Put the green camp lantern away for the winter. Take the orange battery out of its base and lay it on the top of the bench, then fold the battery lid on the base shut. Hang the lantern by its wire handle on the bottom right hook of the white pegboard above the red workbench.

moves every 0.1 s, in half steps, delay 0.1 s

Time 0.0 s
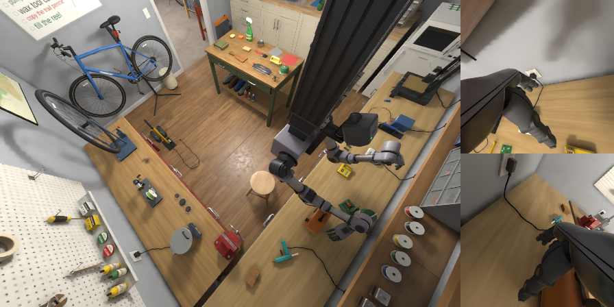C565 R649824234502600500421502439096t515488623i526605624m505606625r484606622l460602603e599786294 L729773338501600498403501523096t515512623i526395624m505394625r484394622l460398603e665791367

hold
Rm500498500
Rm500481499r501490501l500498501
Rm500456485r504458494l505476507
Rm500446462r505437467l511447495
Ri500499500m500461457r503451447l512441467
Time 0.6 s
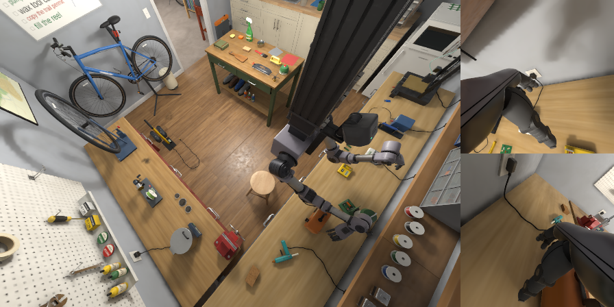C565 R649824234502600500421502439090t515488623i526605624m505582622r486588622l462594607e599786294 L729773338501600498403501523096t515512623i526395624m505394625r484394622l460398603e665791367

Rm500484471r501480456l507465454
Rr500498479l501492468
Ri500501500m500499494r500501493l499502486
Ri500499501m500500495l500501494
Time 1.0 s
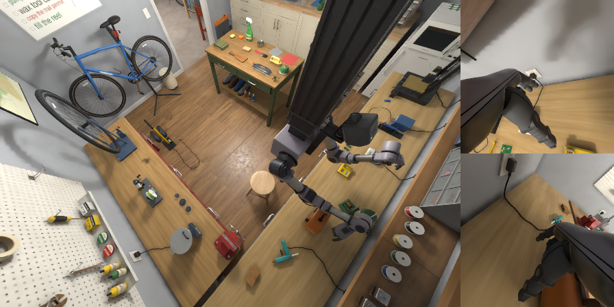C565 R649824234502600500421502439071t515488623i526604625m505543579r489540569l473537566e599786294 L729773338501600498403501523096t515512623i526395624m505394625r484394622l460398603e665791367

R500490497497498497500t500503501i499492501
R502474493492496491500t500507501i499488501
R502452487485494486500t500510501i499488500
R502434482480492481500t500510500i499490495
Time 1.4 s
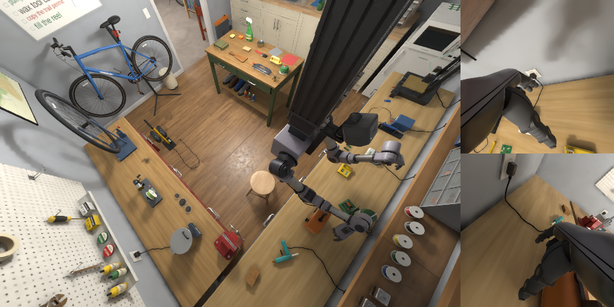C565 R650820233506600496422502437060t515493624i525594626m505543574r489540566l473538560e598788296 L729773338501600498403501523096t515512623i526395624m505394625r484394622l460398603e665791367

R504424480476490476500t500510498i499490491
R504424480474490477500t500510493i499491487
R498422483474490477500t500510489i499491489
R492424485474490477500t500510487i499491494
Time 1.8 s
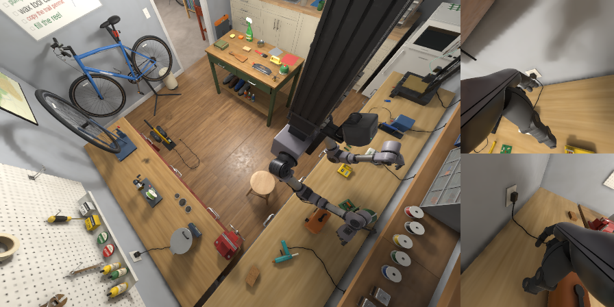C565 R651804228523595480428503431039t515508620i524579614m505543574r489540566l473538560e595792299 L729773338501600498403501523096t515512623i526395624m505394625r484394622l460398603e665791367

R482424489476490476500t500510491i499491498
R476422494476490476500t500510495i499490499
R465416500474490477500t500510498i499490499
R453416505476490479500t500510500i499492500
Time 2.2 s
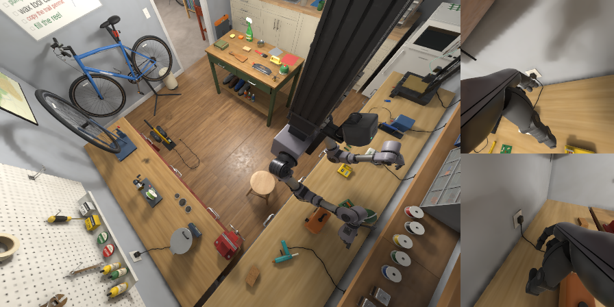C565 R648786225542584466434503425020t515520609i523567610m505543574r489540566l473538560e590796301 L729773338501600498403501523096t515512623i526395624m505394625r484394622l460398603e665791367

R453426507480492481500t500509500
R461446508484494485500t500507500i500496500
R478468506492496491500t500506500
R491488502497498497500t500497499i499496498
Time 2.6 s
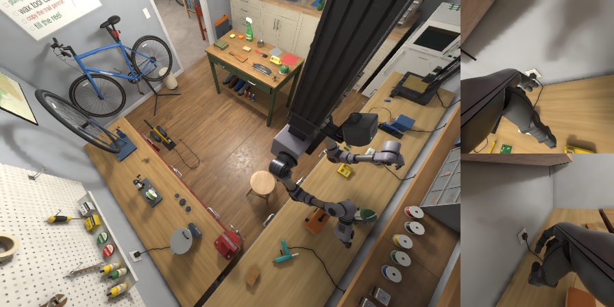C565 R640773226553573458438500422006t515531609i522560610m505543574r489540566l473538560e584799299 L729773338501600498403501523096t515512623i526395624m505394625r484394622l460398603e665791367

Rt501506496i499489494m500500498r500500498l500500498
Rt500499500i500500501m500500501r500499500l500499500
Rt500501501i500503502m500500501r500500501
Rt499500502i500506503r500500501l500500501 B500502500
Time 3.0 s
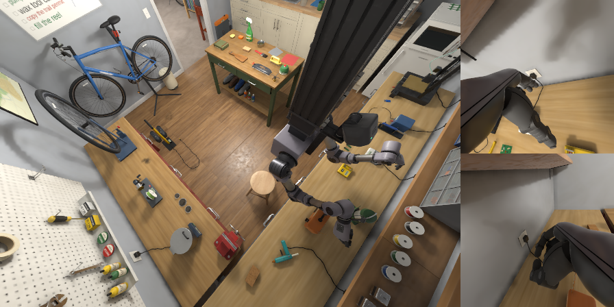C565 R638771227554572457438500421000t516534607i521553607m505543573r489540565l473538559e582799298 L729773338501600498403501523096t515512623i526395624m505394625r484394622l460398603e665791367

B500509500
Rt500501500 B500518500
B500528500
B500536500
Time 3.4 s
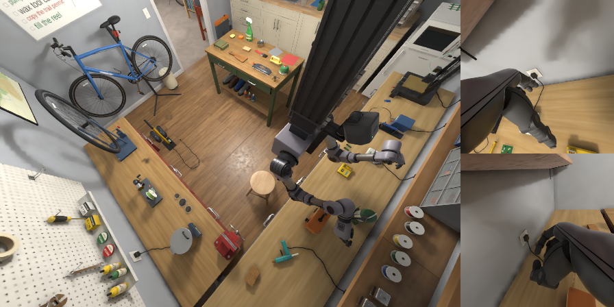C565 R641771229554572457438500421002t515534609i522559609m505543574r489540566l473538560e585799301 L731773340501600498403501523096t515512623i526395624m505394625r484394622l460398603e667791369

B500544499
B500550499
B500556500
B500562500
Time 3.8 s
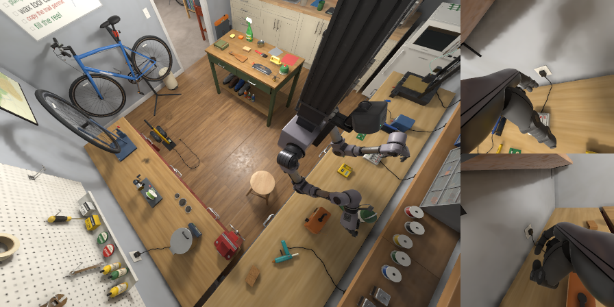C565 R653771242554572457438500421002t515534608i522559609m505543574r489540566l473538560e597799314 L744773353501600498403501523096t515512623i526395624m505394625r484394622l460398603e680791382

B500566499
B500570499
B500570500
B500570500
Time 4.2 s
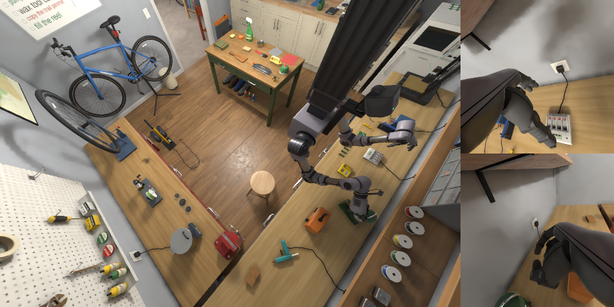C565 R673771263554572457438500421002t515534608i522559609m505543574r489540566l473538560e617799334 L764773373501600498403502523096t515512623i526395624m505394625r484394622l460398603e699791402

B500569499
B500566499
B500564499
B500560500
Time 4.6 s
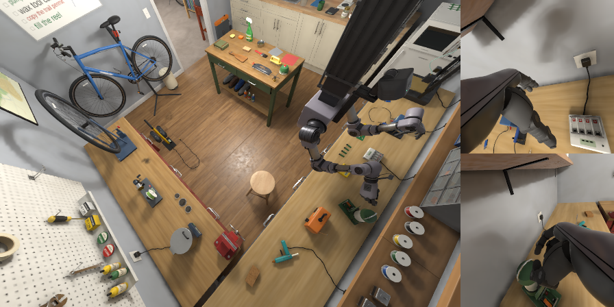C565 R693771284554572457438500422002t515534608i522559609m505543574r489540566l473538560e638799356 L784773395501600498403501523096t515512623i526395624m505394625r484394622l460398603e720791423

B500555500
B500548500
B500540499
B500532499
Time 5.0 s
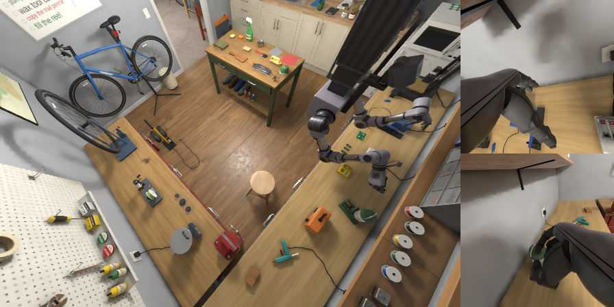C565 R710771301554572457438500422002t515534608i522559609m505543574r489540566l473538560e654799373 L801773412501600498403502523096t515512623i526395624m505394625r484394622l460398603e737791440

B500523500
B500514500
hold
hold
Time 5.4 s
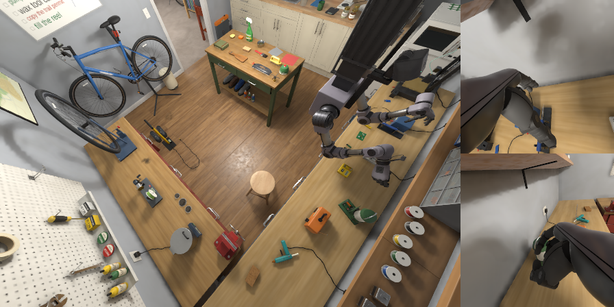C565 R717771309554572457438500422002t515534608i522559609m505543574r489540566l473538560e662799380 L809773419501600498403501524096t515512623i526395624m505394625r484394622l460398603e744791448

hold
hold
hold
hold
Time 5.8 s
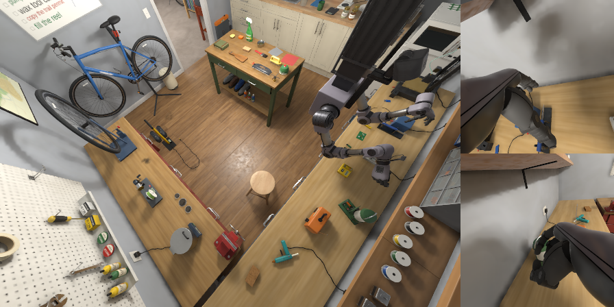C565 R717771308554572457438500422002t515534608i522559609m505543574r489540566l473538560e661799380 L808773419501600498403501524096t515512623i526395624m505394625r484394622l460398603e744791448

R499502499
R489516494503506500500
R475536488506512503500
R460558477508518503500
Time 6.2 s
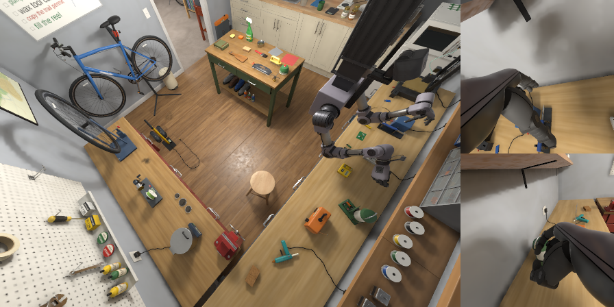C565 R716772308553573457437500423002t515534608i522559609m505543574r489540566l473538560e661799380 L809773419501600498403501524096t515512623i526395624m505394625r484394622l460398603e744791448

R449574471510524505500
R443580468511526506500
R443584468513528505500
R446580468513526505500
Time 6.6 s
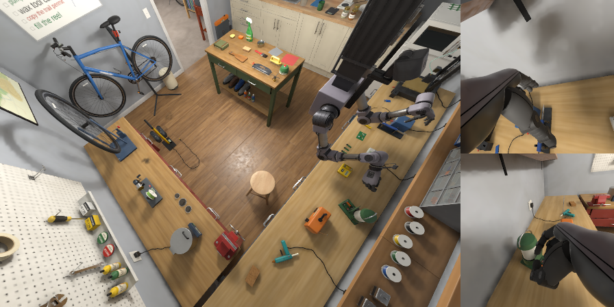C565 R706787302544577454425503434002t515534608i522559609m505543574r489540566l473538560e650802376 L809773419501600498403501524096t515512623i526395624m505394625r484394622l460398603e744791448

R448584466513526505500
R453588470511528506500
R463594474511528506500
R475598479513528505500
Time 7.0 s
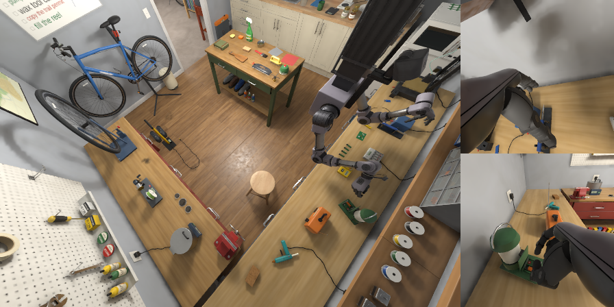C565 R694806295532583453413505451002t515534608i522559609m505543574r489540566l473538560e640803371 L808773419501600498403501524096t515512623i526395624m505394625r484394622l460398603e744791448

R484596482513526505500
R494582487510522505500
R499560493507514505500
R499536496504508502500
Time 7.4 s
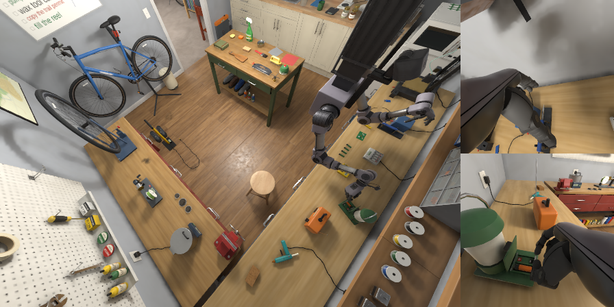C565 R690826291520587455405505469002t515534608i522559609m505543574r489540566l473538560e641802370 L808773419501600498403502524096t515512623i526395624m505394625r484394622l460398603e744791448

R499516499
R500506500
hold
hold
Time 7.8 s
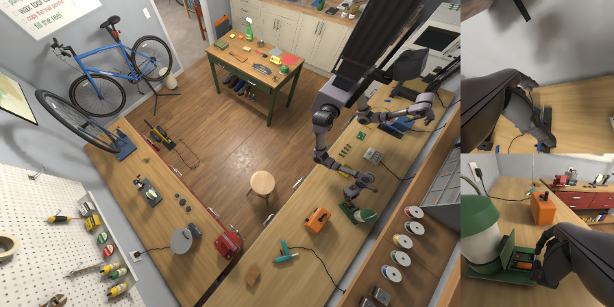C565 R690831291517588456404505472002t515534608i522559609m505543574r489540566l473538560e643802370 L808773419501600498403501524096t515512623i526395624m505394625r484394622l460398603e744791448

hold
R502508490506498500500
R504520480514496501500
R504530469521494500500
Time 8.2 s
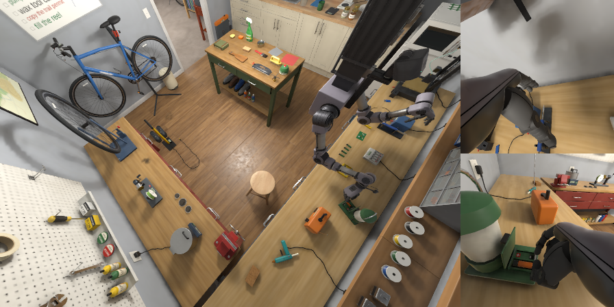C565 R690833290518590459404506471002t515534608i522559609m505543574r489540566l473538560e643801369 L808773419501600498403501524096t515512623i526395624m505394625r484394622l460398603e744791448

R507536464523494498500
R509538468514496498500
R509536481
R505532493
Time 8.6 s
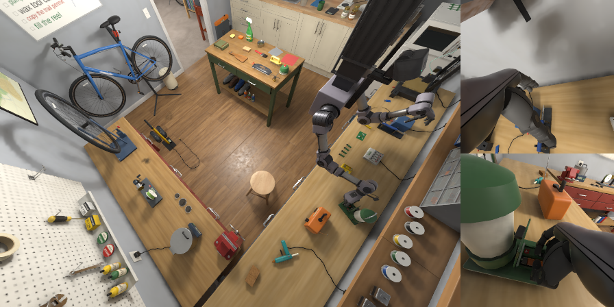C565 R692841283519594471405510469002t515534608i522559609m505543574r489540566l473538560e645796360 L809773419501600498403502524096t515512623i526395624m505394625r484394622l460398603e744791448

R501524499
R501518499
R500514500
hold
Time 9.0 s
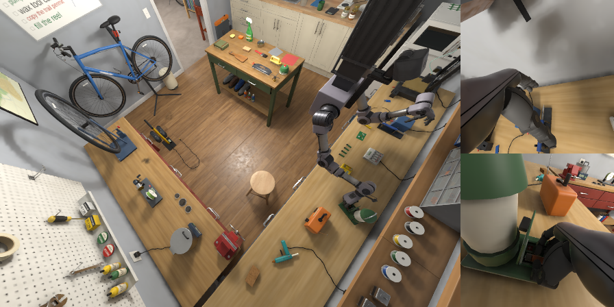C565 R692845282520594471405510469001t515534608i522558608m505543574r489540566l473538560e646795360 L808773419501600498403502524096t515512623i526395624m505394625r484394622l460398603e744791448

Ri500501502
Rt500501500i500500501
Rt501504499i500498500m500500498r500500498l500500498
Rt501506498i500496499m500500497r500500497
R500508503m500500497r500500497l500500497
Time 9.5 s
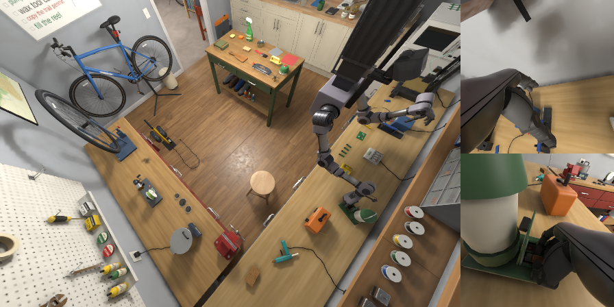C565 R692845282520594471405510469001t515534608i522558608m505543574r489540566l473538559e646795360 L808773419501600498403501524096t515512623i526395624m505394625r484394622l460398603e744791448

Rm500500497r500500497
R500506503m500500497r500500497l500500498
Rt501506498i500495498m500500497r500500497l500500498
hold
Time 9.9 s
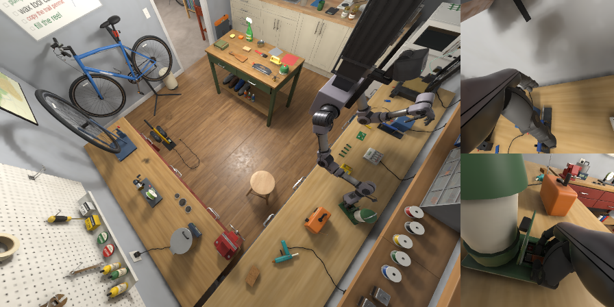C565 R692845282520594471405510469001t515534608i522558608m505544570r489540561l473538556e646795360 L809773419501600498403501524096t515512623i526395624m505394625r484394622l460398603e744791448

Rt501507498m500500497r500501497l500500498
hold
Rm500500497r500501498l500501498
hold
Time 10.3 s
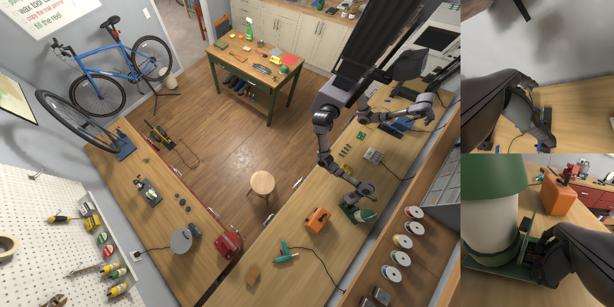C565 R692845282520594471405510469001t515535608i522558608m505544566r488541558l473538554e646795360 L809773419501600498403502524096t515512623i526395624m505394625r484394622l460398603e744791448

R501502501m500501498r500501499l500501498
R503496500
R501488499
R500480500t501504498i500496499m500501499r500501499l500501499
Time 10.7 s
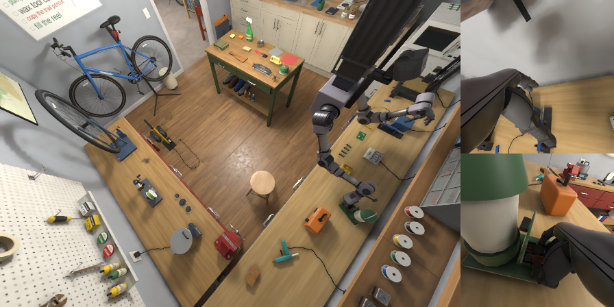C565 R693844282520594471405510469001t515535608i522558609m505545564r488542557l473539551e646795360 L808773419501600498403501524096t515512623i526395624m505394625r484394622l460398603e744791448

R500480500t501502498i500498499m500500501r500501500l500501500
R500486500r500500502l500500501
Rm500499502l500500502
Ri500497499m500499502r500499502
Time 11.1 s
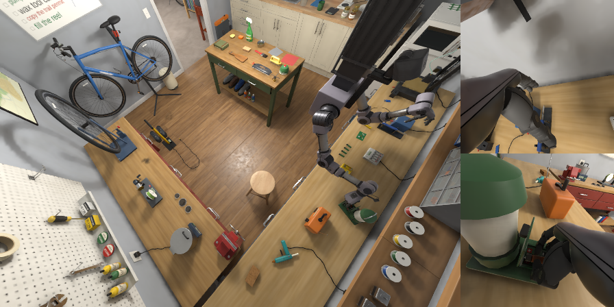C565 R693840282520594471405510469001t516535608i522558609m505544565r488542558l472539552e646795359 L809773419501600498403501524096t515512623i526395624m505394625r484394622l460398603e744791448

R500500500501500501500
hold
R500500500
R501500501
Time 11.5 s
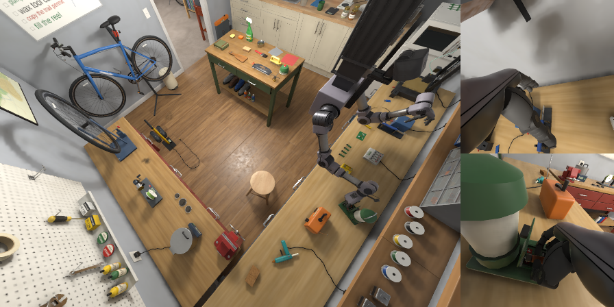C565 R693841282519594472405510469001t516535608i522558609m505544566r488542559l472540553e646794359 L809773419501600498403502524096t515512623i526395624m505394625r484394622l460398603e744791448

R508500506
R521500511
R535500517
R541500522
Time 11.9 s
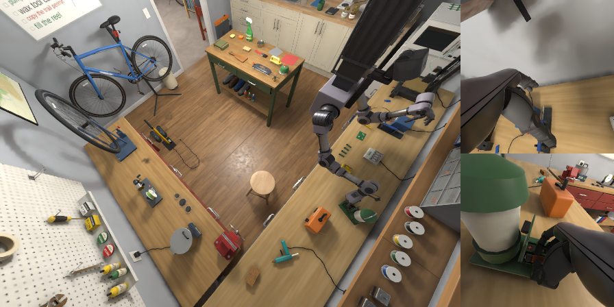C565 R695841284519594472405510469001t516535608i522558609m505544566r488542559l472540553e648794360 L808773419501600498403501524096t515512623i526395624m505394625r484394622l460398603e744791448

R547504525
R544508525
R540516520
R532526517
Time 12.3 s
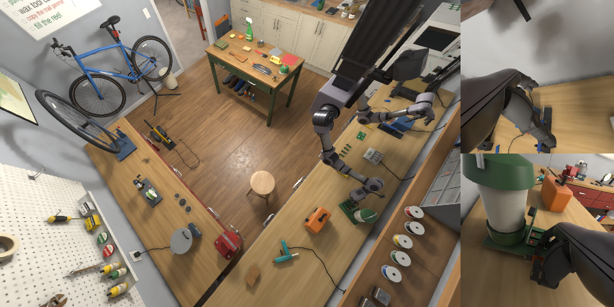C565 R705842289519594472405510469001t516535608i522558609m505544566r488542559l472540553e655793363 L809773419501600498403502524096t515512623i526395624m505394625r484394622l460398603e744791448

R523530514
R519528509
R513522505
R504516502
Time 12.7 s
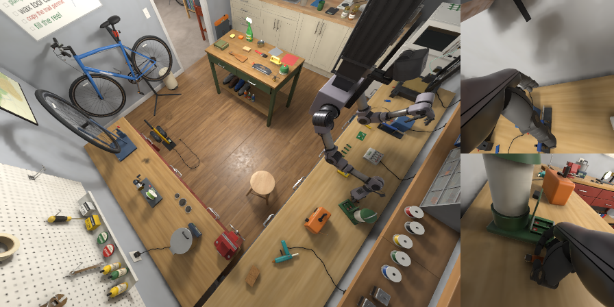C565 R710848291519594472405510469001t516535608i522558609m505544566r488542559l472540553e661792364 L809773419501600498403502524096t515512623i526395624m505394625r484394622l460398603e744791448

hold
Rt500502500l500499501
Rt500501500i500499499l500500501
Rt500500499i500501500l500501500
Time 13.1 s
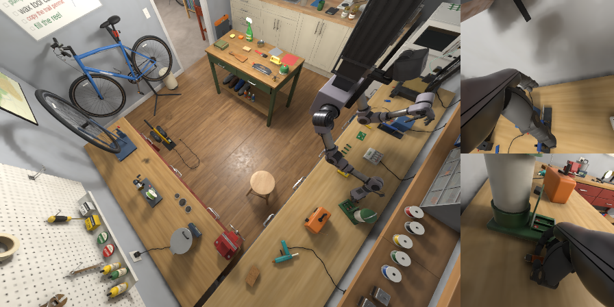C565 R710849291519594472405510469001t515534608i522557609m505544566r488542559l473539553e661792364 L809773419501600498403501524096t515512623i526395624m505394625r484394622l460398603e744791448

Rt500499499l500501499
Ri500502500
Rt500496501i500504500m500500502r500499502l500499502
Rt500496501i500505500m500500505r500499504l500499504
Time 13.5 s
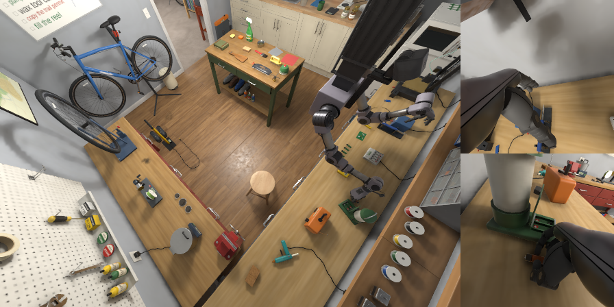C565 R710849291519594472405510469003t515533607i522559609m505544566r488542559l472540553e661792364 L809773419501600498403501524096t515512623i526395624m505394625r484394622l460398603e744791448

Rm500500505r500499505l500499504
Rl500499503
Ri500502501
Rm500500501
hold
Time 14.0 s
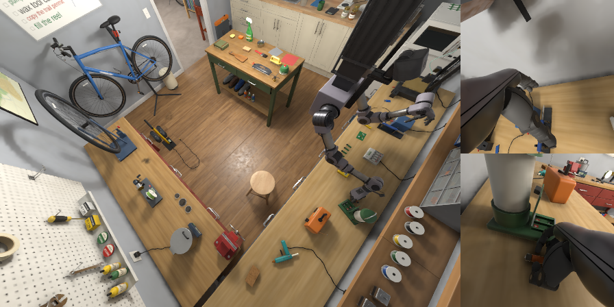C565 R710849291519594472405510469009t515530608i522563610m505544572r489540564l473538558e661792364 L809773419501600498403501524096t515512623i526395624m505394625r484394622l460398603e744791448

hold
R499488501
R499476501t500498500i500503500
R499462501t500495500i500505500m500500501r500500501l500500501
R497450506t500492501i501507500
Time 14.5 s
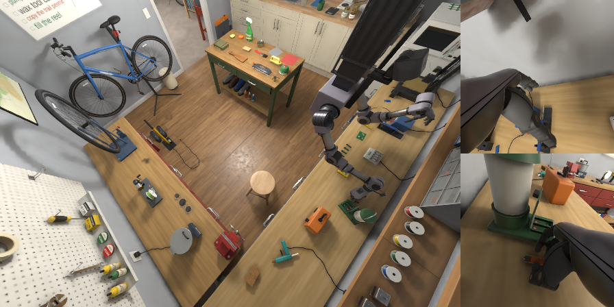C565 R710846292519594472405510469011t515529608i523566610m505544572r489540564l473538558e660792365 L808773419501600498403501524096t515512623i526395624m505394625r484394622l460398603e744791448

R494444508t500490501i501509500m500500502r500500501
R490448509t500489502i501510502r500500501l500499501
R484450504494496500500t500489506i501510506
R478452493487492501500t500489510i501509509
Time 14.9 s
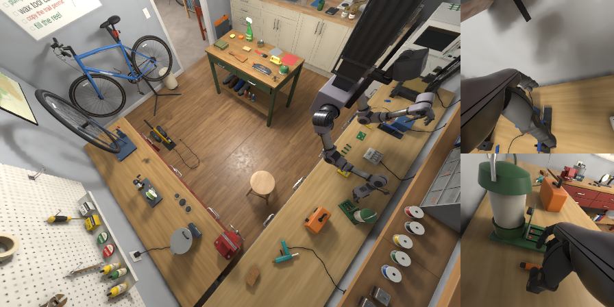C565 R708835293519594471405510469026t515518610i523576611m505543574r489540565l473538559e659794366 L809773419501600498403501524096t515512623i526395624m505394625r484394622l460398603e744791448

R473456482484490501500t500489512i501510512
R470460476482490501500t500490509i501510509
R467460473482488501500t500493504i500508504
R470462473482488501500i500504501
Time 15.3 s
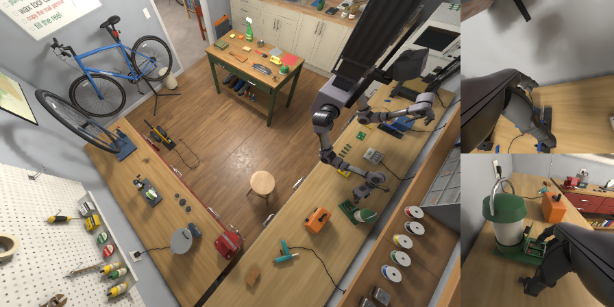C565 R703825290522590463408506462049t515503623i524590625m505543574r489540566l473537560e653797368 L809773419501600498403501524096t515512623i526395624m505394625r484394622l460398603e744791448

R475468466483490502500t500497500
R485478460486492499500
R496494457492496500500
R506510462
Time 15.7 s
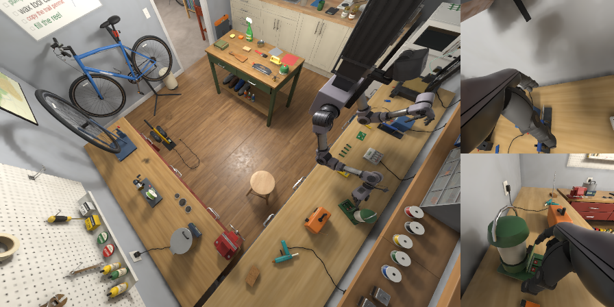C565 R698818282525585454411501454055t515499624i525594625m505543574r489540566l473537560e646799365 L809773419501600498403501524096t515512623i526395624m505394625r484394622l460398603e744791448

R510524472
R503536489
R492534512
R486528532
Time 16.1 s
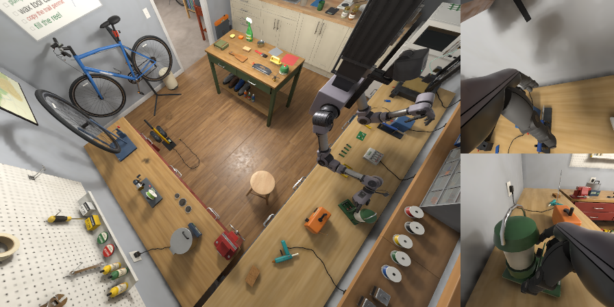C565 R699823276525585453411500454056t515498624i525594625m505543574r489540566l473537560e647797363 L809773419501600498403502524096t515512623i526395624m505394625r484394622l460398603e744791448

R478522541
R477520546
R477524543
R480530537
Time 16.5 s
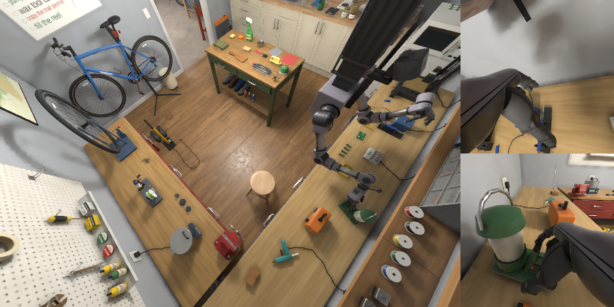C565 R694828285525585453411500454056t515498624i525595625m505543574r489540566l473537560e640803371 L808773419501600498403501524096t515512623i526395624m505394625r484394622l460398603e744791448

R484532530
R488532525
R491530517
R494526511
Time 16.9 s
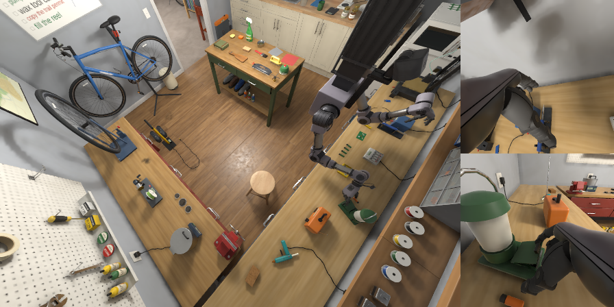C565 R691834291525585453411500454056t515498624i525595625m505543574r489540566l473537560e637805376 L809773419501600498403501524096t515512623i526395624m505394625r484394622l460398603e744791448

R497520506
R498514504
hold
hold
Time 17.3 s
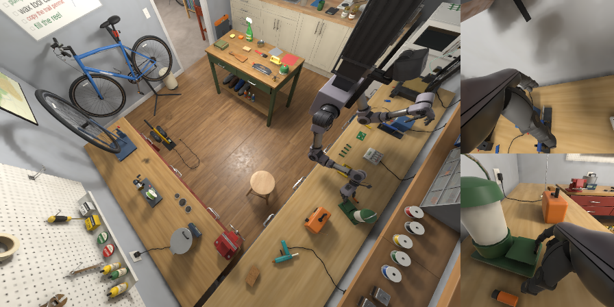C565 R690839293525585453411500454056t515498624i525594625m505543574r489540566l473537560e636806378 L809773419501600498403501524096t515512623i526395624m505394625r484394622l460398603e744791448

R500488500
R500472500
R500456494499498499500
R501446489493498495500
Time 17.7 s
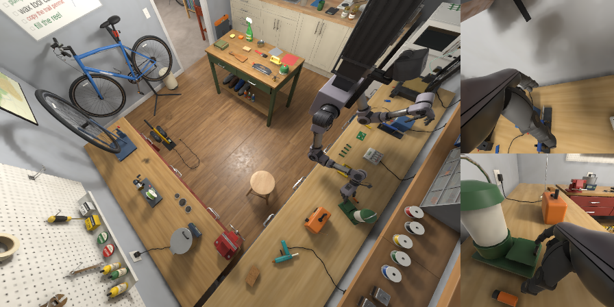C565 R690836293525585453411500454056t515498624i525595625m505543574r489540566l473537560e636806377 L808773419501600498403501524096t515512623i526395624m505394625r484394622l460398603e744791448

R499446482483498491500
R498450474474496486500
R497454470470496484500
R499454469471496483500
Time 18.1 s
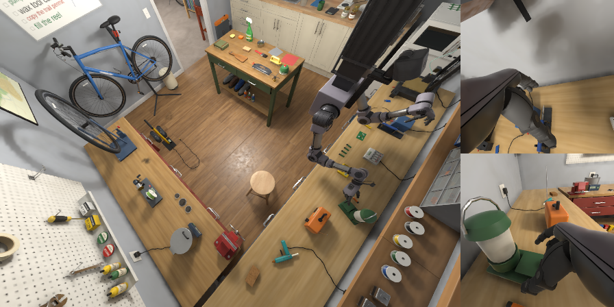C565 R691824289531577444412501452056t515498624i525594625m505543574r489540566l473537560e633806376 L809773419501600498403501524096t515512623i526395624m505394625r484394622l460398603e744791448

R500462473477496486500
R498474480483496491500
R499486490490498495500
hold
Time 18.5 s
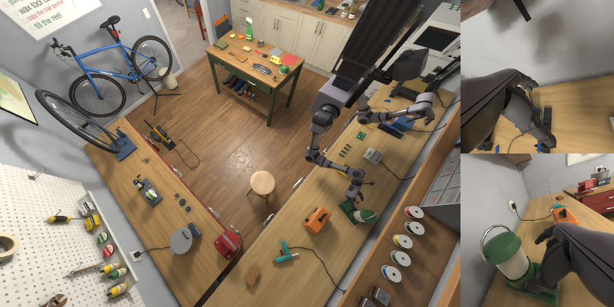C565 R691816283540563433414501449056t515498624i525594625m505543574r489540566l473537560e628806374 L809773419501600498403501524096t515512623i526395624m505394625r484394622l460398603e744791448

hold
hold
hold
Rt500499500i500502500m500500504r500499501
Rt500496500i500505500m500501520r500498514l500499505
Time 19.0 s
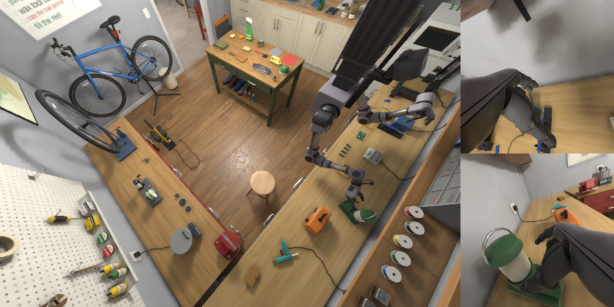C565 R691815282540562432414500449056t515498624i525595625m505543575r489540566l473537560e628806374 L809773419501600498403501524096t515512623i526395624m505394625r484394622l460398603e744791448

Rt500492499i501508499m500522541r500507537l500501526
Rt500492499i501508499m500555543r497544552l496525546
Rt500494499m500552527r495561539l489557538
Rm500536508r496549515l488558515
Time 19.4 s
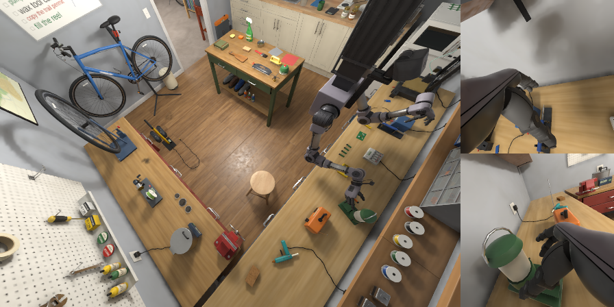C565 R691815282540562432414500449094t515489623i526605624m505590626r486578622l468564608e628806375 L808773419501600498403501524096t515512623i526395624m505394625r484394622l460398603e744791448

Rm500517500r498523500
Rm500508499r499512498l497514494
Rl499506497
R500502497t500507502i500499501m500499500r500500499l500501500
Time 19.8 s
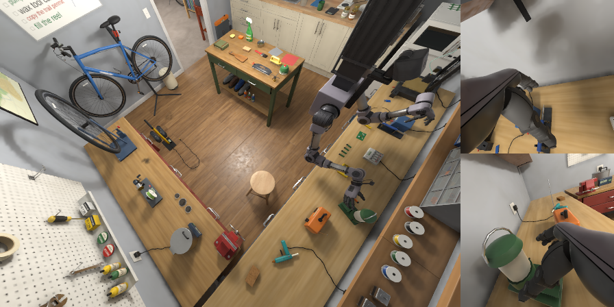C565 R691815282540562432414500449096t515488623i526605624m505606626r484604622l461600604e628806375 L809773419501600498403501524096t515512623i526395624m505394625r484394622l460398603e744791448

R503508489i500495501m500495500r500496500
R510514478i499495501r500495500
R516524467i500497500m500496500l500498501
R519532456t500504501i500503499m500501500r500498500
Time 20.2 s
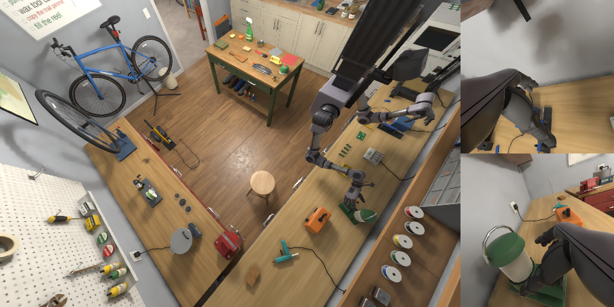C565 R692817279540562432414500449090t515494625i525597627m505601625r484601622l461598605e629805373 L808773419501600498403502524096t515512623i526395624m505394625r484394622l460398603e744791448

R522528453t501514502i501500500m500498500
R520522454t500499499i501505498
R520518457t500498500m500499500
R519512461t500508501i500499500m500497500
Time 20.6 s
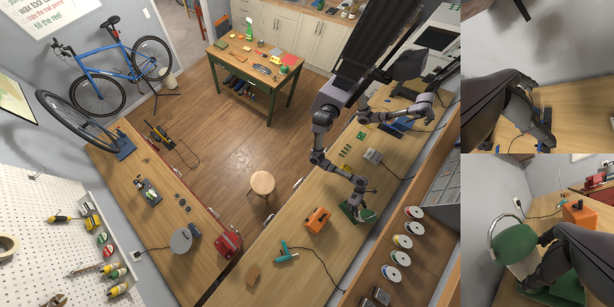C565 R697824269540562433414500449083t515500626i525596627m505600625r485599622l461597606e635802368 L809773419501600498403502524096t515512623i526395624m505394625r484394622l460398603e744791448

R516508470t500497499i501505498m500499500
R511506479t500498499r500498500l500499501
R506502489t500504500i501503499m500498500r500497500l501498501
R503500497t500512502i500499500m500497500
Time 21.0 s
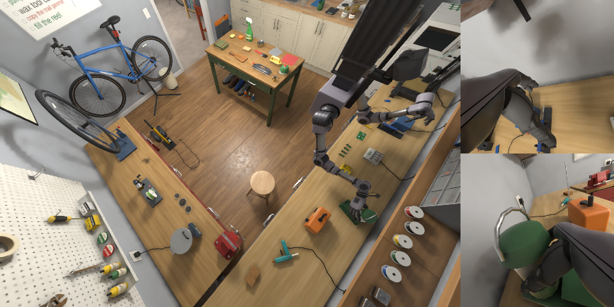C565 R699825263540562432414500449083t515499625i525596627m505598625r485598622l462596606e640799364 L809773419501600498403502524096t515512623i526395624m505394625r484394622l460398603e744791448

Rt500494499i500504498m500501500r500502500l500501499
Ri501510497m500499500r500499500l500499500
Rm500495500r500495500l501497501
Ri501507498m500491500r501491500l501494503
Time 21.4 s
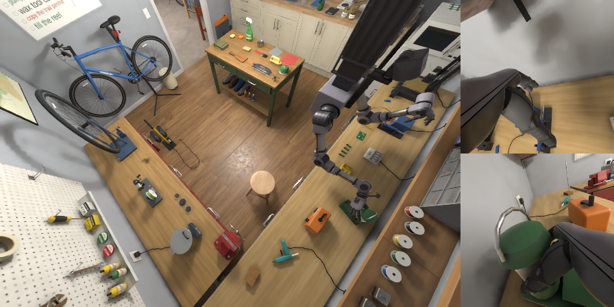C565 R700825263540562433414500449086t515496625i525599627m505596625r485597622l462595606e641798363 L808773419501600498403501524096t515512623i526395624m505394625r484394622l460398603e744791448

Rm500490500r501490500l502492503
Rm500499500r500495500l502492502
Rt500516502i500494502m500498500r500503500l500501500
Rt501532501i499485503m500494499l499505499
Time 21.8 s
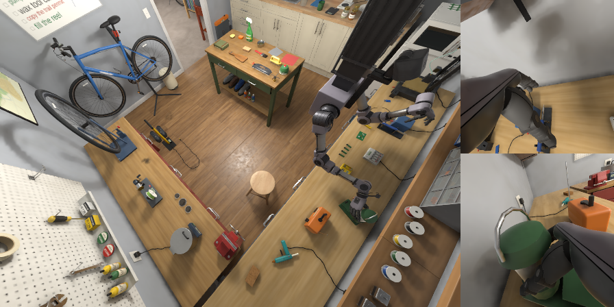C565 R700825263540562432414500449085t515495625i526602626m505589626r486587622l464586610e641798363 L808773419501600498403501524096t515512623i526395624m505394625r484394622l460398603e744791448

Rt502542497i499480503m500490499r500503500l499504499
Rm500489498
Rt503536495i499486501m500489498r500499500
Rl500499500
Rt503537495i499487501m500490499
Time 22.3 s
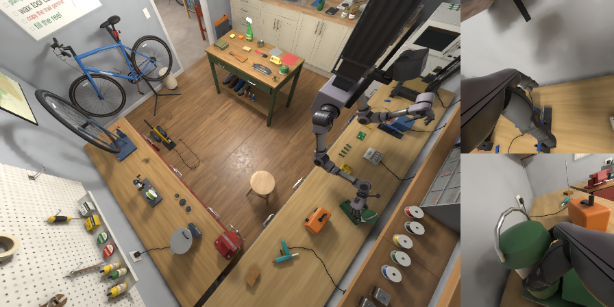C565 R700825263541562433414501449071t514504626i525593628m505588625r485591622l463591608e641798363 L808773419501600498403501524096t515512623i526395624m505394625r484394622l460398603e744791448

Ri499487501
R499490501
R498480504
R497466506
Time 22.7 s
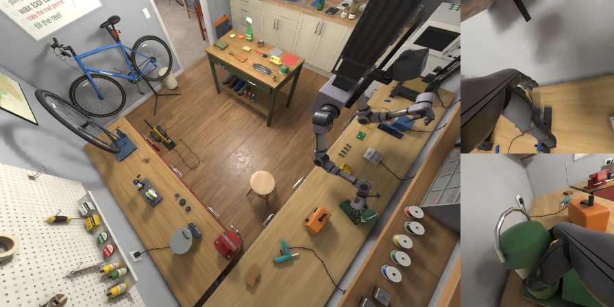C565 R700825263540562433414501449071t513505626i525593628m505588625r485591622l463590608e641799363 L809773419501600498403501524096t515512623i526395624m505394625r484394622l460398603e744791448

R495454507
R495458507t507536496
R497470506
R498484504
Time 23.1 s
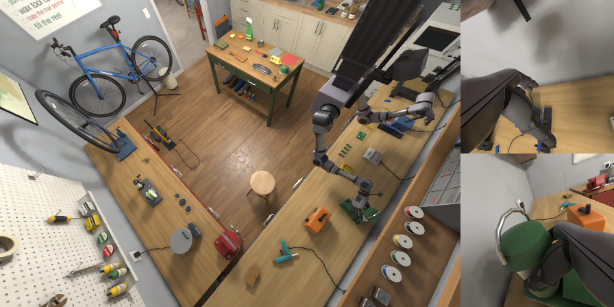C565 R699817265540562432414500449070t512505626i525592628m505588625r485591622l463590608e639799363 L808773419501600498403501524096t515512623i526395624m505394625r484394622l460398603e744791448

hold
R500498500
hold
R501496499t507537496
hold
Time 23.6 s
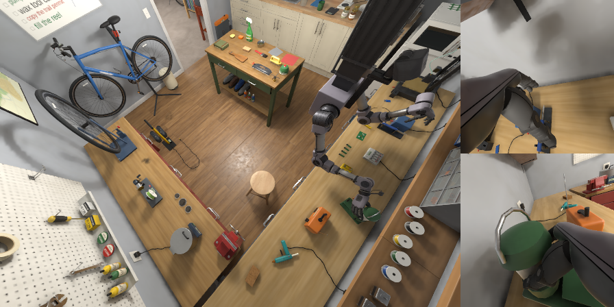C565 R698815265540562432414500449071t513504626i525592628m505588625r485591622l463590608e638799363 L809773419501600498403501524096t515512623i526395624m505394625r484394622l460398603e744791448

R500496497
R500496497
hold
hold
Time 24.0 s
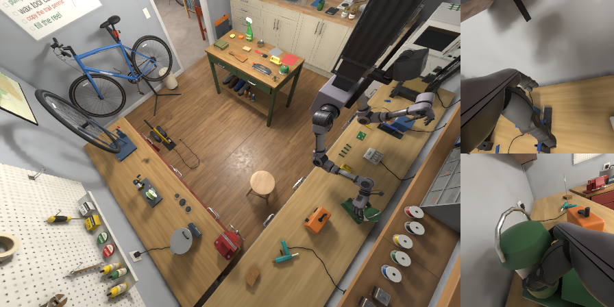C565 R699815265540562432414500449071t515504626i525592628m505587625r485591622l463590608e639799363 L808773419501600498403501524096t515512623i526395624m505394625r484394622l460398603e744791448

hold
R498484515500498500500 L497502508494496497500
R496466534500496500500 L492506518488492492500
R492452556500494500500 L484512530482488486500
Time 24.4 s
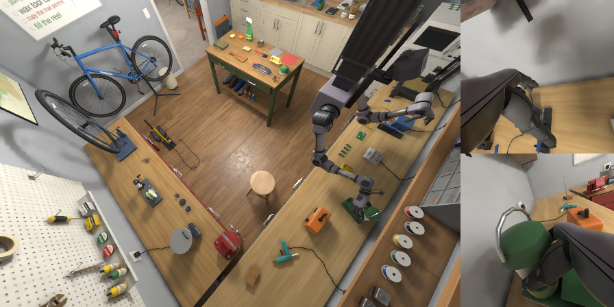C565 R698813267541562433414500448071t515504626i525592628m505587625r485591622l463590608e638799363 L808773420503600495402504522096t515512623i526395624m505394625r484394622l460398603e744792449

R490442572500494500500 L481514536475484482500
R489442583500492500500 L480516540474482480500
R489450589500490500500 L481516542474482480500
R487458593500490500500 L483516540474482480500
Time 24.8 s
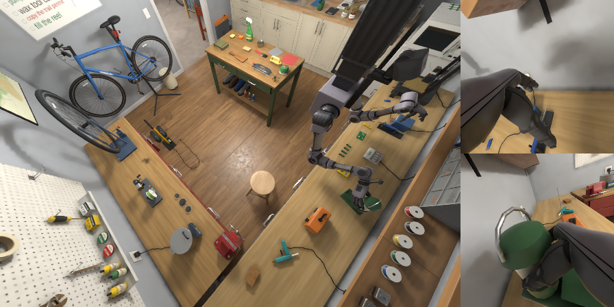C565 R696802283544562435417500444071t515504626i525592628m505587625r485591622l463590608e633803370 L805776427517596480402519508096t515512623i526395624m505394625r484394622l460398603e736801460

R486464597500490500500 L481518542473482482500
R487472599500490500500 L480518540473482482500
R487474596500490500500 L483516537474482480500
R489478580500492500500 L484514530480484483500
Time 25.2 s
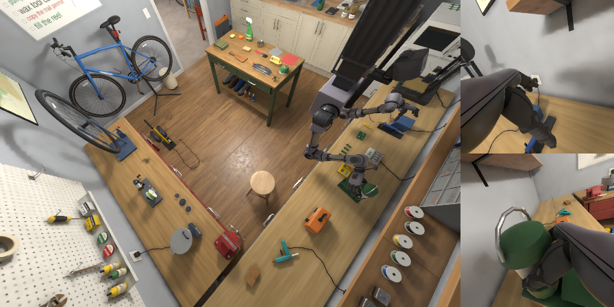C565 R693794304549561438422500438071t515504626i525592628m505587625r485591622l463590608e629808383 L801779435534587465406533490096t515512623i526395624m505394625r484394622l460398603e723809477

R493486555500494500500 L489510521485490489500
R499490528 L495504510492494494500
L500502503497498497500
hold
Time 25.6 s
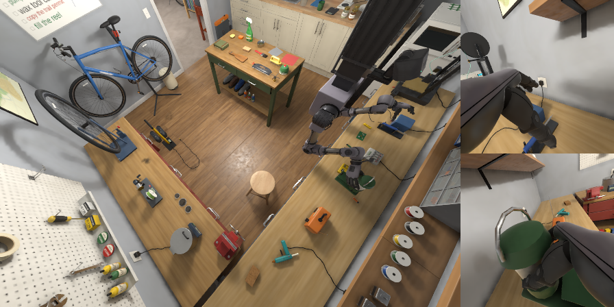C565 R692792314551561440424500435071t515504626i525592628m505587625r485591622l463590608e630811396 L800781439543581460410538480096t515512623i526395624m505394625r484394622l460398603e712811486

Rt504537496i499488501
hold
hold
R499500501
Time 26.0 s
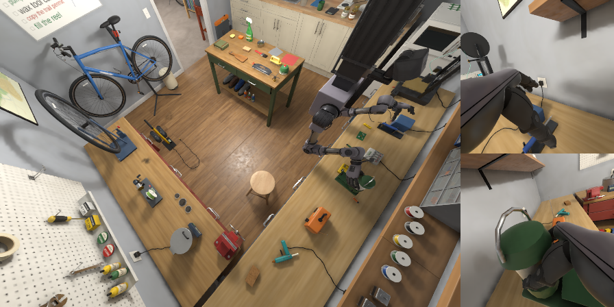C565 R692792314551561440424500435071t514504626i525592628m505587625r485591622l463590608e630811396 L800781439543581459410538481096t515512623i526395624m505394625r484394622l460398603e712811487

hold
hold
hold
L500498500
R500492500e500492497 L500492500e501492501
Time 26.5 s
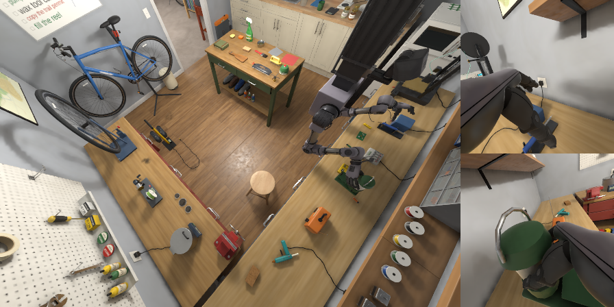C565 R692792314551561440424500435070t514504626i525592628m505588625r485591622l463590608e630811397 L800781439543581459410538481096t515512623i526395624m505394625r484394622l460398603e712811487

R500480500e500480497 L500482500e500482503
R500466500e501468499 L500468500e500468503
R500454500e503460497 L500456500e503460497
R500444500t506537496i500489501m499490499e506456492 L500446500e509456492
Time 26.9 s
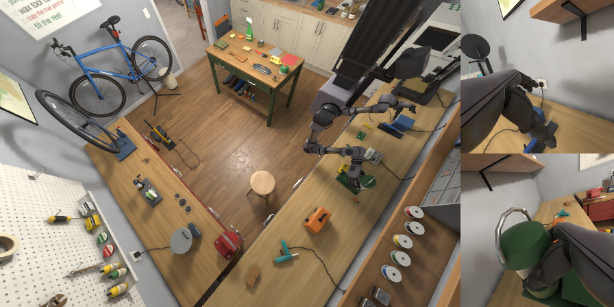C565 R692787314552561440424500435070t514504626i525592628m505588625r485591622l463590608e630805396 L800776439543581459410538481096t515512623i526395624m505394625r484394622l460398603e712805486

R500446500e505458493 L500450497e507458493
R500452500e502458496 L501456499e503458497
R500460500e501460499 L500462500e499460501
R500462500e500460500 L500462500e497460503
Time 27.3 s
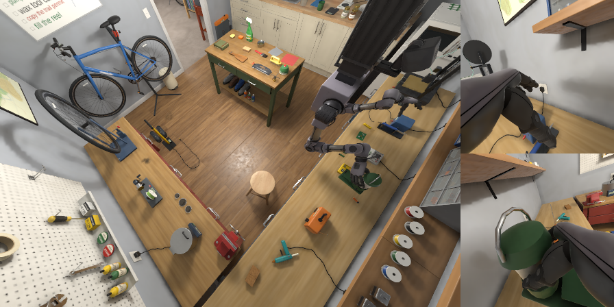C565 R692777314552561440424500435071t514504626i525593628m505587625r485591622l463590608e631798396 L800766439543581459410538481096t515512623i526395624m505394625r484394622l460398603e713798485

R500460500e500458500 L500462500e497460503
R500458500e500458500 L500460500e499458501
R500456500e499458499 L500458500e499458501
R500456500e500458497 L499458499e500458500
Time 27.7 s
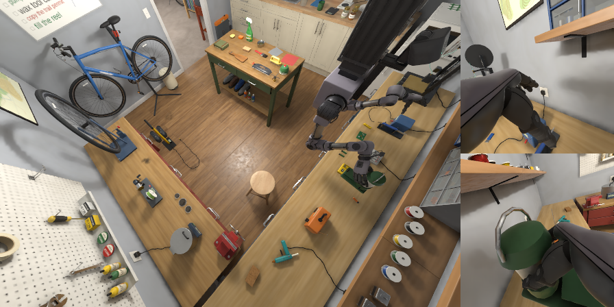C565 R692769314552561440424500435071t514504626i525593628m505587625r485591622l463590608e631789396 L800758439543581459410538481096t515512623i526395624m505394625r484394622l460398603e713790486

R500458500e500460497 L499460499e500460500
R500456500e501460499 L500458500e501460501
R500458500e500458500 L501460499e500458503
R499464501e497458503 L501466499e494458505
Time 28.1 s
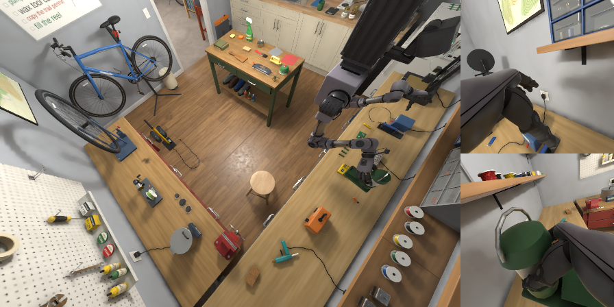C565 R692760314552561440424500435071t514504626i525593628m505588625r485591622l463590608e631781396 L800749439543581459410538481096t515512623i526395624m505394625r484394622l460398603e713781486

R497474500e494462505 L500474500e490462509
R500488500e496480504 Le493480507
hold
hold
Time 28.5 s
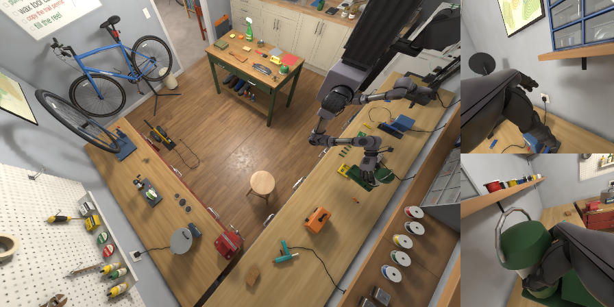C565 R692755314551561440424500435071t515504626i525593628m505587625r485591622l463590608e630773397 L800744439543581460410538481096t515512623i526395624m505394625r484394622l460398603e712774487

hold
hold
hold
E490496
E468487
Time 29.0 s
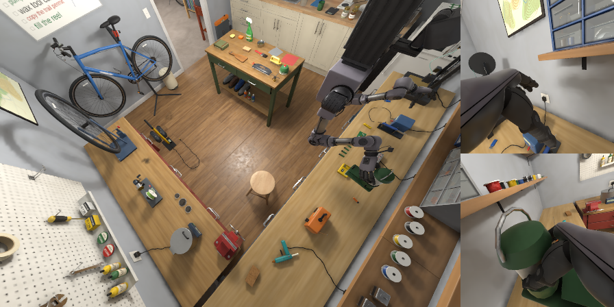C565 R692755314552561440424500435071t515504626i525593628m505587625r485591622l463590608e630774397 L800744439543581459410538481096t515512623i526395624m505394625r484394622l460398603e712774487

E438475
E406462
E379451
E357443
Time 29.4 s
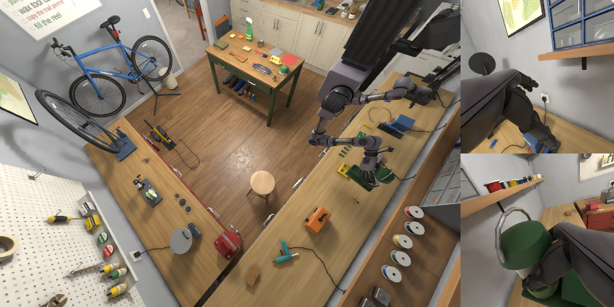C565 R692755314552561440424500435071t515504626i525593628m505587625r485591622l463590608e630774397 L800744439543581459410538481096t515512623i526395624m505394625r484394622l460398603e712774487

E342437
E338435
E343437
E357443
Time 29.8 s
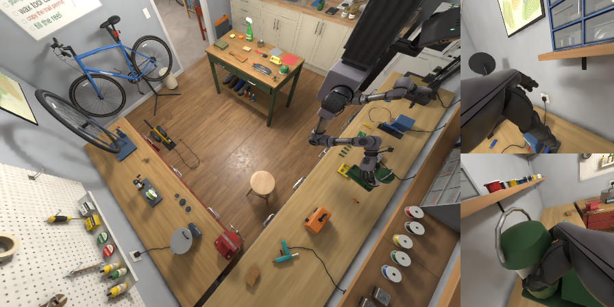C565 R692755314552561440424500435071t515504626i525593628m505587625r485591622l463590608e630774397 L800744439543581459410538481096t515512623i526395624m505394625r484394622l460398603e712774487

E377451
E405462
E438475
hold
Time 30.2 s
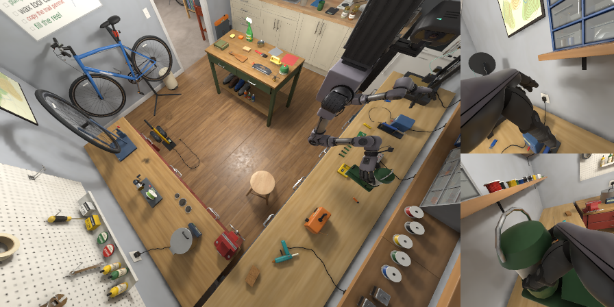C565 R692755314552561440424500435071t515504626i525593628m505587625r485591622l463590608e630774397 L800744439543581459410538481096t515512623i526395624m505394625r484394622l460398603e712774487

hold
hold
hold
hold
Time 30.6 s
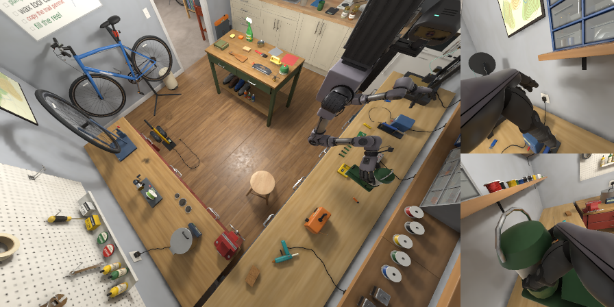C565 R692755314552561440424500435071t515504626i525593628m505587625r485591622l463590608e630774397 L800744439543581459410538481096t515512623i526395624m505394625r484394622l460398603e712774487

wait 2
Rt506537495i500490501m499490499 B499497498
Ri500490501m499490499 B495491493
Ri500490501m499490499 B491482486
Ri500490501m499490499 B486473479
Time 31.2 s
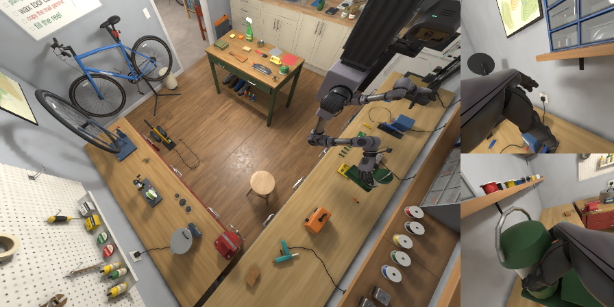C565 R688755313551561439423500436071t516504626i525593628m505587625r485591622l463590608e628774396 L797743436542581459409538482096t515512623i526395624m505394625r484394622l460398603e710774486

Ri500490501m499490499 B482465474
Ri500490501m499490499 B477458468
Ri500490501m499490499 B473452463
Ri500490501m499490499 B471447458
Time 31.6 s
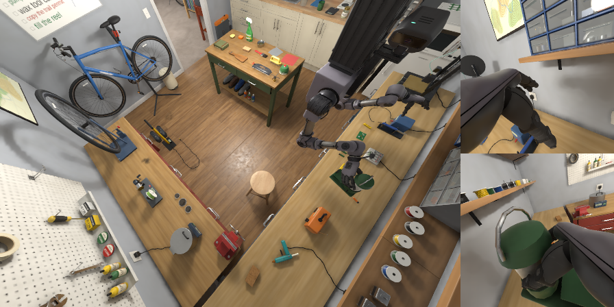C565 R659755305545561435418500443071t516505626i525593628m505587626r485591622l463590608e608774394 L778743419539581456408538490096t515512623i526395624m505394625r484394622l460398603e697774477

Rt504537495i500489501m499490499 B469443455
Ri500490501m499490499 L498500499 B467441453
Ri500490501m499490499 B466439452
Ri500490501m499490499 B467440453
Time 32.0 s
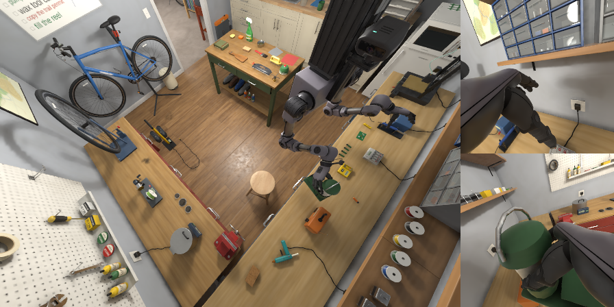C565 R611755299536561430411500454071t515505626i525593628m505588626r485591622l463590608e574774394 L745744396532581451408538502096t515512623i526395624m505394625r484394622l460398603e674774464

Ri500490501m499490499 B467442455
Ri500490501m499490499 B469445457
Ri500490501m499490499 B472449460
Ri500490501m499490499 B475454464
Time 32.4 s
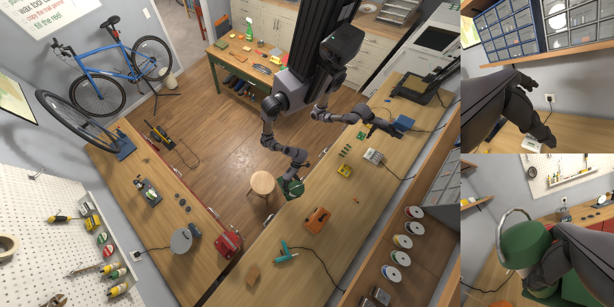C565 R564755299527561426406500466071t514505626i525593628m505588626r485591622l463590608e539774398 L709744377525581447409538514096t515512623i526395624m505394625r484394622l460398603e647774454

Ri500490501m499490499 B478460469
Ri500490501m499490499 B483467474
Ri500490501m499490499 B488476481
Ri500490501m499490499 B492484488
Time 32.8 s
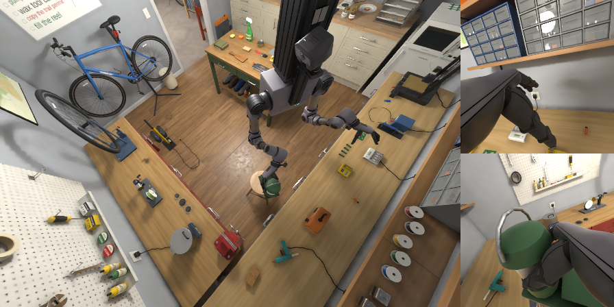C565 R533755303520561424403500475071t514505626i525593628m505588626r485591622l463590608e515774404 L685744368521581445410538522096t515512623i526395624m505394625r484394622l460398603e628774449

Ri500490501m499490499 B496493495
Ri500490501m499490499 B499494496
Ri500490501m499490499 B500488491
Ri500490501m499490499 B500477484
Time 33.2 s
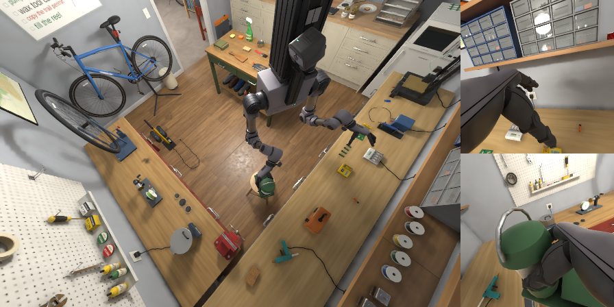C565 R526755304518561423403500477071t514505626i525593628m505588626r485591622l463590608e509774406 L679743365520581444411538524096t515512623i526395624m505394625r484394622l460398603e623774448

Ri500490501m499490499 B500466478
Ri500490501m499490499 B499457472
Ri500490501m499490499 B498449466
R497498501i500490501m499490499 B497443462
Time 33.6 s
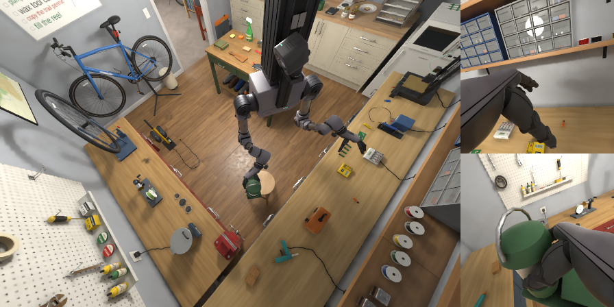C565 R497755302512561422401500485071t514505626i525593628m505588626r485591622l463590608e488774405 L654743350515581443413538532096t515512623i526395624m505394625r484394622l460398603e605774437

Ri500490501m499490499 B497437458
Ri500490501m499490499 B497434456
Ri501490501m499490499 B497432455
Ri501490501m499490499 B497432454
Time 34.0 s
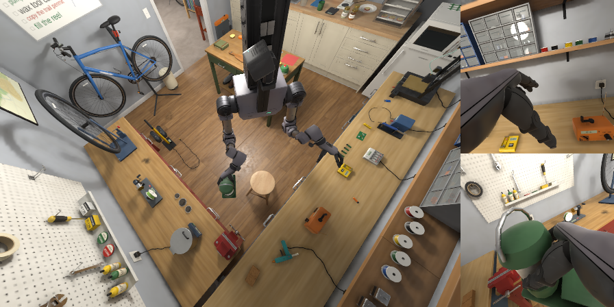C565 R457755304503561421400500497071t514505626i525593628m505588626r485591622l463590608e464774407 L620744334508581442417538541096t515512623i526395624m505394625r484394622l460398603e584774428

Ri501490501m499490499 B497431453
Rt506537496i501490501m499490499 B498435456
Ri501490501m499490499 B498439460
Ri501490501m499490499 B498444462
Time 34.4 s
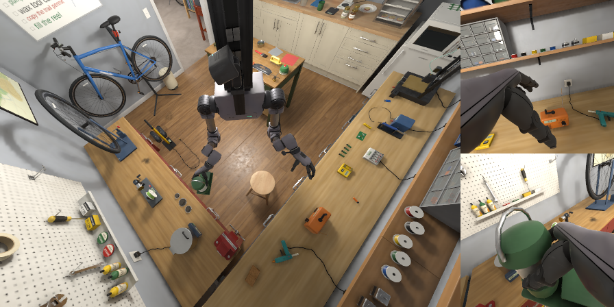C565 R406755312491561421401500511071t515505626i525593628m505588626r485591622l463590608e424774415 L571743318499581441424538553096t515512623i526395624m505394625r484394622l460398603e546774415

Ri501490501m499490499 B498450466
Ri501490501m499490499 B498458472
Ri501490501m499490499 B499467478
Rt504537495i501490501m499490499 B500478485
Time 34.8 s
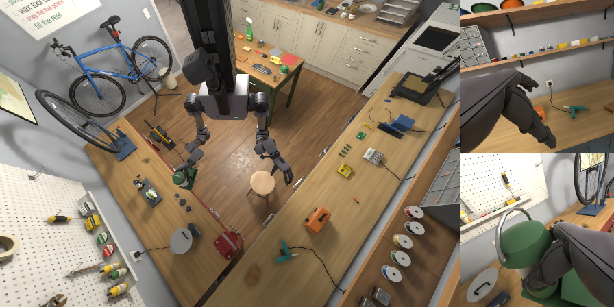C565 R379755321485561422402500519071t515505626i525593628m505588626r485591622l463590608e408774420 L544744313494581441429538559096t515512623i526395624m505394625r484394622l460398603e529774412

Ri501490501m499490499 B500488491
Ri501490501m499490499 B501494496
Ri501490501m499490499 B504493495
Ri501490501m499490499 B508484489
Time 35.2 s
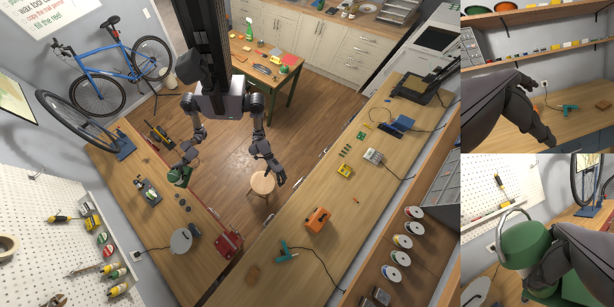C565 R371755323483561423403500522071t514505626i525593628m505588626r485591622l463590608e400774423 L536743311493581441431538561096t515512623i526395624m505394625r484394622l460398603e521774410

Ri501490501m498490499 B512474481
Rt506537495i501490501m498490499 B515465474
Ri501490501m498490499 B519457469
Ri501490501m498490499 B522451464
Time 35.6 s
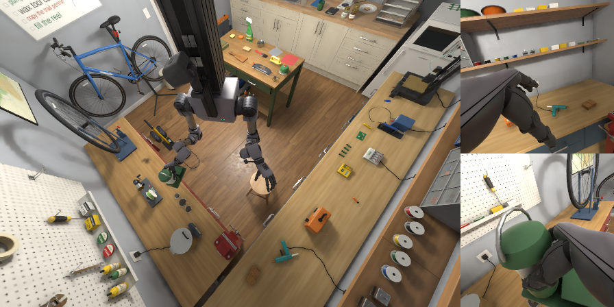C565 R352755325478561424404500528071t515505626i525593628m505588626r485591622l463590608e390774423 L516743303489581442435538565096t515512623i526395624m505394625r484394622l460398603e511774405

Ri501490501m498490499 B524445460
Ri501490501m498490499 B525440456
Ri501490501m498490499 B526438455
Rt504537495i501490501m498490499 B527436454
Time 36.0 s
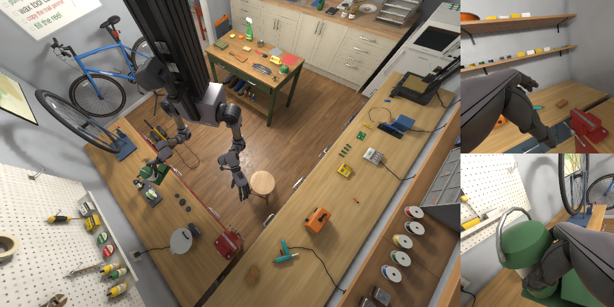C565 R314755333469561427408500540071t515505626i525593628m505588626r485591622l463590608e365774425 L474743291482581444443538573096t515512623i526395624m505394625r484394622l460398603e482774393

Ri501490501m498490499 B527437454
Ri501490501m498490499 B527438454
Ri501490501m498490499 B526441457
Ri501490501m498490499 B524445460
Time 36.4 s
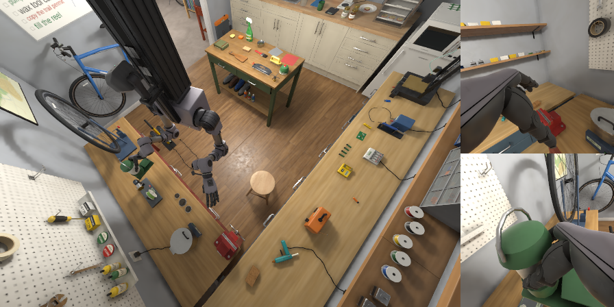C565 R273755347459561432414500552071t514505626i525593628m505588626r485591622l463590608e336773432 L426743284475581447453538580096t515512623i526395624m505394625r484394622l460398603e448774383

Rt506537496i501490501m498490499 B521452465
Ri501490501m498490499 B519458468
Ri501490501m498490499 B515466474
Ri501490501m498490499 B512474481
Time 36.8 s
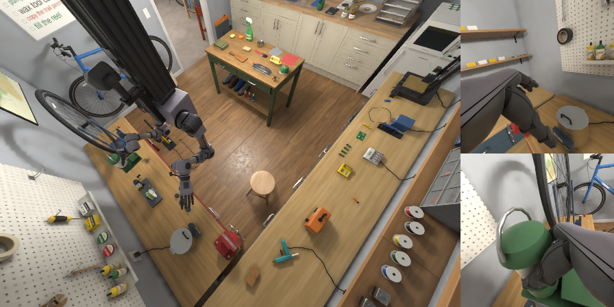C565 R244755362452561437420500560071t515505626i525593628m505588626r485591622l463590608e313774440 L389743283470581450462538584096t515512623i526395624m505394625r484394622l460398603e419774379

Ri501491501m498490499 B508483488
Ri501491501m498490499 B504492494
Ri501490501m498490499
Ri501490501m498490499
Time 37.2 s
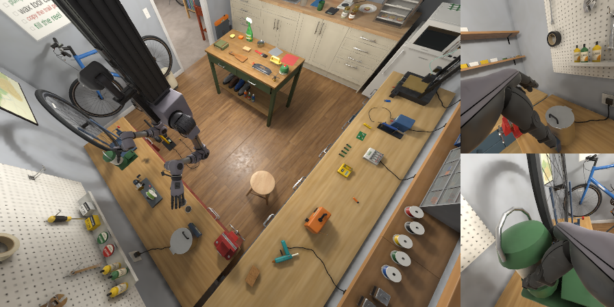C565 R235755367450561438422500563071t515505626i525593628m505588626r485591622l463590608e305773443 L378744283468581451465538585096t515512623i526395624m505394625r484394622l460398603e408774379

Ri501490501m498490499
Ri501490501m498490499
Ri501490501m498490499
Ri501490501m498490499
Ri501490501m498490499
Rt504537495i501490501m498490499
Ri501490501m498490499
Ri501491501m498490499 E501500
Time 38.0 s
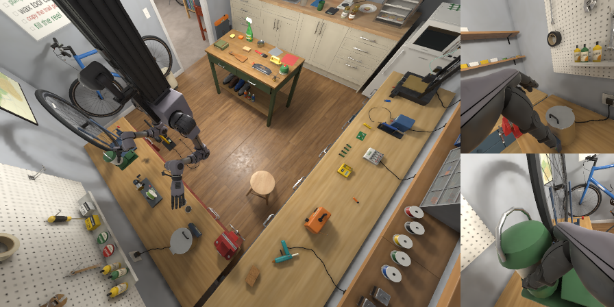C565 R235755367450561438422500563071t515505626i525593628m505588626r485591622l463590608e305774443 L378743283468581451465538585096t515512623i526395624m505394625r484394622l460398603e409774379

Ri501491501m498490499 E514501
Rt506537495i501491501m498489499 E541502
Ri501490501m498489499 E576503
Ri501490501m498489499 E606505
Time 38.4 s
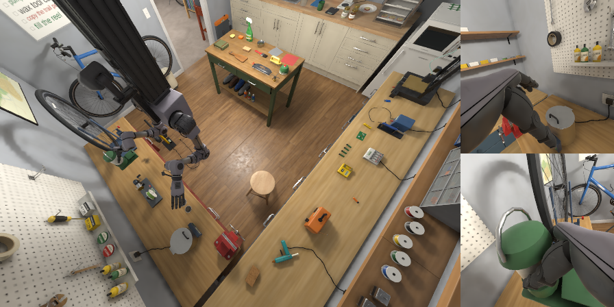C565 R235755367450561438422500563071t514505626i525593628m505588626r485591622l463590608e305774443 L378743283468581451465538585096t515512623i526395624m505394625r484394622l460398603e409774379

Ri501491501m498490499 E623505
Ri501491501m498490499 E625506
Ri501491501m498490499 E608505
Ri501490501m498490499 E577503
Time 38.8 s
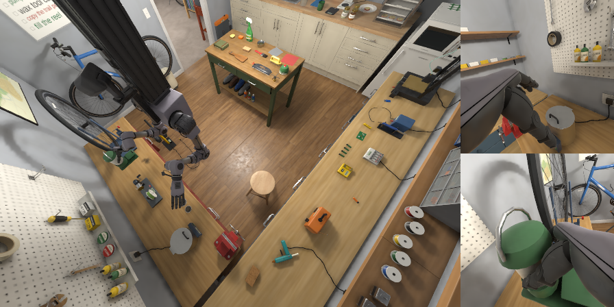C565 R235755367450561438422500563071t515505626i525593628m505588626r485591622l463590608e305774443 L378743283468581451465538585096t515512623i526395624m505394625r484394622l460398603e409774379

Ri501490501m498490499
Ri501490501m498490499
Ri501490501m498490499
Ri501490501m498490499
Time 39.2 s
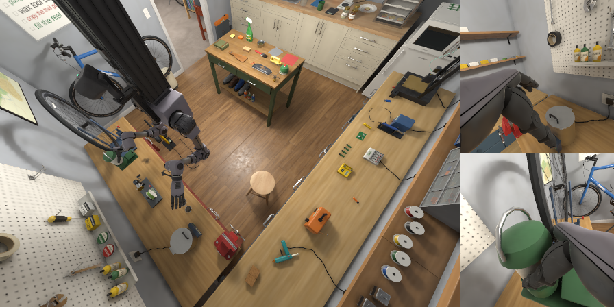C565 R235755367450561438422500563071t515505626i525593628m505588626r485591622l463590608e305774443 L378743283468581451465538585096t515512623i526395624m505394625r484394622l460398603e409774379

Ri501491501m498490499
Ri501491501m498490499
Ri501491501m498490499
R493490496i501490501m498489499
R481474486501502498500i501490501m498489499
R464454473503502497500t504537495i501491501m498490499
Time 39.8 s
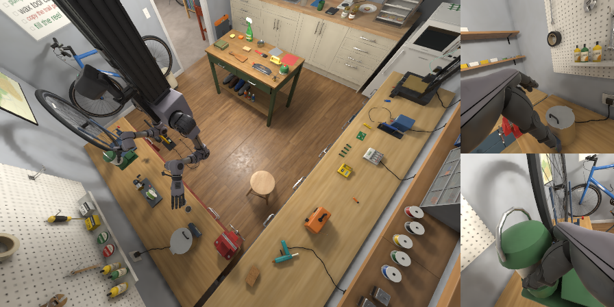C565 R234754366450561439422500563071t515505626i525593628m505588626r485591622l463590608e302773441 L378744283468581451465538585096t515512623i526395624m505394625r484394622l460398603e409774379

R451436461506502495500i501491501m498490499
R442426454504504495500i501491501m498489499
R440424454504504495500i501491501m498489499
R442424454506504493500t506536496i501491501m498489499
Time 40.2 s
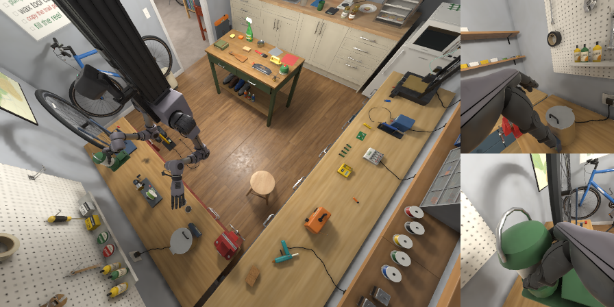C565 R225742359451564441424501565071t514505626i525593628m505588626r485591622l463590608e288767429 L378743283468581450465538585096t515512623i526395624m505394625r484394622l460398603e409774379

R440420454506504493500i501491501m498489499
R438424455504504495500i501491501m498489499
R433428458504504495500i501491501m498489499
R426432460504502495500i501491501m498490499
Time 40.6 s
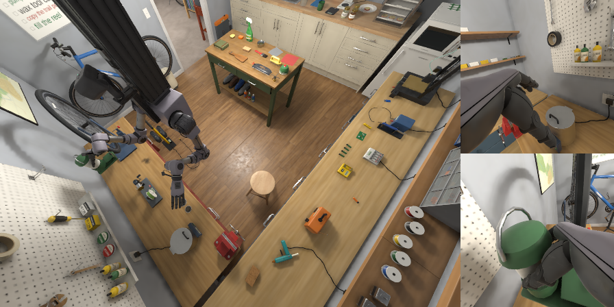C565 R212727349452569445426502567071t515505626i525593628m505588626r485591622l463590608e272754413 L378743283468581450465538585096t515512623i526395624m505394625r484394622l460398603e409774379

R419440464t504537495i501491501m498490499
R425454472i502491501m498490499
R437470482i502491501m498489499
R455482489i502491501m498489499
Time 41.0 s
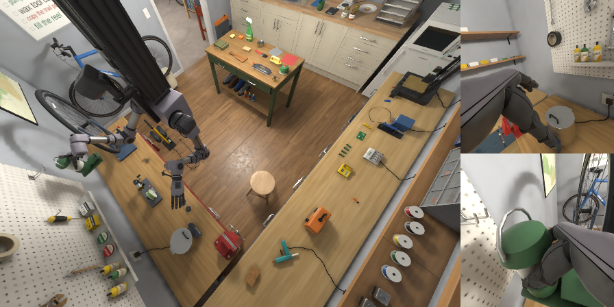C565 R194714341454571447427503568071t514505626i525593628m505588626r485591622l463590608e258735404 L378743283468581451465538585096t515512623i526395624m505394625r484394622l460398603e409774379

R474492495i502491501m498489499
R490496499i502491501m498489499
Ri502491501m498489499
R498498499i502491501m498489499
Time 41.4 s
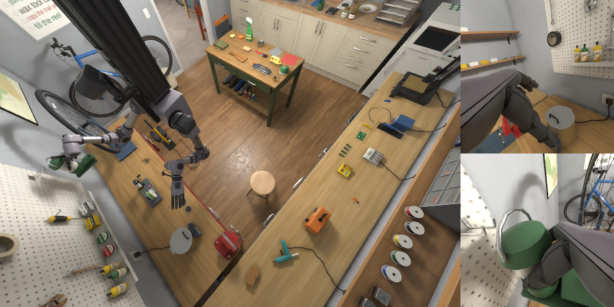C565 R189713340454571447427503568071t514505626i525593628m505588626r485591622l463590608e256733404 L378743283468581451465538585096t515512623i526395624m505394625r484394622l460398603e409774379

Ri502491501m498489499
R500498500i502491501m498489499
Rt506536496i502491501m498489499
Ri502491501m498489499
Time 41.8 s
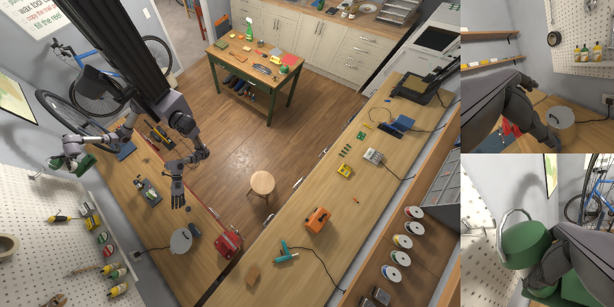C565 R189713340454570446427503568071t514505626i525593628m505588626r485591622l463590608e256733404 L378743283468581451465538585096t515512623i526395624m505394625r484394622l460398603e409774379

R497498495502502501500i502491501m498489499
R493500488t504537495i502491501m498490499
R486502477499502502500i502491501m498490499
R480506467i502491501m498490499
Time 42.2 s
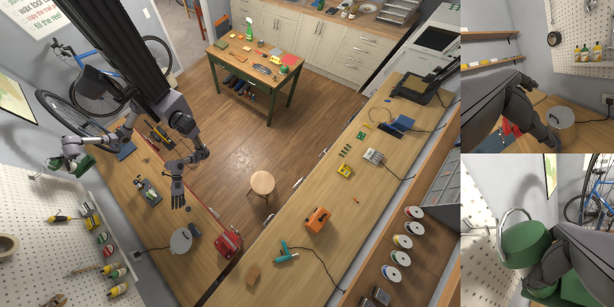C565 R188713338453571447427502569071t515505626i525593628m505588626r485591622l463590608e257733403 L378743283468581451465538585096t515512623i526395624m505394625r484394622l460398603e409774379

R478504467499500502500i502491501m498489499
R475498470i502491501m498489499
R478498477i502491501m498489499
R479500477499500502500i502491501m498489499
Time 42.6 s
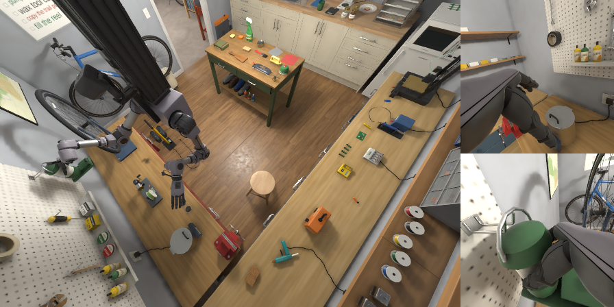C565 R183714331452570447427502569071t514505626i525593628m505588626r485591622l463590608e257729399 L378743283468581451465538585096t515512623i526395624m505394625r484394622l460398603e409774379

R481504480497500503500i502491501m498489499
R482504482494500505500i502491501m498489499
R485508485494500505500i502491501m498489499
R487510486494500505500i502491501m498489499
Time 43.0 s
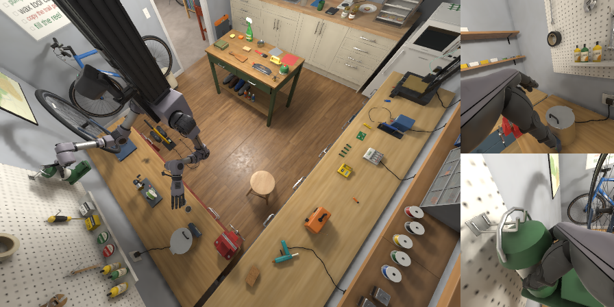C565 R179715327450567446427502569071t514505626i525593628m505588626r485591622l463590608e257726397 L378743283468581451465538585096t515512623i526395624m505394625r484394622l460398603e409774379

R489512488494500505500i502491501m498489499
R490514491494500507500i502491501m498489499
R495512494496500507500i502491501m498489499
R497508497496500505500t506537496i502491501m498489499
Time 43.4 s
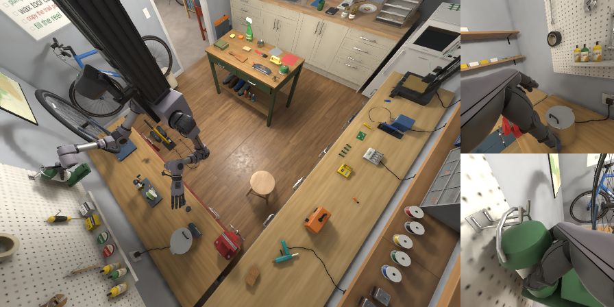C565 R177718324447563443427502569071t514505626i525593628m505588626r485591622l463590608e257727397 L378743283468581451465538585096t515512623i526395624m505394625r484394622l460398603e409774379

R496502499i502491501m498489499
Ri502491501m498489498
Rt505537495i502491501m498489499
Ri502491501m498490499
Ri502491501m498490499
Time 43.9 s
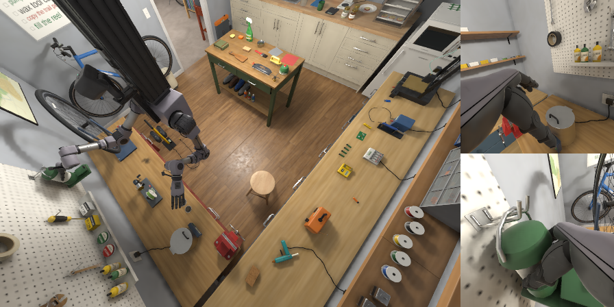C565 R176719324446561442427501568071t515505626i525593628m505588626r485591622l463590608e258728398 L378743283468581451465538585096t515512623i526395624m505394625r484394622l460398603e409774379

R500504500t502519500i501496501m499495500
Rt500499500i500501500m500499500
Rm500501500r500501500l500501500
hold
R500500500t500500501i500501500m500501500r500502500l500501500
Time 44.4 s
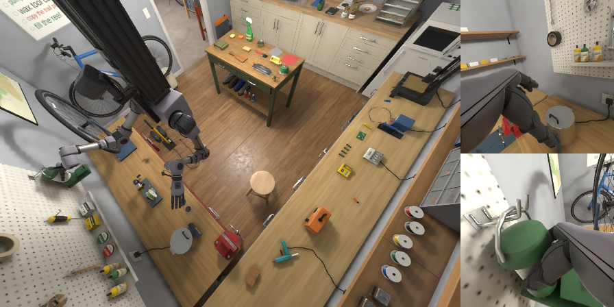C565 R176719324446561442427501569074t515503626i525594628m505589626r485591622l463591608e258728398 L378743283468581451465538585096t515512623i526395624m505394625r484394622l460398603e409774379

Rm500501500r500502500l500501500
Rt500496500i500502500m500505500r499506500l499504498
Rt500490498i501506499m500511500r499510500l498508497
Rt500489497i501508498m500513499r499512500l498509496
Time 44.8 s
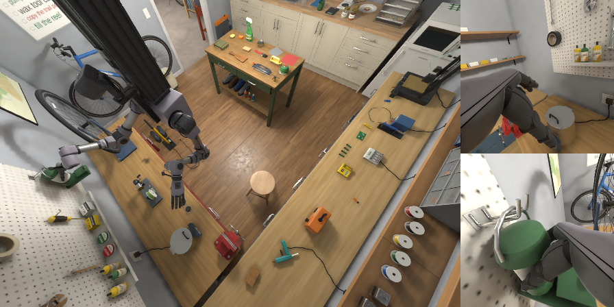C565 R176719324446561442427501569079t515500626i525596627m505593626r485596622l462592608e258728398 L378743283468581451465538585096t515512623i526395624m505394625r484394622l460398603e409774379

Rt500491498i501507498m500511499l498509496
Rt500495498i501505498
Rt500497499i500503499
hold
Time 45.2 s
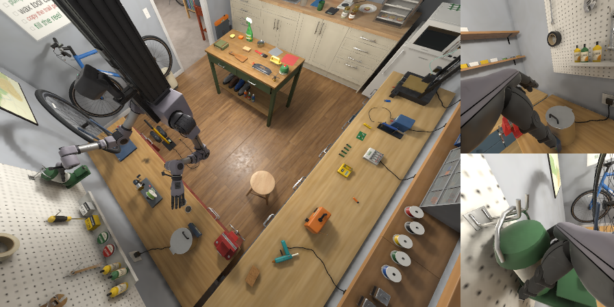C565 R176719324446561442427501569096t515490623i526602625m505606625r484606622l461601604e258728398 L378743283468581451465538585096t515512623i526395624m505394625r484394622l460398603e409774379

Rt500499500i500503499
Rt500499500
hold
hold
hold
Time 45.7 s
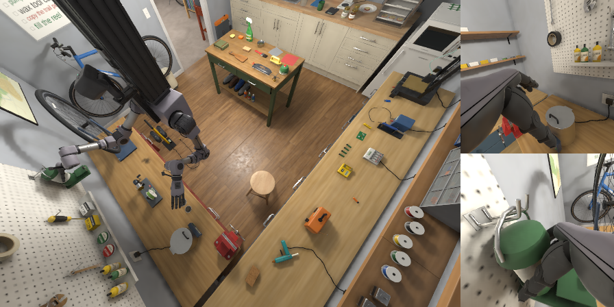C565 R176719324446561442427501569096t515488623i526604625m505606625r484606622l461601604e258728398 L378743283468581451465538585096t515512623i526395624m505394625r484394622l460398603e409774379

R505500506
R516498517
R529498531
R540498543
R551500548498502501500
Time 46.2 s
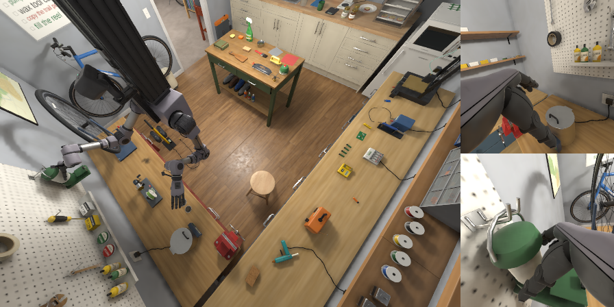C565 R179719327446561442427501569096t515488623i526604625m505606625r484606622l461601604e259732400 L378743283468581451465538585096t515512623i526395624m505394625r484394622l460398603e409774379

R561500549494502507500
R572500546488500511500
R583502545480500517500
R579504537480500519500
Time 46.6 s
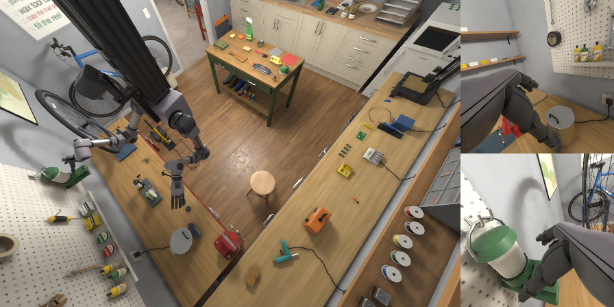C565 R192718338443556439427501569096t515488623i526604625m505606625r484606622l461601604e264744408 L378743283468581451465538585096t515512623i526395624m505394625r484394622l460398603e409774379

R565504529483500516500
R539500517488500511500
R517500507
hold
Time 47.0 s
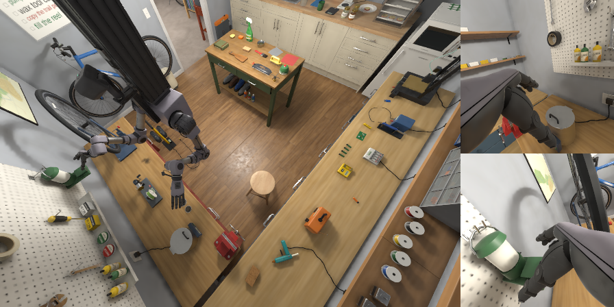C565 R205718344438541433427501569096t515488623i526604625m505606625r484606622l461601604e274756415 L378743283468581451465538585096t515512623i526395624m505394625r484394622l460398603e409774379

hold
hold
hold
hold
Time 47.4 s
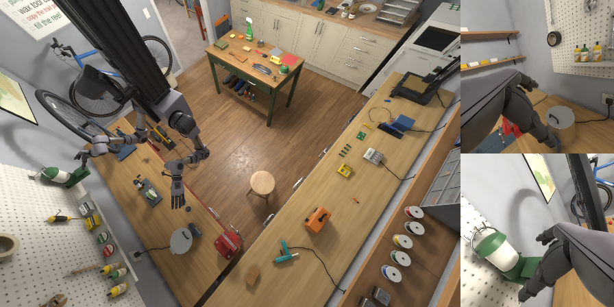C565 R206718344437540433427501569096t515488623i526604625m505606625r484606622l461601604e275756415 L378743283468581451465538585096t515512623i526395624m505394625r484394622l460398603e409774379

hold
hold
hold
hold
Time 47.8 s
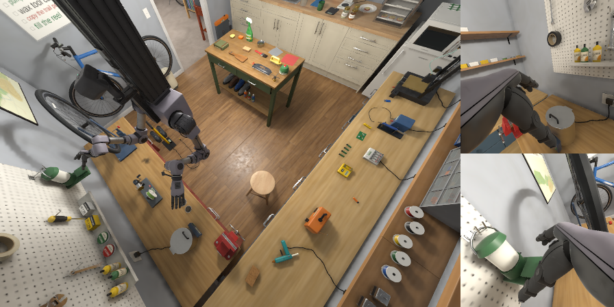C565 R206718344437540433427501569096t515488623i526604625m505606625r484606622l461601604e275756415 L378743283468581451465538585096t515512623i526395624m505394625r484394622l460398603e409774379

hold
hold
hold
hold
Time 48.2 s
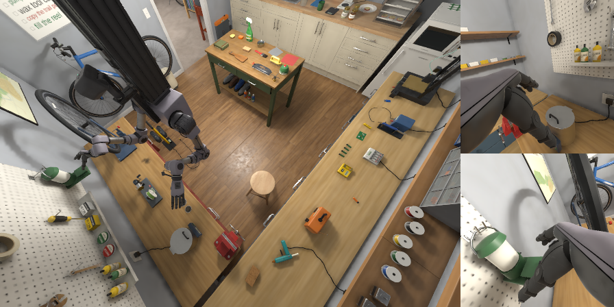C565 R206718344437540433427501569096t515488623i526604625m505606625r484606622l461601604e275756415 L378743283468581451465538585096t515512623i526395624m505394625r484394622l460398603e409774379

done
